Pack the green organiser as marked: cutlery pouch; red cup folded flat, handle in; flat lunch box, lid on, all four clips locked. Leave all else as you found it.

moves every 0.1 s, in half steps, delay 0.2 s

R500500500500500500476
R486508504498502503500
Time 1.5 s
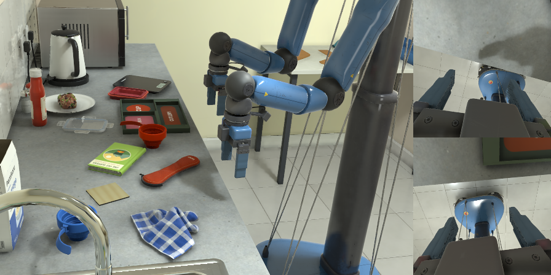C524 R515662661500600500469500595094e577628706 L525663552500600500468500595094e592620594

R463522508495508506500
R448522514498508503500
R442510518501504498500
R456502513501502498500
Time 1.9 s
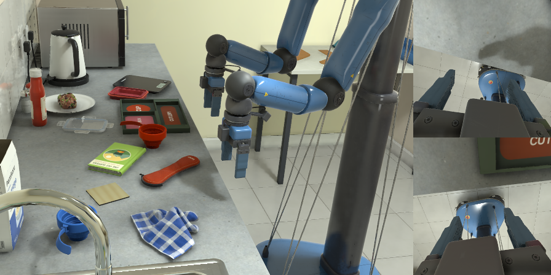C524 R508666663498600498472501596070e575627706 L525663552500600500468500595094e592620594

hold
R499498502
hold
hold
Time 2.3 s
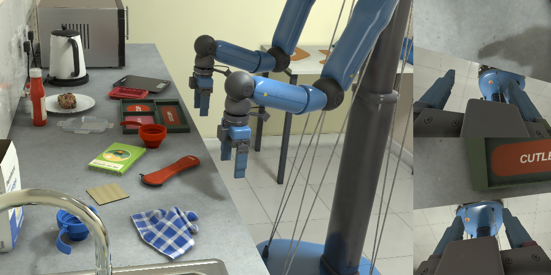C524 R502666665499600499473501596070e570626704 L525663552500600500469500595094e592620594

hold
hold
hold
B500499503
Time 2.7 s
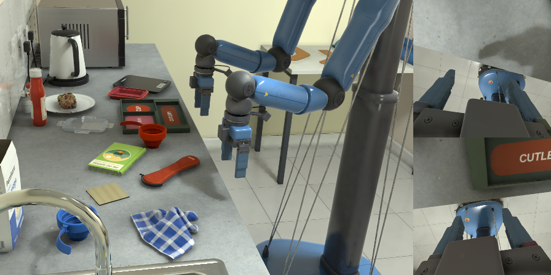C524 R502666665498600499473501596070e571626705 L525663552500600500468500595094e592620594

B501498513
B503495525
B504493537
B505491547
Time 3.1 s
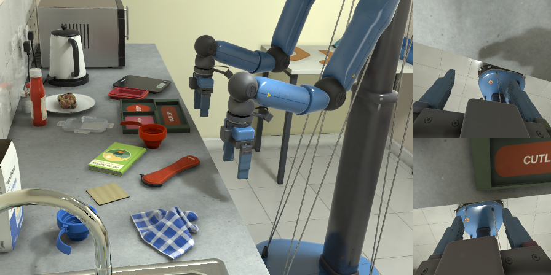C524 R502666661498600499469501595070e569626703 L530663549500600500465500594094e594620593

B507489556
B508488563
B508487569
B508487573
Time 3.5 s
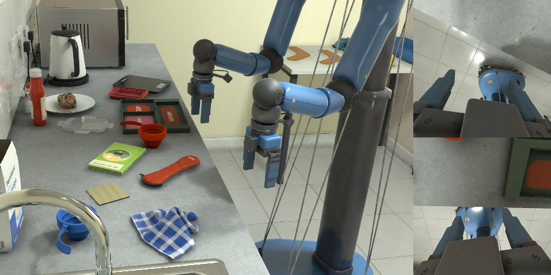C524 R501666642499600498454501589070e560626696 L547663537500600500449500586094e604620592

B508486575
B508486574
B508487570
B508488565
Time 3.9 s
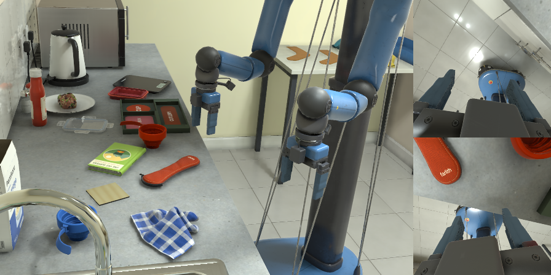C524 R506666618499600498435501576070e551626684 L575663527500600500431500572094e618620592

B507489559
B506490550
B504492540
B503495529
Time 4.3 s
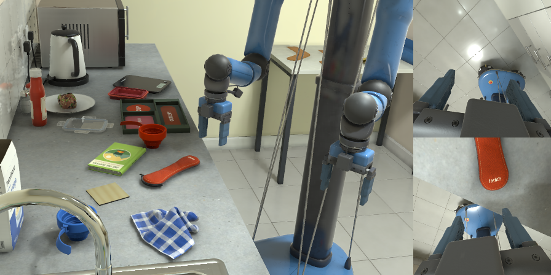C524 R514666600499600498422501562070e546626672 L598663523500600500419500558094e628620595

B502497517
hold
hold
R467492489500502500500 B500500500
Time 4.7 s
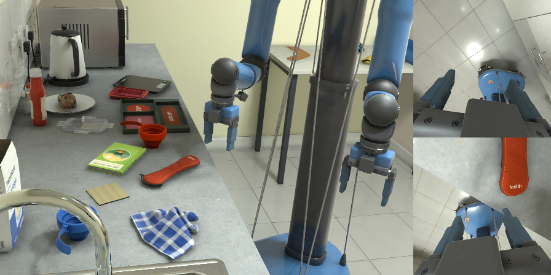C524 R517666595499600498418501558070e545626669 L606663522500600500415500553094e631620596

R435484473
R417486465502504500500
R410496462502506500500
R408508462
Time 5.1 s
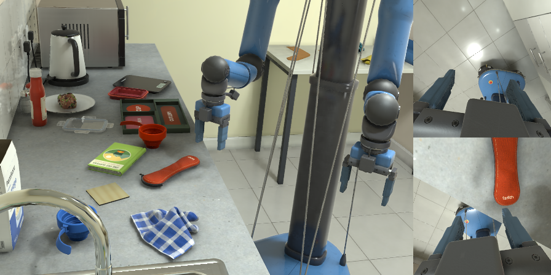C524 R505664590500600499419501559070e538622661 L606663522500600500415500553094e631620596

R410518464500504500500
R422526470500504500500
R438528477
R466518485500502502500
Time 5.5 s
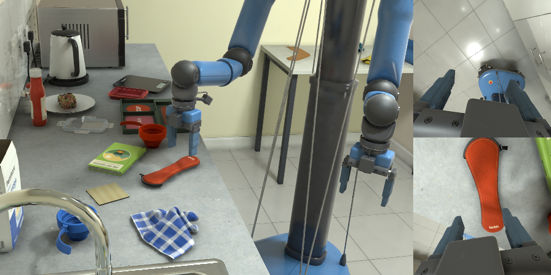C524 R486668582501600500421501562070e527614650 L606663522500600500415500553094e631620596

hold
R502500500
R502498502498500500500
hold
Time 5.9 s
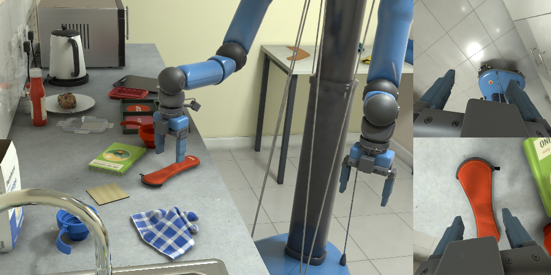C524 R481670580500600500422500562070e524611647 L606663522500600500415500553094e631620596

hold
R504522507
R509544514
R509544512
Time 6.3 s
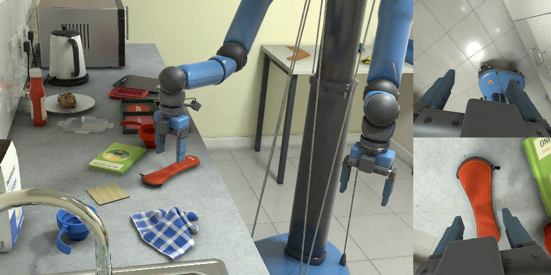C524 R481672580500600499422501562070e525612648 L606663522500600500415500553094e631620596

R505534505
R502528502
R500524500
R500518498
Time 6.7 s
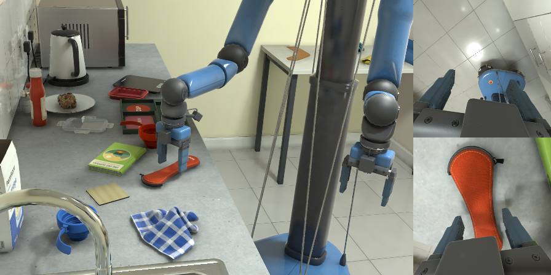C524 R483681582500600500422500562070e526613649 L606663522500600500415500553094e631620596

R500512500500498500468
R500506500
R500504500
hold
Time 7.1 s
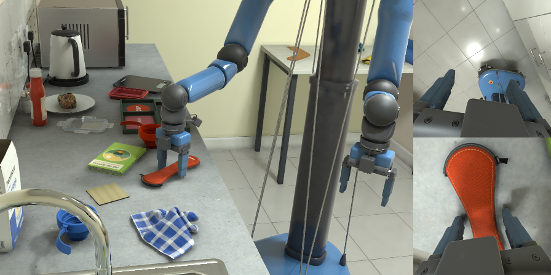C524 R483684582500600500421500562067e525613649 L606663522500600500415500553094e631620596

hold
hold
hold
R500498502500500500492
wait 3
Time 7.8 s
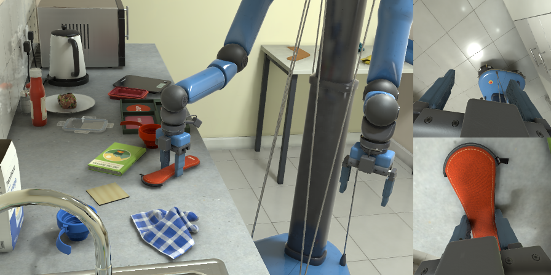C524 R483684582500600500421500562044e525613649 L606663522500600500415500553094e631620596

hold
R500476500
R499452504500500502490
R501448533
R502452565498496500500
R500456588496494501500
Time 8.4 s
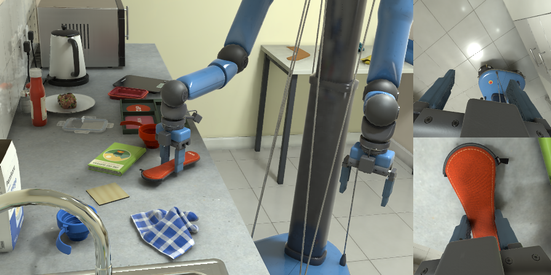C524 R482677583499600499421500562044e527615652 L606663522500600500415500553094e631620596

R501460600498494500500
R500468604498492502500
R498474605498488502500
R496480607498484502500
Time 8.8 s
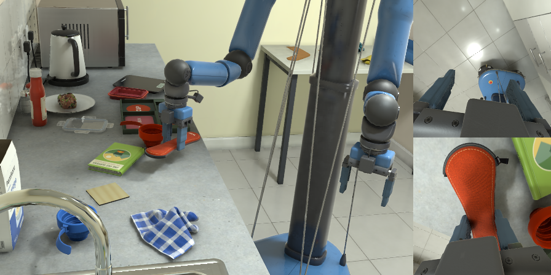C524 R483668603499600497419501558044e533624668 L606663522500600500415500553094e631620596

R492486608499480504500
R490492608501476504500
R491496610501470504500
R489502611501466506500
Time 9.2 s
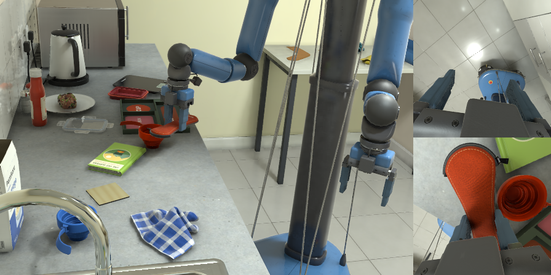C524 R482664626496600494411499547044e541628682 L606663522500600500415500553094e631620596

R487508609501466506500
R487512609503466503500
R489514609505466503500
R490518608506468501500
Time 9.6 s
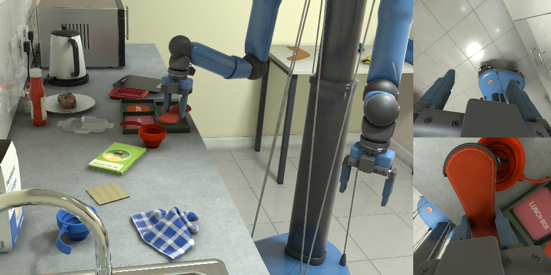C524 R479664650495600493403496523044e550630692 L606663522500600500415500553094e631620596

R490520608506470499500
R493522610506470499500
R494524608507472496500
R497524599507478494500
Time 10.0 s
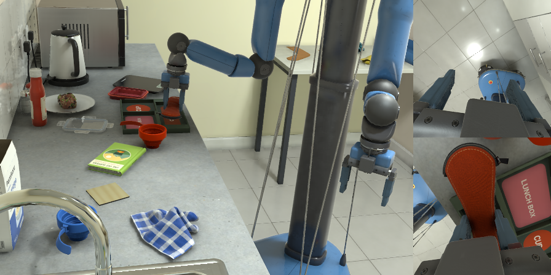C524 R477668674496600495400496499044e555630694 L606663522500600500415500553094e631620596

R498522584507482494500
R498514549
R497504517502496500500
hold
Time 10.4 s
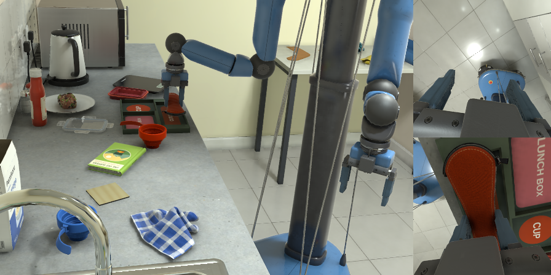C524 R476673694500600499401500483044e555630694 L606663522500600500415500553094e631620596

hold
R498518500502500502500
R498536498504500501500
R498538498
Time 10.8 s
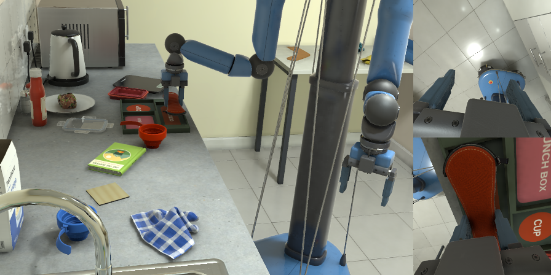C524 R476674694500600500402500482044e555630694 L606663522500600500415500553094e631620596

R498530500
R500520502
R502514502
R502508500
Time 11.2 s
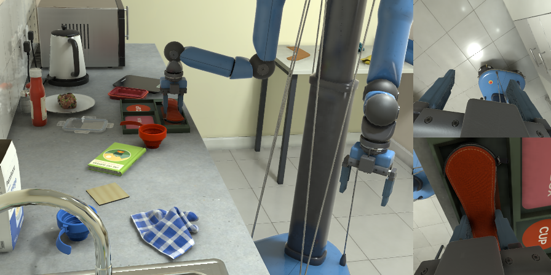C524 R475682694500600502402500482044e555630694 L606663522500600500415500553094e631620596

hold
hold
R500500500502498500511
hold
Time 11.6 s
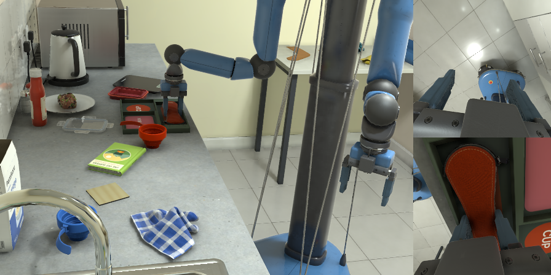C524 R476683694500600501402500482044e556630694 L606663522500600500415500553094e631620596

R500502500500500500500
hold
hold
hold
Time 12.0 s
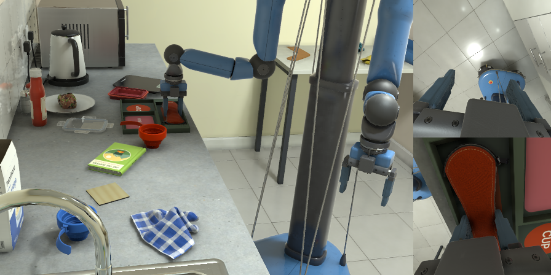C524 R476683694500600501402500481055e555630694 L606663522500600500415500553094e631620596

hold
hold
R500478502
R500458498500502500500
R490454480500510500500
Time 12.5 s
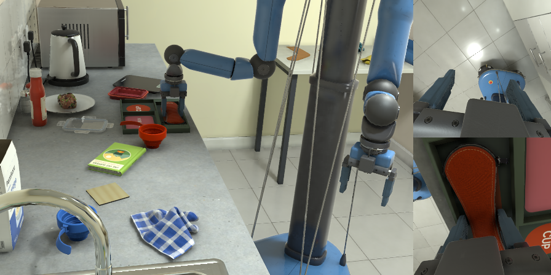C524 R476683694500600501402500481055e555630694 L606663522500600500415500553094e631620596

R481460457498518498500
R471472441498526498500
R465484430498532498539
R461488422498534498500
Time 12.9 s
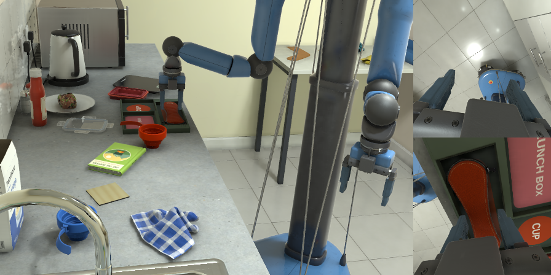C524 R473673688500600501400500491055e549630693 L606663522500600500415500553094e631620596

R459484421498534498500
R458482419498534498500
R456482419498534498500
R457482421498534498500
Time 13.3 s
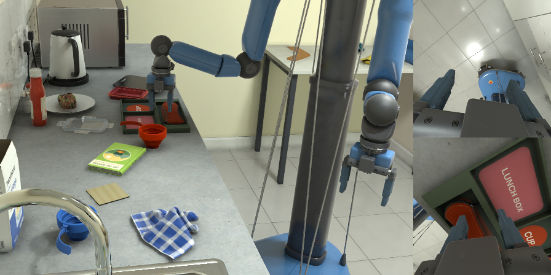C524 R464670670501600500402501518064e537628689 L606663522500600500415500553094e631620596

R459482425498532498500
R463484430498532498500
R465484434498534498500
R470484437497534497500
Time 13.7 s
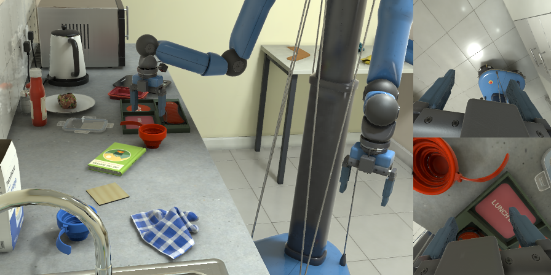C524 R454666653503600498409503542094e524624682 L606663522500600500415500553094e631620596

R476486444499530496500
R485492468500518498500
R496496491
hold
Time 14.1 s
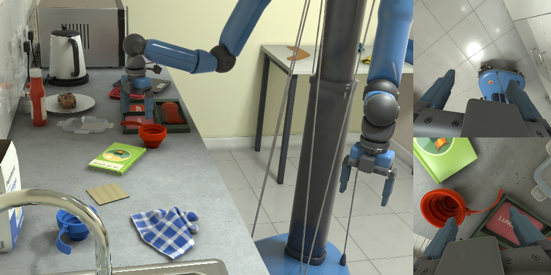C524 R448663640504600497422505562094e516620675 L606663522500600500415500553094e631620596

R500500502
hold
R500504500
R502522500
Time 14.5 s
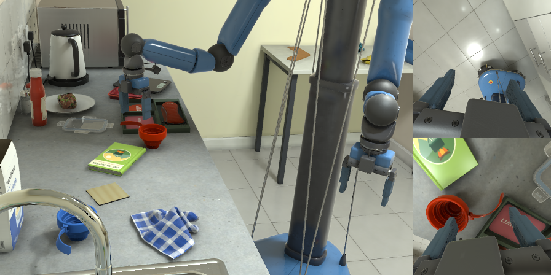C524 R448663640504600496422506563094e516620676 L606663522500600500415500553094e631620596

R504540499
R502542502
R500532502498498500500
R500524500
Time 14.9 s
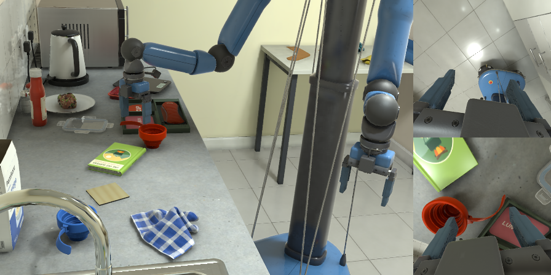C524 R448669639505600496422506563094e517620676 L606663522500600500415500553094e631620596

R500518500500500500500
hold
hold
hold
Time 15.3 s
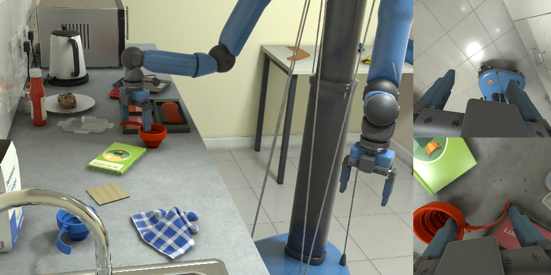C524 R448675640505600496422506562094e518621676 L606663522500600500415500553094e631620596

R500500500
R500500500500500500486
R502500500
R503498497500500500472
R507498494500500502500
R510498492503500503462
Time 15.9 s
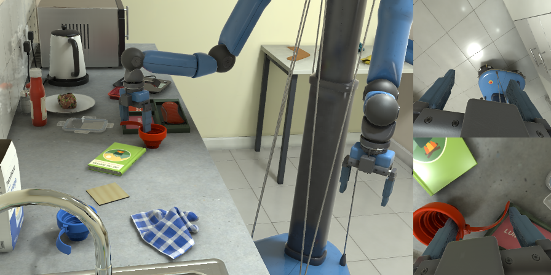C524 R448675639505600496422506562094e518621676 L606663522500600500415500553094e631620596

R514498491
R514498491502500502478
R512498491
R512498491500500502486
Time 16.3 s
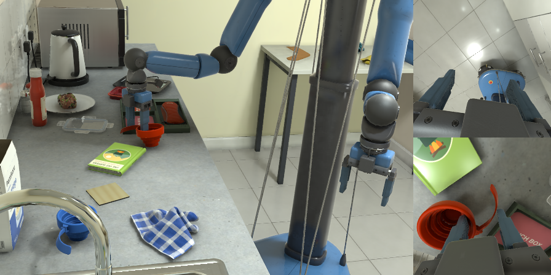C524 R451674637503600498422504562046e520622676 L606663522500600500415500553094e631620596

R512498491501500504500
R510498492503500503487
R509500494
R507500494
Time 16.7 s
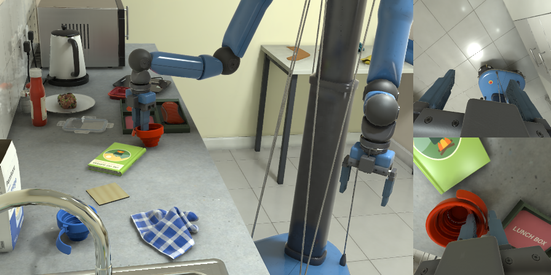C524 R453674635500600499422501562021e522622675 L606663522500600500415500553094e631620596

R505500497500500500500
hold
R502500500500500500490
hold
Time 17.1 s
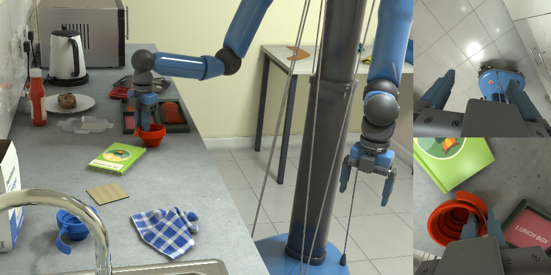C524 R454674634500600500422500562020e523623675 L606663522500600500415500553094e631620596

R502498500
R502480500
R499460504
R492456528
R485462554500498500500
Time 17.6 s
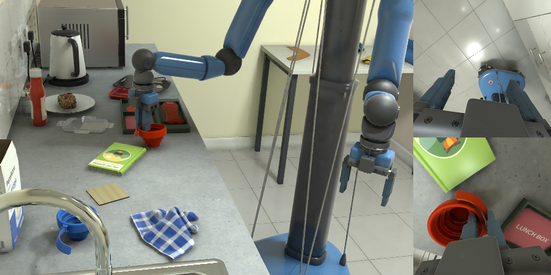C524 R455671634500600500422500562020e523623675 L606663522500600500415500553094e631620596

R480476578500496500500
R475488593500494500500
R474494600500494500500
R474496598500494500500
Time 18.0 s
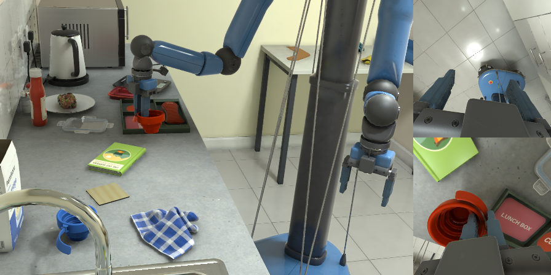C524 R451664648500600499421500561020e523623681 L606663522500600500415500553094e631620596

R473498596502492500500
R473500596502492500500
R473500596502492500500
R474500598502492502500
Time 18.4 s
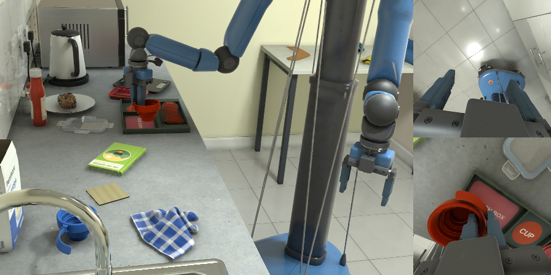C524 R445663670500600499417501556020e521623687 L606663522500600500415500553094e631620596

R474500598500490502500
R474498598500490500500
R473496596502490500500
R473498594502490500500
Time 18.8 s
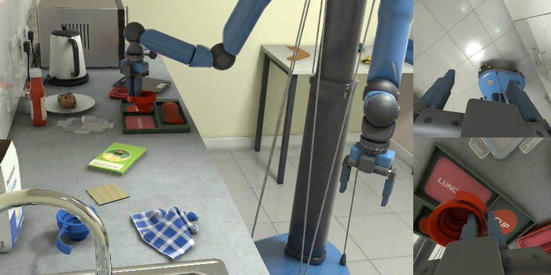C524 R439664692500600499413500550020e517622694 L606663522500600500415500553094e631620596

R475498585500490500500
R481496572500492500500
R490498541
R499498513
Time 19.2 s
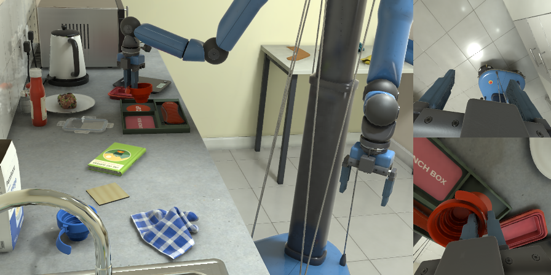C524 R434663712500600499410501543020e511619701 L606663522500600500415500553094e631620596

hold
hold
hold
hold
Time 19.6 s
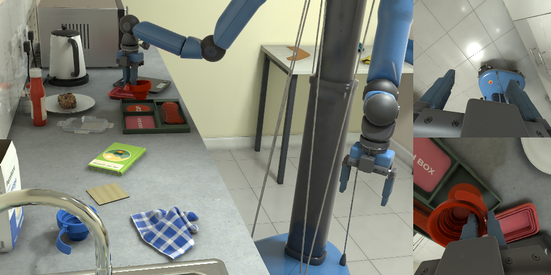C524 R433663715500600500409500542020e510618701 L606663522500600500415500553094e631620596

R498516498504500511500
R496532499508500519500
R500534498505500513500
R500528498
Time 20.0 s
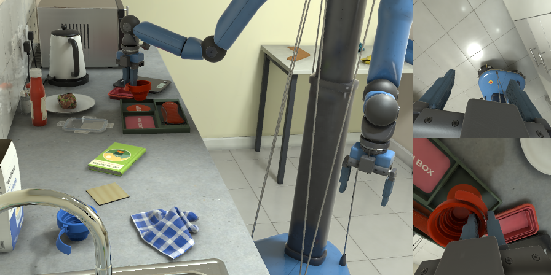C524 R432666715495600502410495542020e514621700 L606663522500600500415500553094e631620596

R502524500
R500516500
R500508500
R500502500
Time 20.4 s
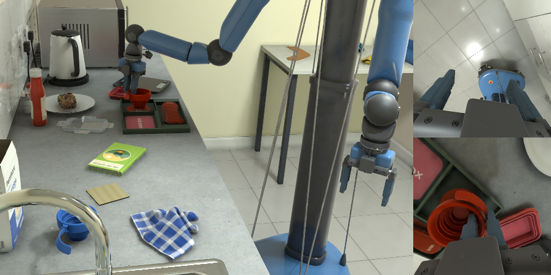C524 R433672715491600503410490542020e516622700 L606663522500600500415500553094e631620596

hold
hold
R500502500502500500540
R498502500500500500540
R498502500500500500540
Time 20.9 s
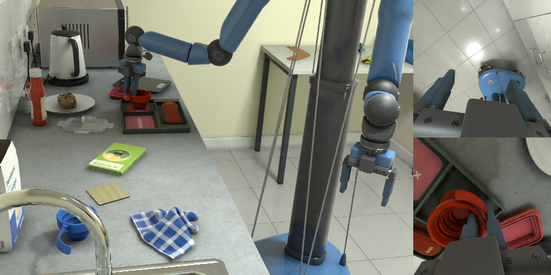C524 R432672715491600504410490542020e516622700 L606663522500600500415500553094e631620596

R500502500500500502540
R500500500500500502540
R500498502500500500531
hold
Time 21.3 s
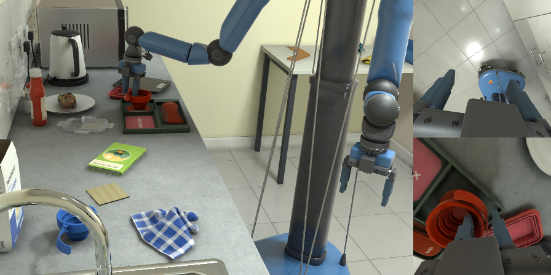C524 R432673715491599504410490542048e517622700 L606663522500600500415500553094e631620596

R500500500
hold
hold
R500478500
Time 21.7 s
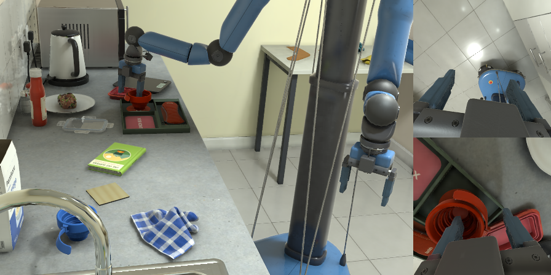C524 R432673715491599504410490542072e516622700 L606663522500600500415500553094e631620596

R504460499
R519464492
R537478484
R545494480
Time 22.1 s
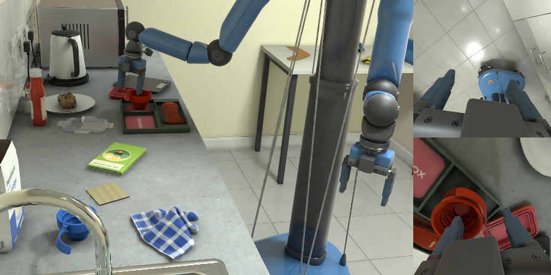C524 R434667714491599504410490542072e517622699 L606663522500600500415500553094e631620596

R541510481
R524528489
R507542496
R500546500
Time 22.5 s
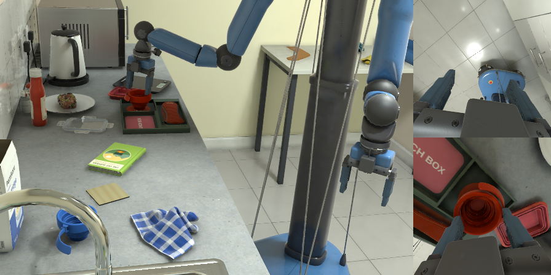C524 R442668710491599504410490542072e525625697 L606663522500600500415500553094e631620596

R497544503
R497536503
R500524500
R502512500
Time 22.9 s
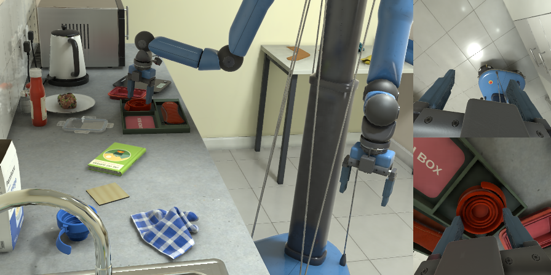C524 R442677710491600504410490542073e526626697 L606663522500600500415500553094e631620596

R500514500
hold
hold
R500520500
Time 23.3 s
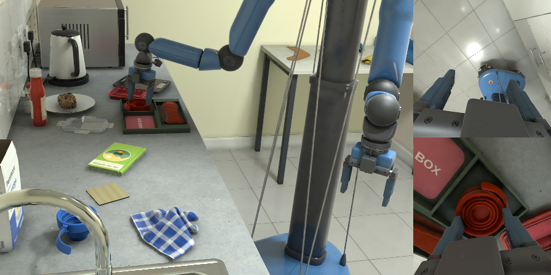C524 R442677710491600504410491542071e526625697 L606663522500600500415500553094e631620596

R500528500
hold
R500528500
hold
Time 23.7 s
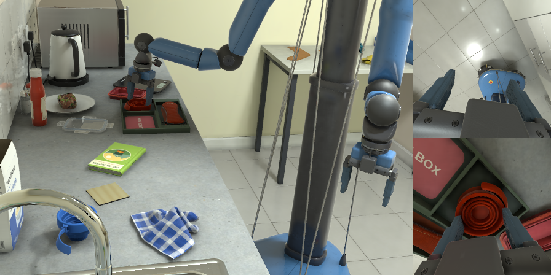C524 R442677710492600503410491542071e525625698 L607663522500600500415500553094e631620596

hold
R500504500501500504469
R501482506501498504500
R498460531500492502500
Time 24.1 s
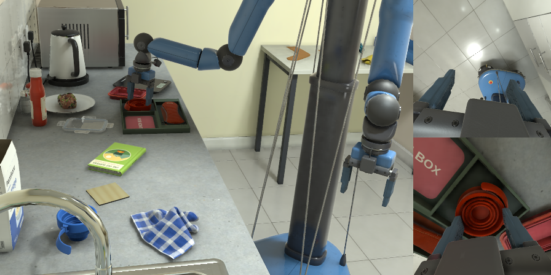C524 R442677710493600503410492542072e525625698 L606663522500600500415500553094e631620596

R501448561500486498500
R506460585498482492500
R507476599498478490500
R504496595496478491500
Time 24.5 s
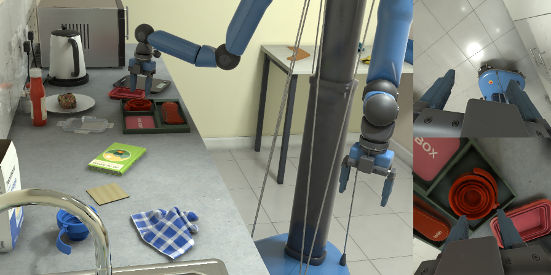C524 R443669722494600502406494533040e522624702 L606663522500600500415500553094e631620596

R500510578496482493500
R499510545
R501502514502498500500
hold
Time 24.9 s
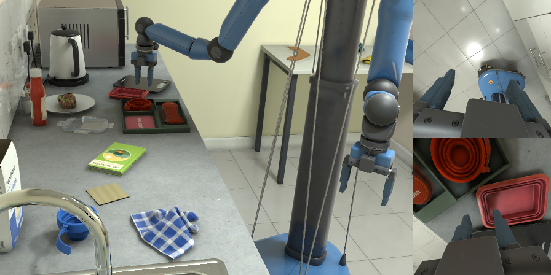C524 R443669739500600499402500521040e517621709 L606662523500600500415500553094e631620596

hold
hold
hold
R498526500500498498500
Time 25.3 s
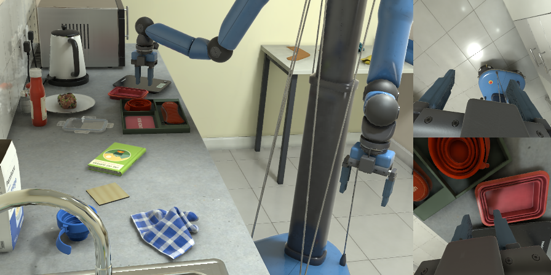C524 R443669739499600500402499521040e517621709 L606663522500600500415500553094e631620596

R496548499
R498546498
R500536498
R500526500
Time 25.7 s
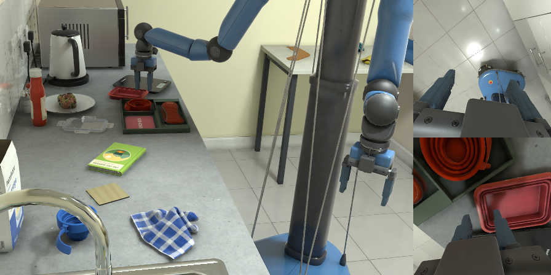C524 R443677739500600499402501520040e517621709 L606663522500600500415500553094e631620596

R500518500500500502472
R500510500
hold
R500502500
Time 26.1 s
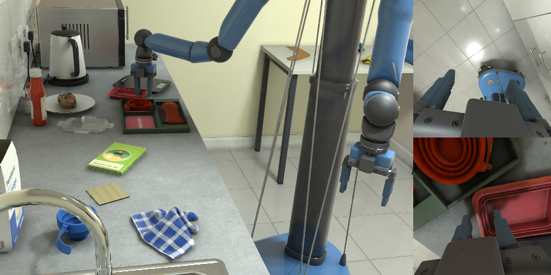C524 R443681738500600500402500520040e517621709 L606663522500600500415500553094e631620596

hold
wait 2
R502500500500500498492
hold
hold
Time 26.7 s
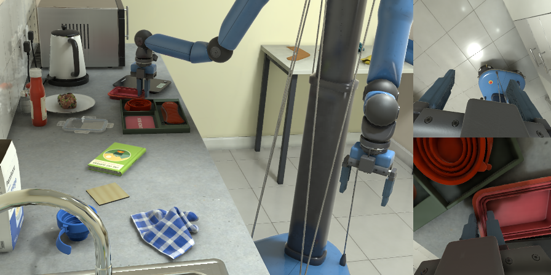C524 R443681738500600500402500520019e517621709 L606663522500600500415500553094e631620596

R500478500
R501458496
R510454471500502502500
R522464442500506502500
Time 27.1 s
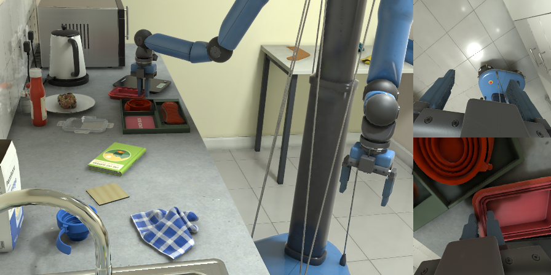C524 R443678738500600500402501520019e517621709 L606663522500600500415500553094e631620596

R532474422500508500500
R536484409500510498500
R537490404500510500500
R537492404498508500500
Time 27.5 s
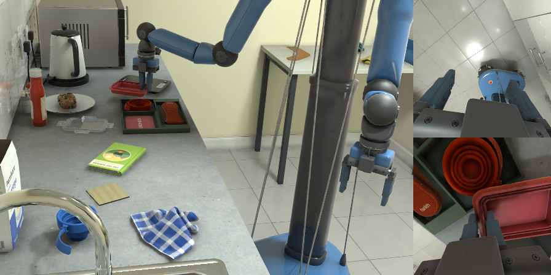C524 R448671725500600500403500525019e525625701 L606663522500600500415500553094e631620596

R537494404498508500500
R539496404498508500500
R539498404498508500500
R537498404498506500500
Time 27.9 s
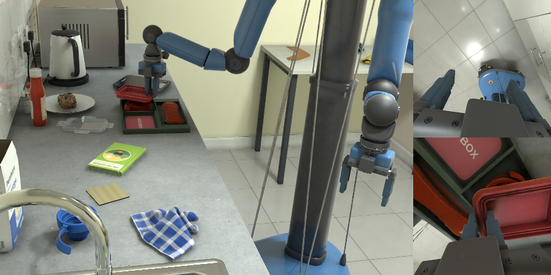C524 R457670703500600500405499531019e536628695 L606663522500600500415500553094e631620596

R537500404498506500500
R539502404500506498500
R537502404500506498500
R537502404498506500500
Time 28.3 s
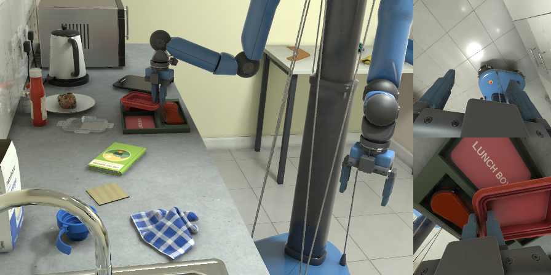C524 R465670681499600500407500536019e543629692 L606663522500600500415500553094e631620596

R536502402498506500500
R536502402498506500500
R536502402498508500500
R534502403498510500500
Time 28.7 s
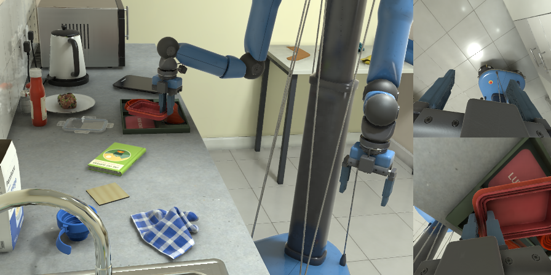C524 R474670660500600500409500541019e546630690 L606663522500600500415500553094e631620596

R534502403498510498500
R534502403500510498500
R534502401500510500500
R532500403498510500500
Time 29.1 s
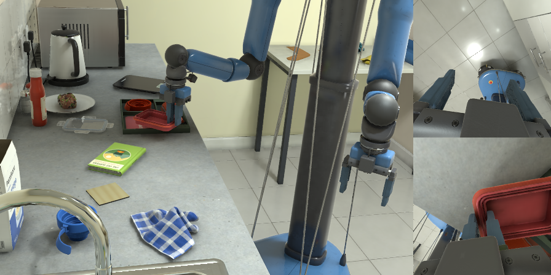C524 R482671638500600500412500547019e543629685 L606663522500600500415500553094e631620596

R530500412498512500500
R526500423500510500500
R515500454500506500500
hold
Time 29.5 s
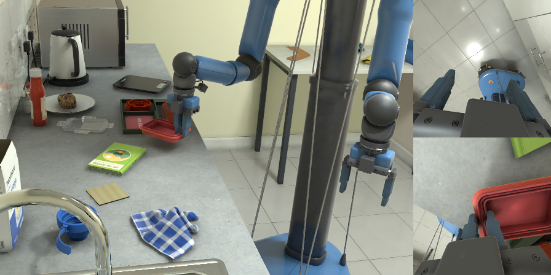C524 R489671618500600500416500554019e540627677 L606663522500600500415500553094e631620596

hold
hold
hold
hold
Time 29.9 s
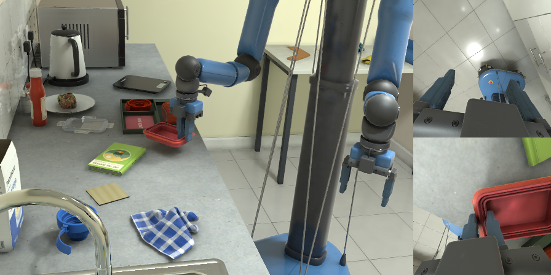C524 R490671614500600500417500556019e540627676 L606663522500600500415500553094e631620596

R500518498500500502500
R500538498501498504500
R500538500501498504500
R500528500
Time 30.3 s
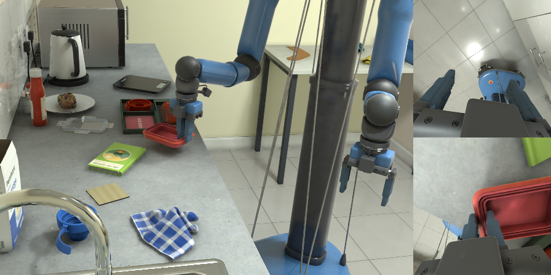C524 R490674614499600500417499556019e540627676 L606663522500600500415500553094e631620596

R500520500
R500516500
R500508500
hold
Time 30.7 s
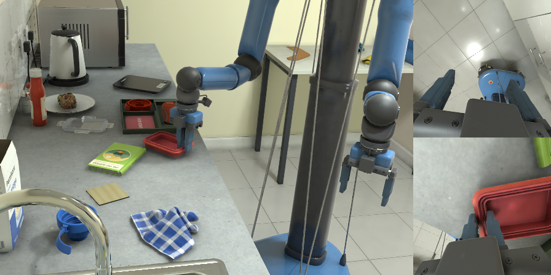C524 R490681614498600500417498555019e541627677 L606663522500600500415500553094e631620596

hold
hold
R500500502500500500519
hold
R500498500
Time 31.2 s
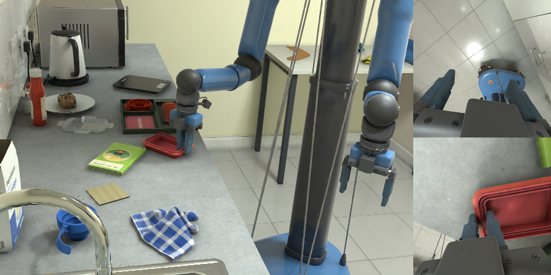C524 R490681614498600500417498555019e541627677 L606663522500600500415500553094e631620596

hold
hold
hold
hold
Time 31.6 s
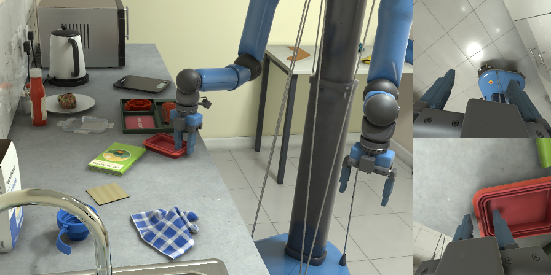C524 R490681614498600500417498555038e541627677 L606663522500600500415500553094e631620596

hold
R500482500
R500462500500500500528
R495452503500498500500
R489452506500496500500
R491470506
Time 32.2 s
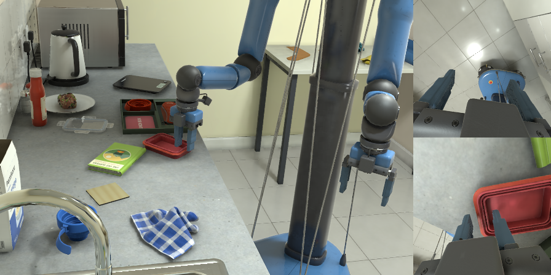C524 R490676614498600500416498555038e540627676 L606663522500600500415500553094e631620596

hold
hold
hold
hold
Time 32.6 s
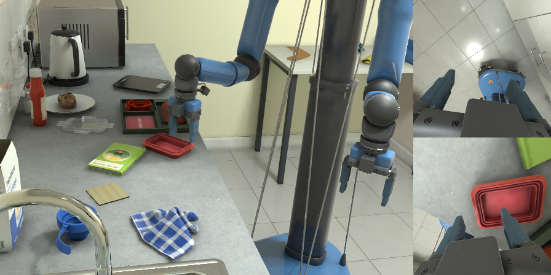C524 R489671615498600500416498554066e539627676 L606663522500600500415500553094e631620596

hold
B499497500
B497490499
B493480499
R497500505 B490470498
B487462498
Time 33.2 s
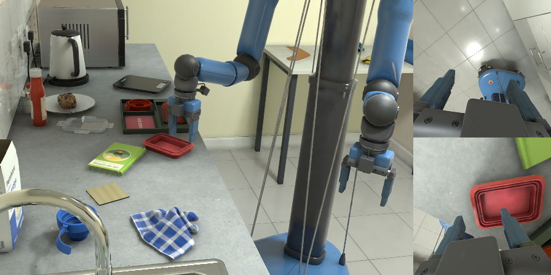C524 R487670617498600500416498554066e537627679 L604663524500600501416500554094e628620600

B486457497
B485456497
B486458497
B488463498
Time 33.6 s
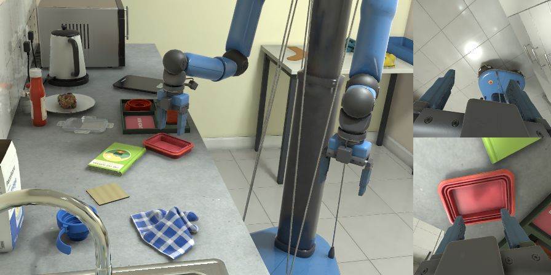C524 R475671633498600500416498555066e524627695 L591662539500600500416500554094e615620615

B490470498
B493479498
B496489499
hold
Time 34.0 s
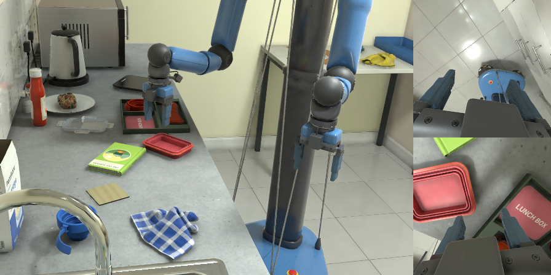C524 R463671647498600500417499555066e515627707 L579662552501600500416500555094e605620626

hold
hold
hold
hold
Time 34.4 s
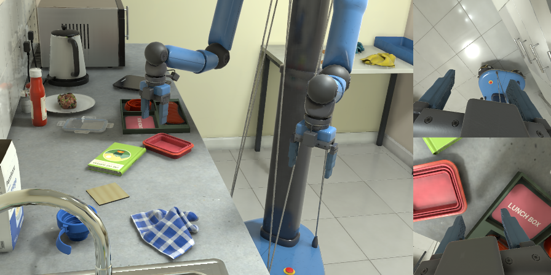C524 R463671648498600500417498555066e515627708 L579663553500600500416500555094e605620627

hold
hold
hold
hold
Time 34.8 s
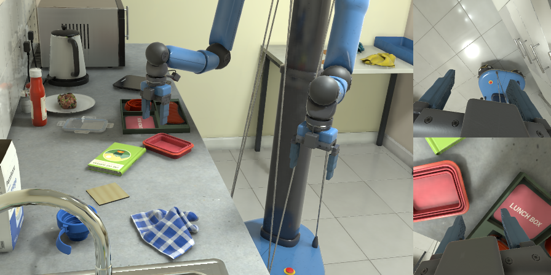C524 R463671648498600500417498555066e515627708 L578663553500600500416500555094e605620627

hold
R470492513500492500500
R439484529500484500500
R423482538500480500500
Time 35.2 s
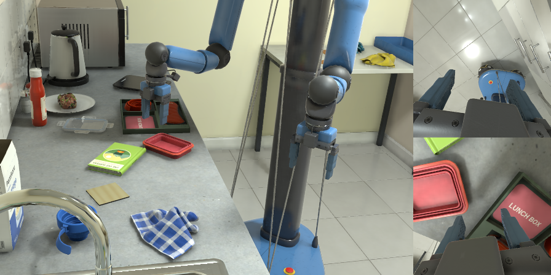C524 R462670648498600500416498554066e513627708 L579663553500600500416500555094e605620627

R415482540500476500500
R413486541502476500500
R413490541502476500500
R414494538500476500500
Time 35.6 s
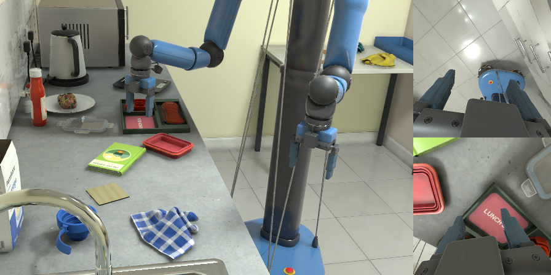C524 R444667657499600500408499540066e504624706 L578663553500600500416500555094e605620627

R415498540500476500500
R413506541500476500500
R413512541500478500500
R415518540500478500500
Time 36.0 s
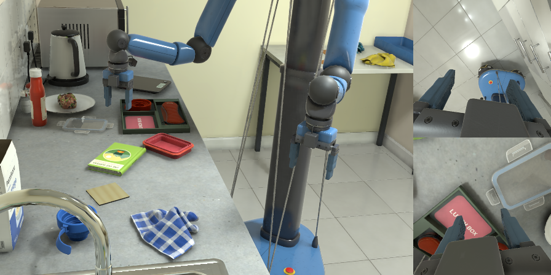C524 R425666665500600500402500522066e492619705 L579663553500600500416500555094e605620627

R416522538500476502500
R426522534500480502500
R441520528500484502500
R467512516500490502500
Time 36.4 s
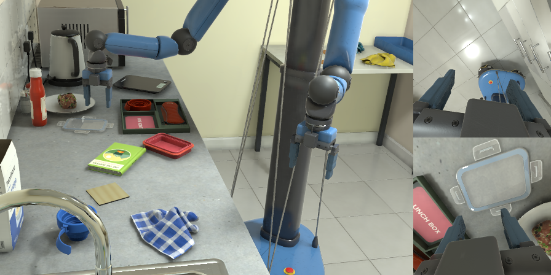C524 R406671674500600500400500504066e478611705 L578663553500600500416500555094e605620627

hold
R500498500
hold
R502504501500500500494
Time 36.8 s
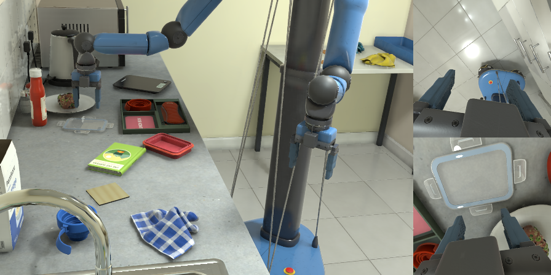C524 R399673677500600500400500498066e475609705 L578663553500600500416500555094e605620627

R504522507
R504540516500498500500
R503542512
R501534504
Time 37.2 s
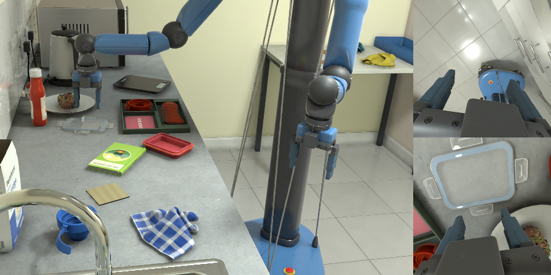C524 R400676678500600500400500498064e475609706 L578663553500600500416500555094e605620627

R500524498500500500500
R499518496500500500482
R501512496
R501506496
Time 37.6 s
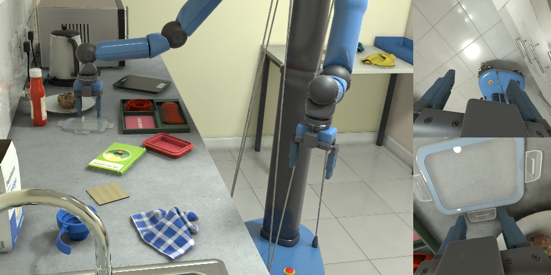C524 R400683679500600500400500497053e474608706 L578663553500600500416500555094e605620627

R501504496
R501504496500500500492
hold
hold
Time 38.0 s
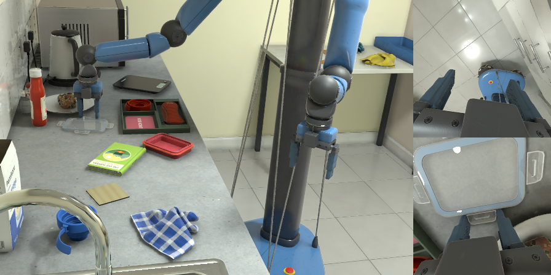C524 R400684679499600500400499497048e474608705 L579663553500600500416500555094e605620627

R501482498
R502456500
R500432500
R500416502
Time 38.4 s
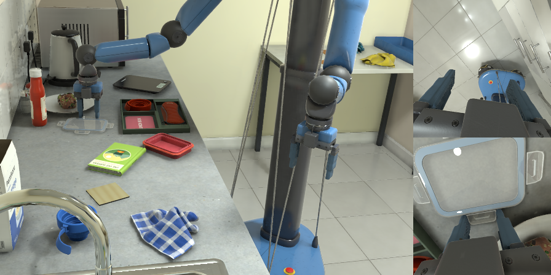C524 R400681678499600500400499497048e475609706 L578663553500600500416500555094e605620627

R500404500
R504402499500502498490
R520410489496506501500
R540426476493512504500
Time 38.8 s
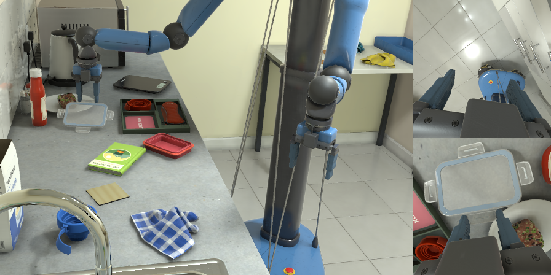C524 R400662678499600500400499498048e475610706 L578663553500600500416500555094e605620627

R563460461491518504500
R581490450487524507500
R590504446485526508500
R591504448484524504500
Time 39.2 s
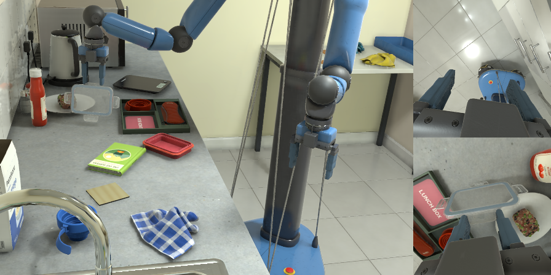C524 R411649672495600494400496509048e486616706 L578663553500600500416500555094e605620627

R591500448486522501500
R591498448488522501500
R589494449490520500500
R589490449489518498500
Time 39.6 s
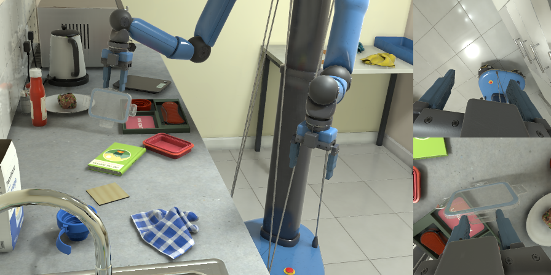C524 R431649660490598485404494528048e502624708 L579663553500600500416500555094e605620627

R591488448491518496500
R591488450491516496500
R589490451493514497500
R589490451493514497500
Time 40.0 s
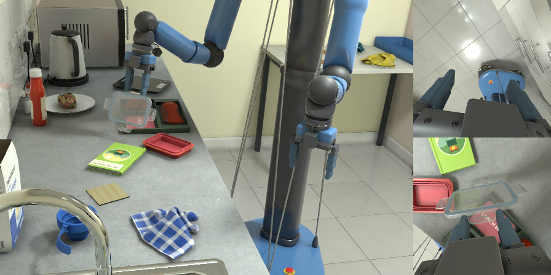C524 R451647649488597480409497542048e512627709 L578663553500600500416500555094e605620627

R591492450493514496500
R587492451495512495500
R580494455497510497500
R567496462497508497500
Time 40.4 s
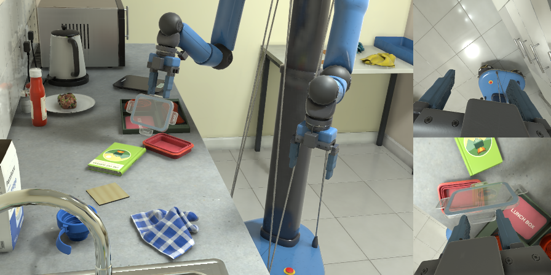C524 R471645638487596476414501552048e519628709 L578663553500600500416500555094e605620627

R540498478
R513498493
hold
hold
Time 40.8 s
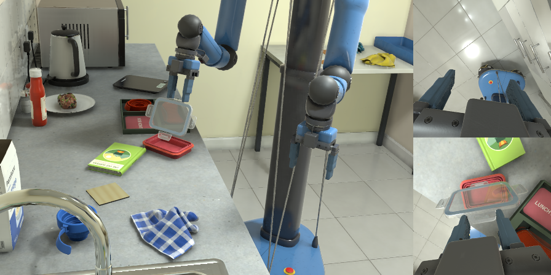C524 R483644631488596476417503555048e521628708 L579663553500600500416500555094e605620627

hold
hold
R480496474502500500500
R460494450504500499500
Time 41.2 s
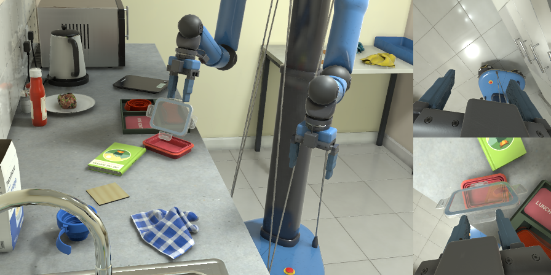C524 R483644631488596475417504555048e521628708 L578663553500600500416500555094e605620627

R453492441506500499500
R456498442508500498500
R465524455515500492500
R482546473520500489500
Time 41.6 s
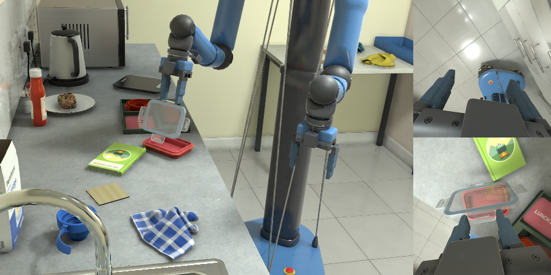C524 R475643620489597479417503555048e513623694 L578663553500600500416500555094e605620627

R503536505
R522518532
R531514544
R531518546
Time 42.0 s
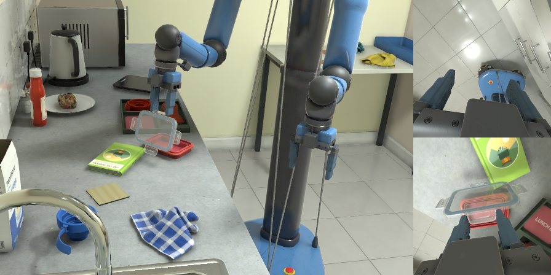C524 R472651617494599489417501556048e512621691 L578663553500600500416500555094e605620627

R528524543502500500500
R525528537503500497500
R522534534507500496500
R520536532509500496500
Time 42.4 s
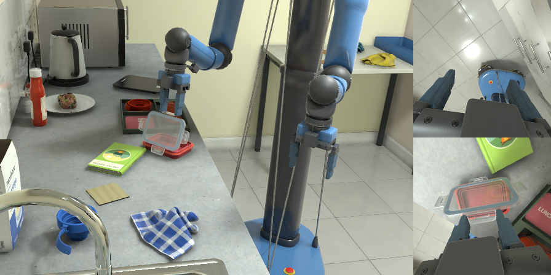C524 R479655627494599490417501556048e517626701 L579662553500600500416500555094e605620627

R519538528509500494500
R518542527509500494500
R516544523509500496500
R512544518
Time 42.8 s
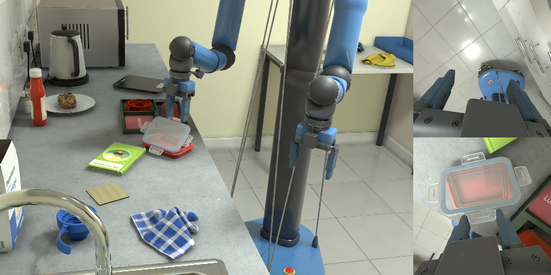C524 R483664634498600496417501556048e519627705 L578663553500600500416500555094e605620627

R507536513502500500500
R504528509
R504520507
R503516505
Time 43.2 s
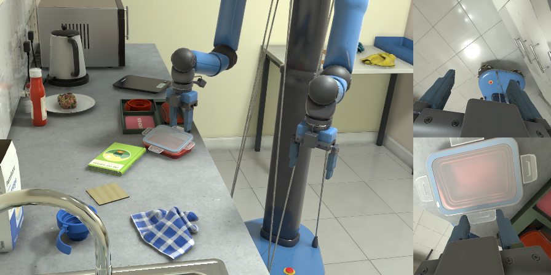C524 R486673637499600500417500556048e521628708 L578663553500600500416500555094e605620627

R503514503
R502510501
R502508501
R500506500
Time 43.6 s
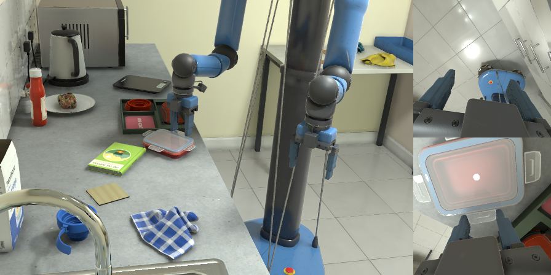C524 R486677638499600500417500556048e522628710 L578663553500600500416500555094e605620627

hold
R500500500
hold
hold
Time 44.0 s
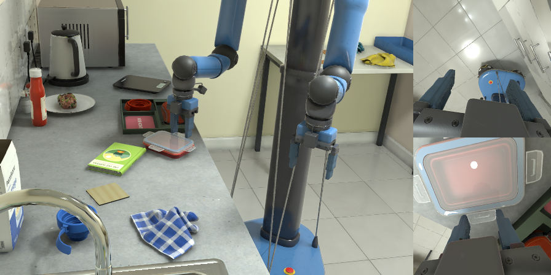C524 R487678638499600500417500556048e522628710 L578663553500600500416500555094e605620627

R500498500500500500512
hold
R500500500
hold
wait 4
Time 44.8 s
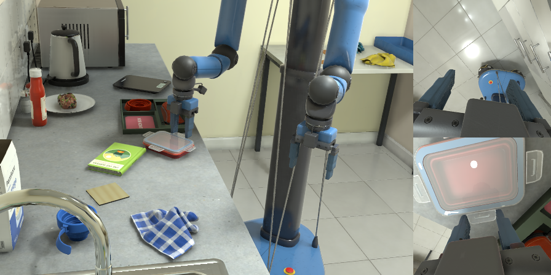C524 R487678638499600500417500556056e522628710 L578663553500600500416500555094e605620627

hold
hold
R500488502
R497476497
R484478475
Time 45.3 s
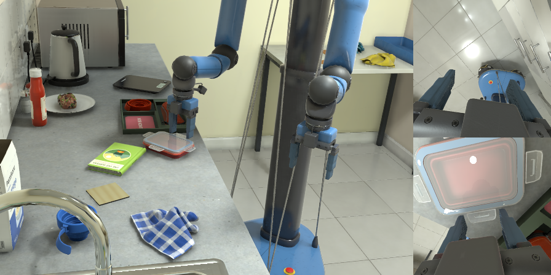C524 R487677638499600500417500556060e522628710 L578663553500600500416500555094e605620627

R468486452
R458498436
R456508434
R472514459
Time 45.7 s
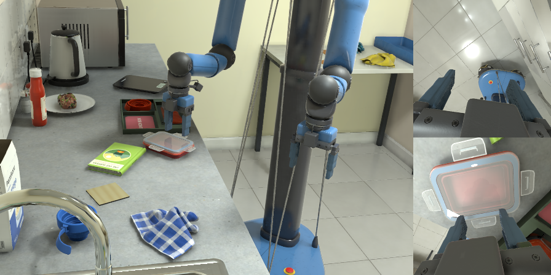C524 R481674629499600500417500556060e516625700 L579663553500600500416500555094e605620627

R491518488
R500522502
R503522505
R503526503
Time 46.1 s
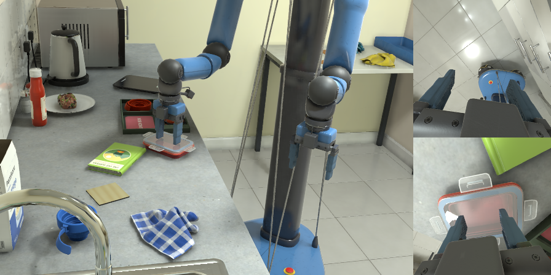C524 R477678623500600500417500556060e513623695 L578663553500600500416500555094e605620627

R503534503
R503536503
hold
hold
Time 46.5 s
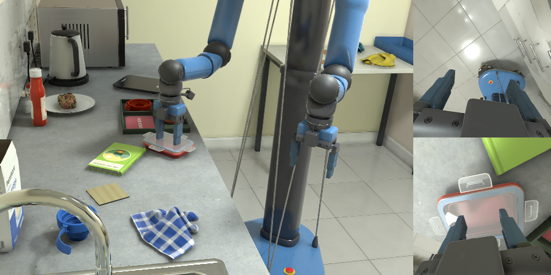C524 R477678623499600499417500556060e513623694 L579662554500600500416500555094e605620627

hold
R501510506
R503486505 L492500500500500500460
R500478502 L470496523500500502460
R500478500500500500460 L446492551499500506460
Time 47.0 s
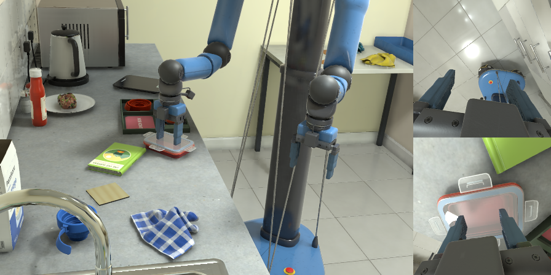C524 R477677624500600500417500556060e514623695 L578663554500600500416500555094e605620627

R501482504500500500460 L434490571500502508500
R501482504500500500460 L428490578500502508460
R500484500 L423494575500500508460
R497486495500500498460 L421498574500500508460
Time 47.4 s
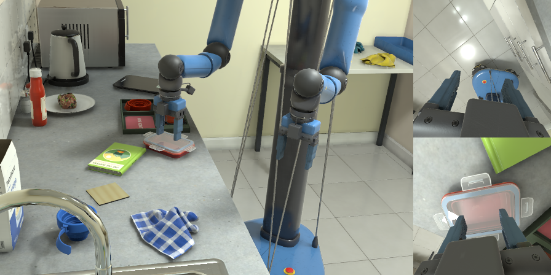C524 R477673624500600500417500556048e513623694 L564661567495600500417496556062e603623636

R493488489499500494467 L423498573502500508460
R492490485499500494500 L423500573502502508467
R490492484499500494500 L423500573500502510500
R490492484498500492500 L425502575500500510500
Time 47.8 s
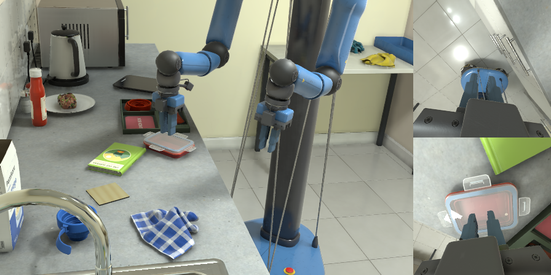C524 R476670622503600499417503556018e512622692 L546660584490599500418492556004e601625644

R490494482498500490500 L425502575500500508500
R489496480498500490500 L423506575500502508500
R486498476498500490500 L423510575500502508500
R486500476498500490500 L423512573502500510500
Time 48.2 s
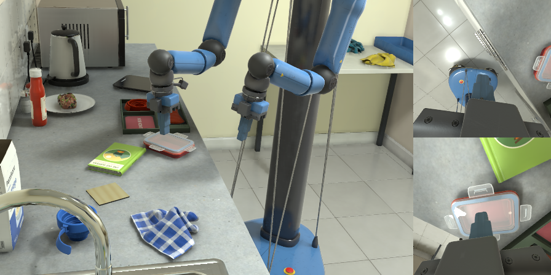C524 R473669618510600498417509556000e507619688 L529661601483599499419487557000e599626650

R487502478498502490500 L423512573502500510500
R489502478498502490500 L425514573500502508500
R489502478496500491500 L425516573500502508500
R489504480496500491500 L425518573500500510500
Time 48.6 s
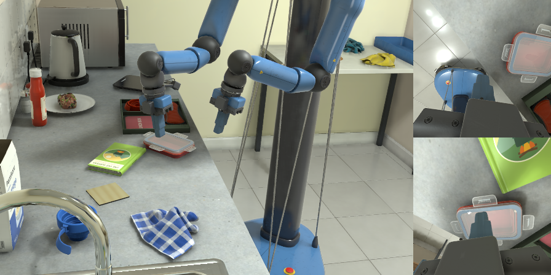C524 R470669612517598496419516556000e502614682 L512664617477597499420482557000e595626654

R490506482498500490500 L425520573500500510500
R488506484498500492500 L426522571500502508500
R491508486499500494500 L432520563499502506500
R493506487499502494500 L445518554499500506500
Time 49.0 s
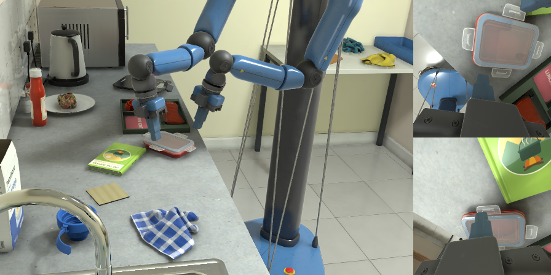C524 R468670608524597494420523556000e498610678 L495669634471596499422477558000e588624657

R496502493 L466510530
R500500498 L490502509
L502498500500500502500
hold
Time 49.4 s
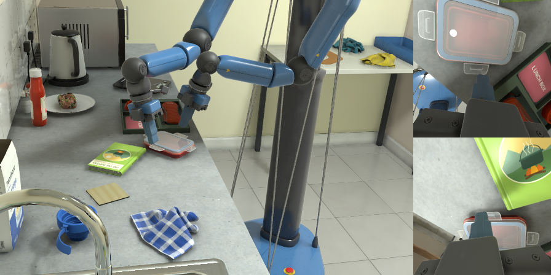C524 R467672606527596494421526556000e496608676 L487671642469595499422475558000e584622659

R502502500 L502502500
R502518501500498500500 L500518500
R502534501 L500534500
R500538502 L502536500
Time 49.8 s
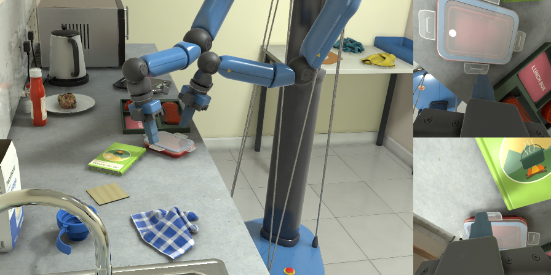C524 R467673606527596494421526556000e496607676 L488673641468595499422474558000e584623659

R500534500 L502534500
R503530503 L500528498
R505524505 L497524497
R506516509 L494514493
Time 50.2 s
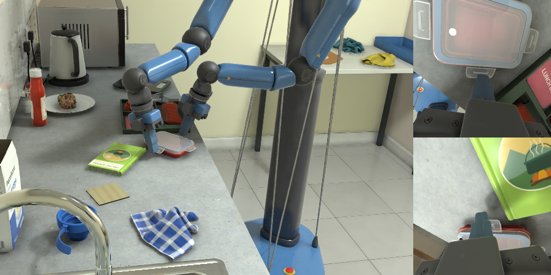C524 R467681607527596494421526555000e495606675 L488681641468595499422475558000e585623659

R507508511 L493508489
R509508514 L491504486
R513512520 L488502482
R516518525 L484498477499500502500
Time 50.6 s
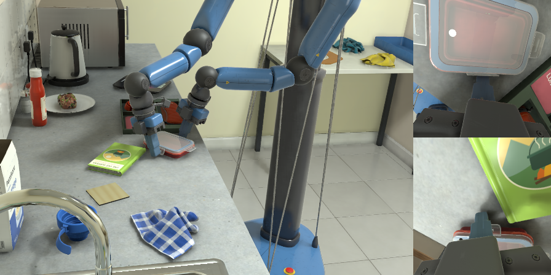C524 R468683608526596493421526555000e497609677 L486683639469595499422475558000e583622658

R519522530 L483496469
R522524532 L480496468
R522526534
hold
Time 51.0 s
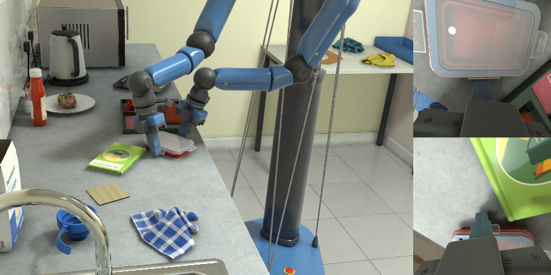C524 R469683609524596488421526555000e499612680 L486684639470595503423474558000e581621657

R520524532 L481498470
R512514518 L490496482
R503506505 L499496496
R500502502 L500498498
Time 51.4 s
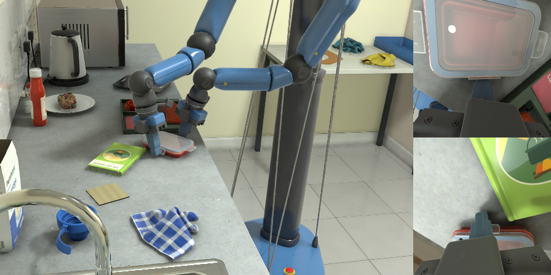C524 R469683609524596489421526555000e498611680 L486683639470595502423474558000e581621657

L500498498
hold
hold
R500494498 L503496505
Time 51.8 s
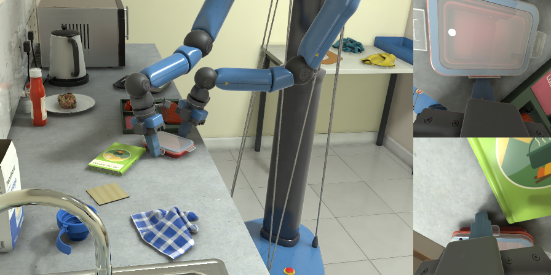C524 R469684608527596493421526555000e497609677 L486683639468595500423474558000e583622658

R497490495 L506492507
R497476495 L505478505
R498460500 L504462499
R494448512500500502500 L506448488501500498500
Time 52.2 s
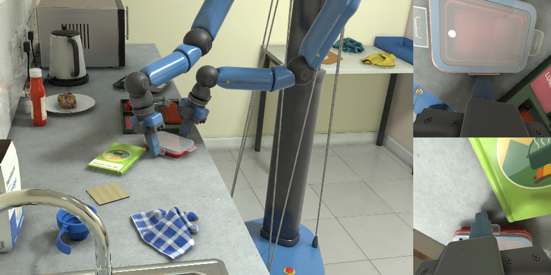C524 R468681608527596494421526555000e496608676 L487681640468595499423474558000e584622658

R490446529499500504500 L512446473503500493500
R480458556498500509500 L520458446506500488500
R473476578498500511500 L527476424507500484500
R469494587499500513500 L529494413508500482500
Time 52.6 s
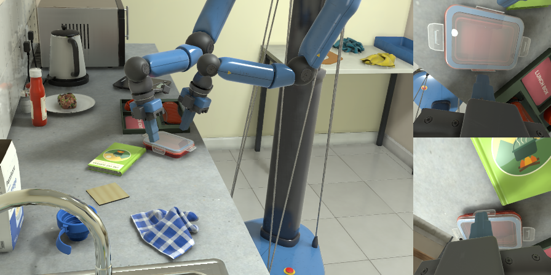C524 R466670615523597493420523555000e499614684 L490670633472596501421477557000e582621655

R467508586501498512500 L532508415508498482500
R471518577501498512500 L529516423507498484500
R478520563500500510500 L523520439503500487500
R488514536 L513512466503500493500
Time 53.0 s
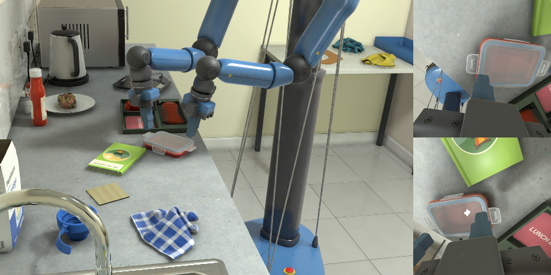C524 R459671633514599492418516555000e504621697 L496671615485599507418484555000e577617646

R496504511500500502500
L502500500
hold
hold
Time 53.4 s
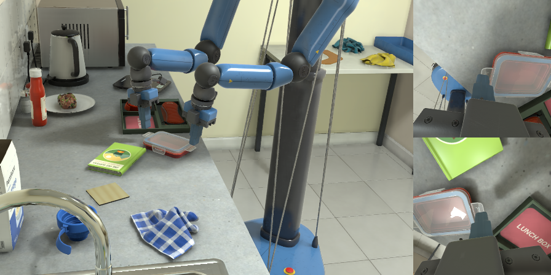C524 R457673637511599492417514555000e505623700 L498673610488599508418485555000e576615643

hold
L499500502
hold
L498498500
hold
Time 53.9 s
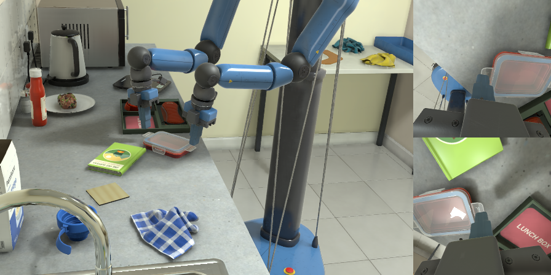C524 R457673637511599492417514555000e505623700 L498673611488599508418485555000e576615643

hold
hold
R498516499500496500500 L503516505498496499500
R495530497500492500500 L506532507498492499500
R496534499 L503536505500494500500
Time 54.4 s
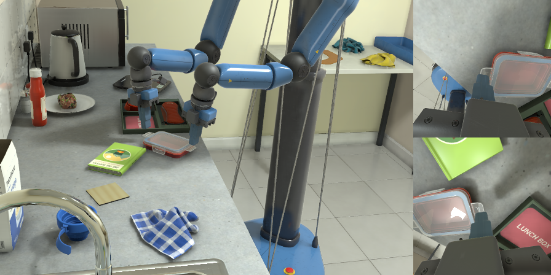C524 R457673637511599492417514554000e505623700 L498673610488599508418486555000e576616644

R500532500 L500532502
R504530499 L498528500
R505524497 L495524503
R509516494 L491514506
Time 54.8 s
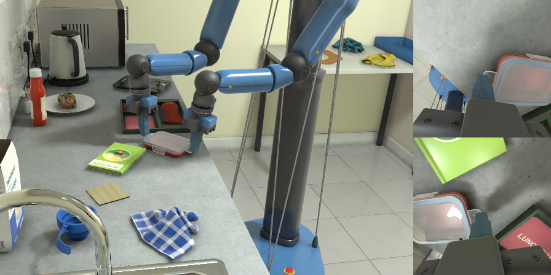C524 R456681637512599493416514552000e505623699 L498681612488599507416486552000e576616644

R511508493 L489508507
R515504492 L486504509
R518504490 L482500512
R522504487 L480500513
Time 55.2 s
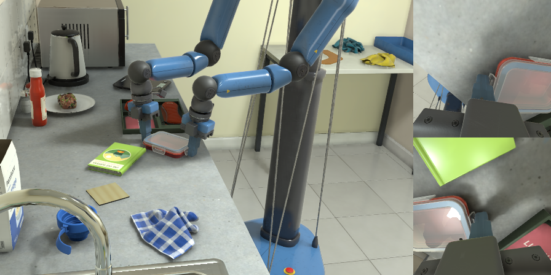C524 R458684636511599493416513552000e506623699 L496684613488599507416486552000e574615644

R525506486 L476500514
R525506486 L475500514
R525508484 L475502516
hold
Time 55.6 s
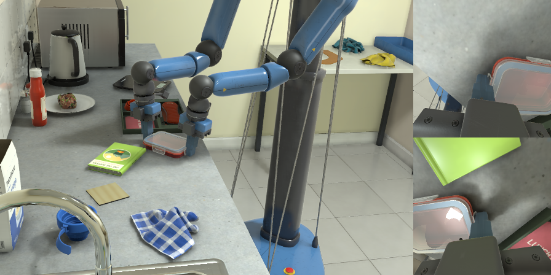C524 R459684635509599494416510553000e506623699 L495684613491599505415489552000e572613644

R524508486 L476502514
R513504493 L489502507
R500502500 L500502500
R498502500 L502502500503500505500
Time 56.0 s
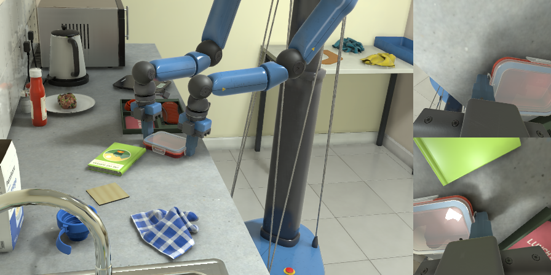C524 R459684635508600494416510553000e506623699 L495684613491599505415490552000e572614644

L502500500
R502500500 L500500500
hold
R500498500 L500498500499500502500
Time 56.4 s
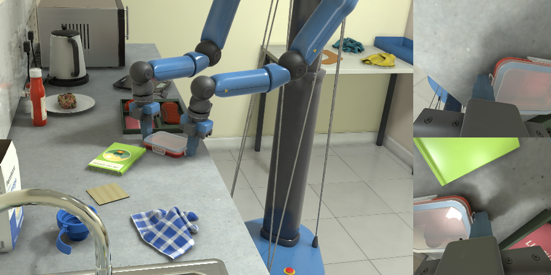C524 R459684636511599493415513552000e506623699 L496684613489599507415487552000e574615644

R497488503500500502500 L503486497487500505500
R493476504501500504500 L507476494475498508500
R495480505503500505500 L507480496472498511500
R499490502503500505500 L502488500470498511500
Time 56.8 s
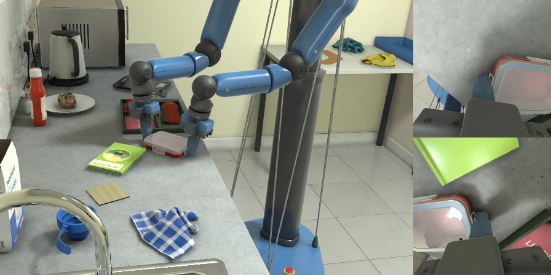C524 R458683636510599493415512552000e506623699 L496682612486599500416488552000e578618647

R500496500503500505500 L500492498470498511500
R500498500503500505500 L500494498470498511500
R500498500504500507500 L500494498470498511500
R502498500503500505500 L498494499472498511500
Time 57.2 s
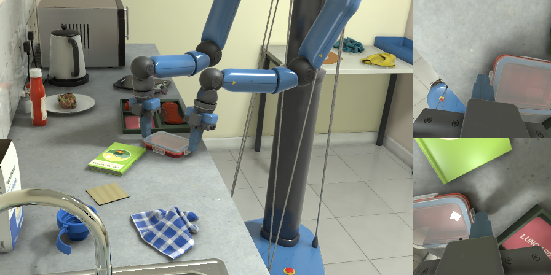C524 R458680636506600496415508552000e507623699 L497679612478595477416493553000e586623654

R507498496 L493496504483500506500
R511500495 L490498509
R511500493 L489500507
R511498493500498500500 L489496507500500500500
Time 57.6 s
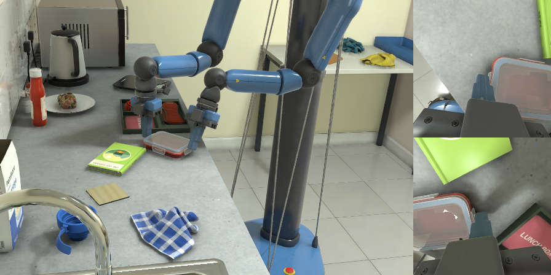C524 R459680636503600497415504552000e508623699 L496678612472588462416497554000e588624657

R513480493500498500500 L489478507
R510462498500500498500 L486458509
R501460522499510496500 L471454523503512503500
R491468549501520494500 L451464538505524503500
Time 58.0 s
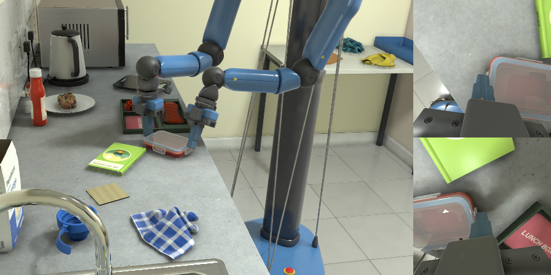C524 R459677635501600499415502552000e508623699 L495676612474588460415499553000e587624657

R485482567501526494500 L439478549506528501500
R480494574501528494500 L433488555506532501500
R479500577501530494500 L428492562505534503500
R479498577499532496500 L427492564505534503500
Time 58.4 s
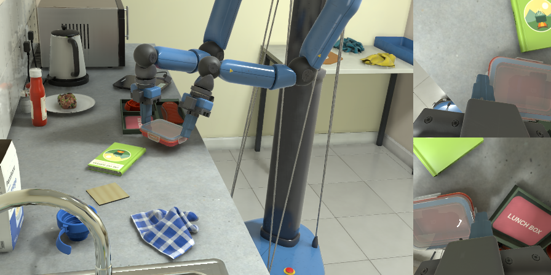C524 R455671648502600500425502566000e509625705 L487670619470589466424500566000e581621657

R481494576499532496500 L427490566505534503500
R483492576497530497500 L428488568503536505500
R486494573496530499500 L430488570503536505500
R487494569498532499500 L433490567503534505500
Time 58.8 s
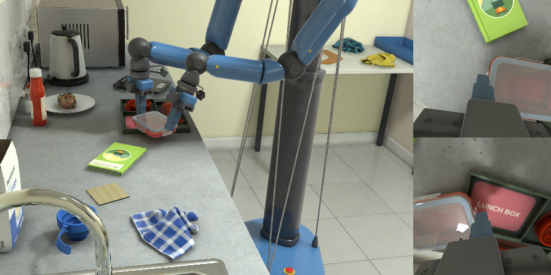C524 R448671666503600500443502582000e511627713 L473669631464590475443500582000e572616659

R490494562498532499500 L435490566503534505500
R493496557496530501500 L439490563503534505500
R496496552494530501500 L443490563504534507500
R498494544494528501500 L448492559506532507500
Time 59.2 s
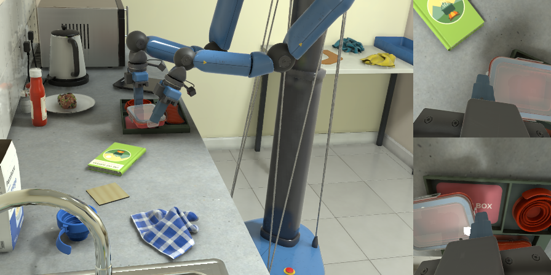C524 R445670683502600499465502594000e514628718 L460668642458589484465500594000e563610660

R499496523496518501500 L467494543505520505500
R502498501
L496498517504504501500
hold
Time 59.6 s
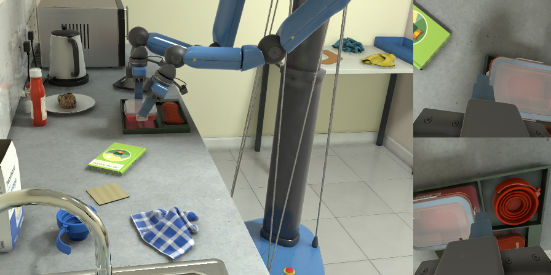C524 R444669692500600498481502598000e517629721 L452667650454588491481500598000e558606661

hold
hold
R498516490496496499500 L496516517507500503500
R496534493 L496534519
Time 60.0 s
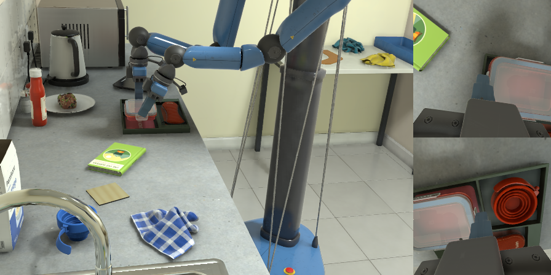C524 R444669692500600498481502598000e517629721 L452667650454588491482500598000e558606661

R498536492 L496534519
R502528489 L495526515504500501500
R502520489 L497520515
R502514489 L497514515
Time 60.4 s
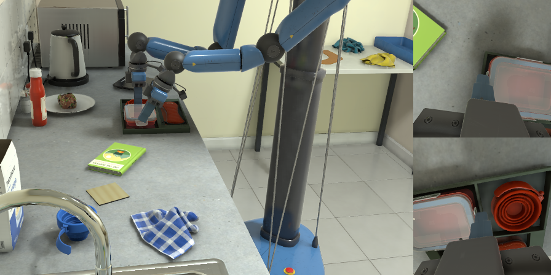C524 R443676693500600498480502598000e517629721 L451674650454588492481499598000e556604661

R504508489 L497506515
hold
hold
hold
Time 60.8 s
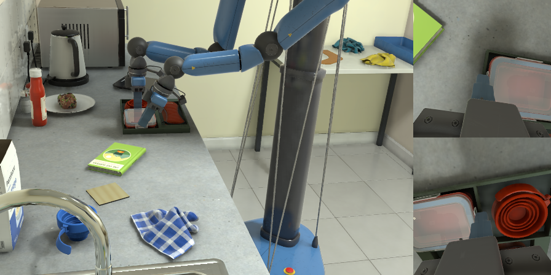C524 R443679693500600498480502598000e517629721 L452677650454588491480500598000e556604661

R501498496 L497498507
R499498504 L498498500
R499496506 L500496498
R499492504 L501492496
R500478502 L503480497
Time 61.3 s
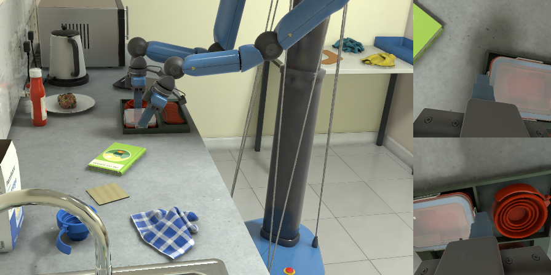C524 R443678693501600497480503598000e518629721 L451677650454588493481498598000e556604661

R501462504500498500540 L501464498502500500540
R501450514500500502540 L507452496500500500540
R501448531499500504540 L514444491500500500540
R502456555498500509540 L528440481500500500540
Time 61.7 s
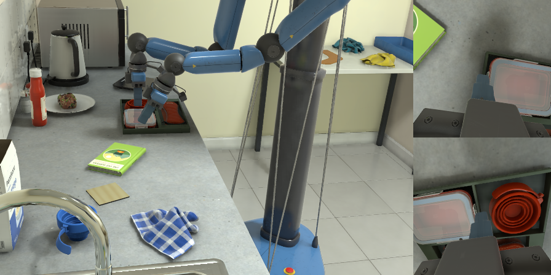C524 R443672694500600496479504598000e517629721 L452671649453588494481497598000e558606661

R503468573498500511540 L541442472500500500540
R503484575498500511540 L546454469500500500540
R503496565498500509540 L541466472500500500540
R500500537499500506527 L525484482500500500531
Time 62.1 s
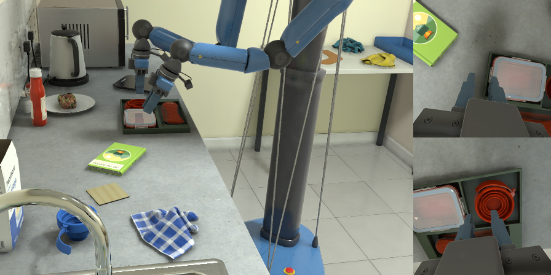C524 R443664707494600495479504598046e523630724 L459658645453588494481497598042e566613659

R499502513 L507496494
R498502500502500500500
hold
hold
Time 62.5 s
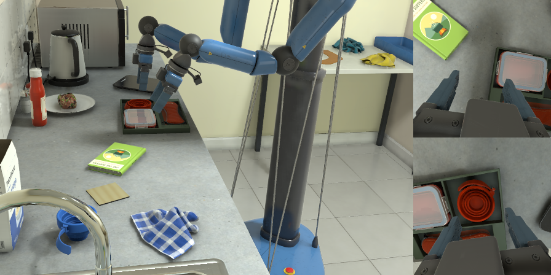C524 R443664714490599494479504598080e525630725 L463655642453588494481497598080e569614658

hold
hold
hold
hold
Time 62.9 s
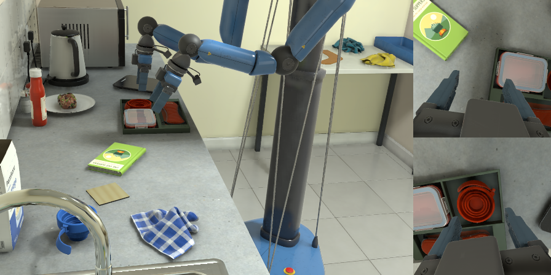C524 R443664714490599494479503598080e525630725 L463655642453588494481497598080e569614658

hold
hold
hold
hold
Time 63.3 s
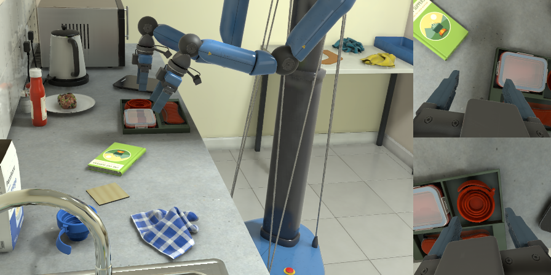C524 R443664714490599494479503598080e525630725 L463655642453588494481497598080e569614658

hold
hold
hold
hold
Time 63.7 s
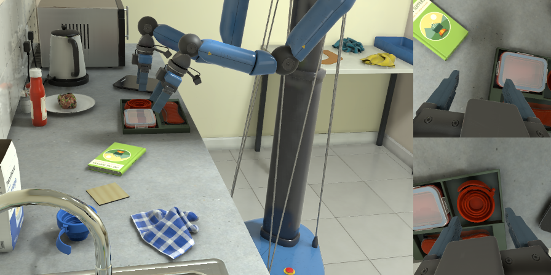C524 R443664714490599494479503598080e525630725 L463655642453588494481497598080e569614658

hold
hold
hold
hold
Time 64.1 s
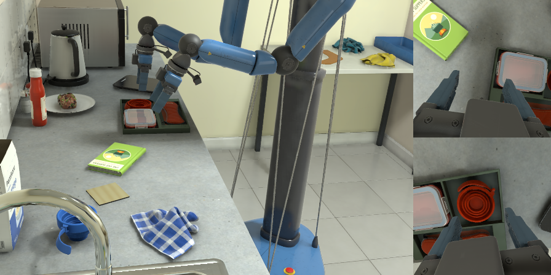C524 R443664714490599494479503598080e525630725 L463655642453588494481497598080e569614658

done
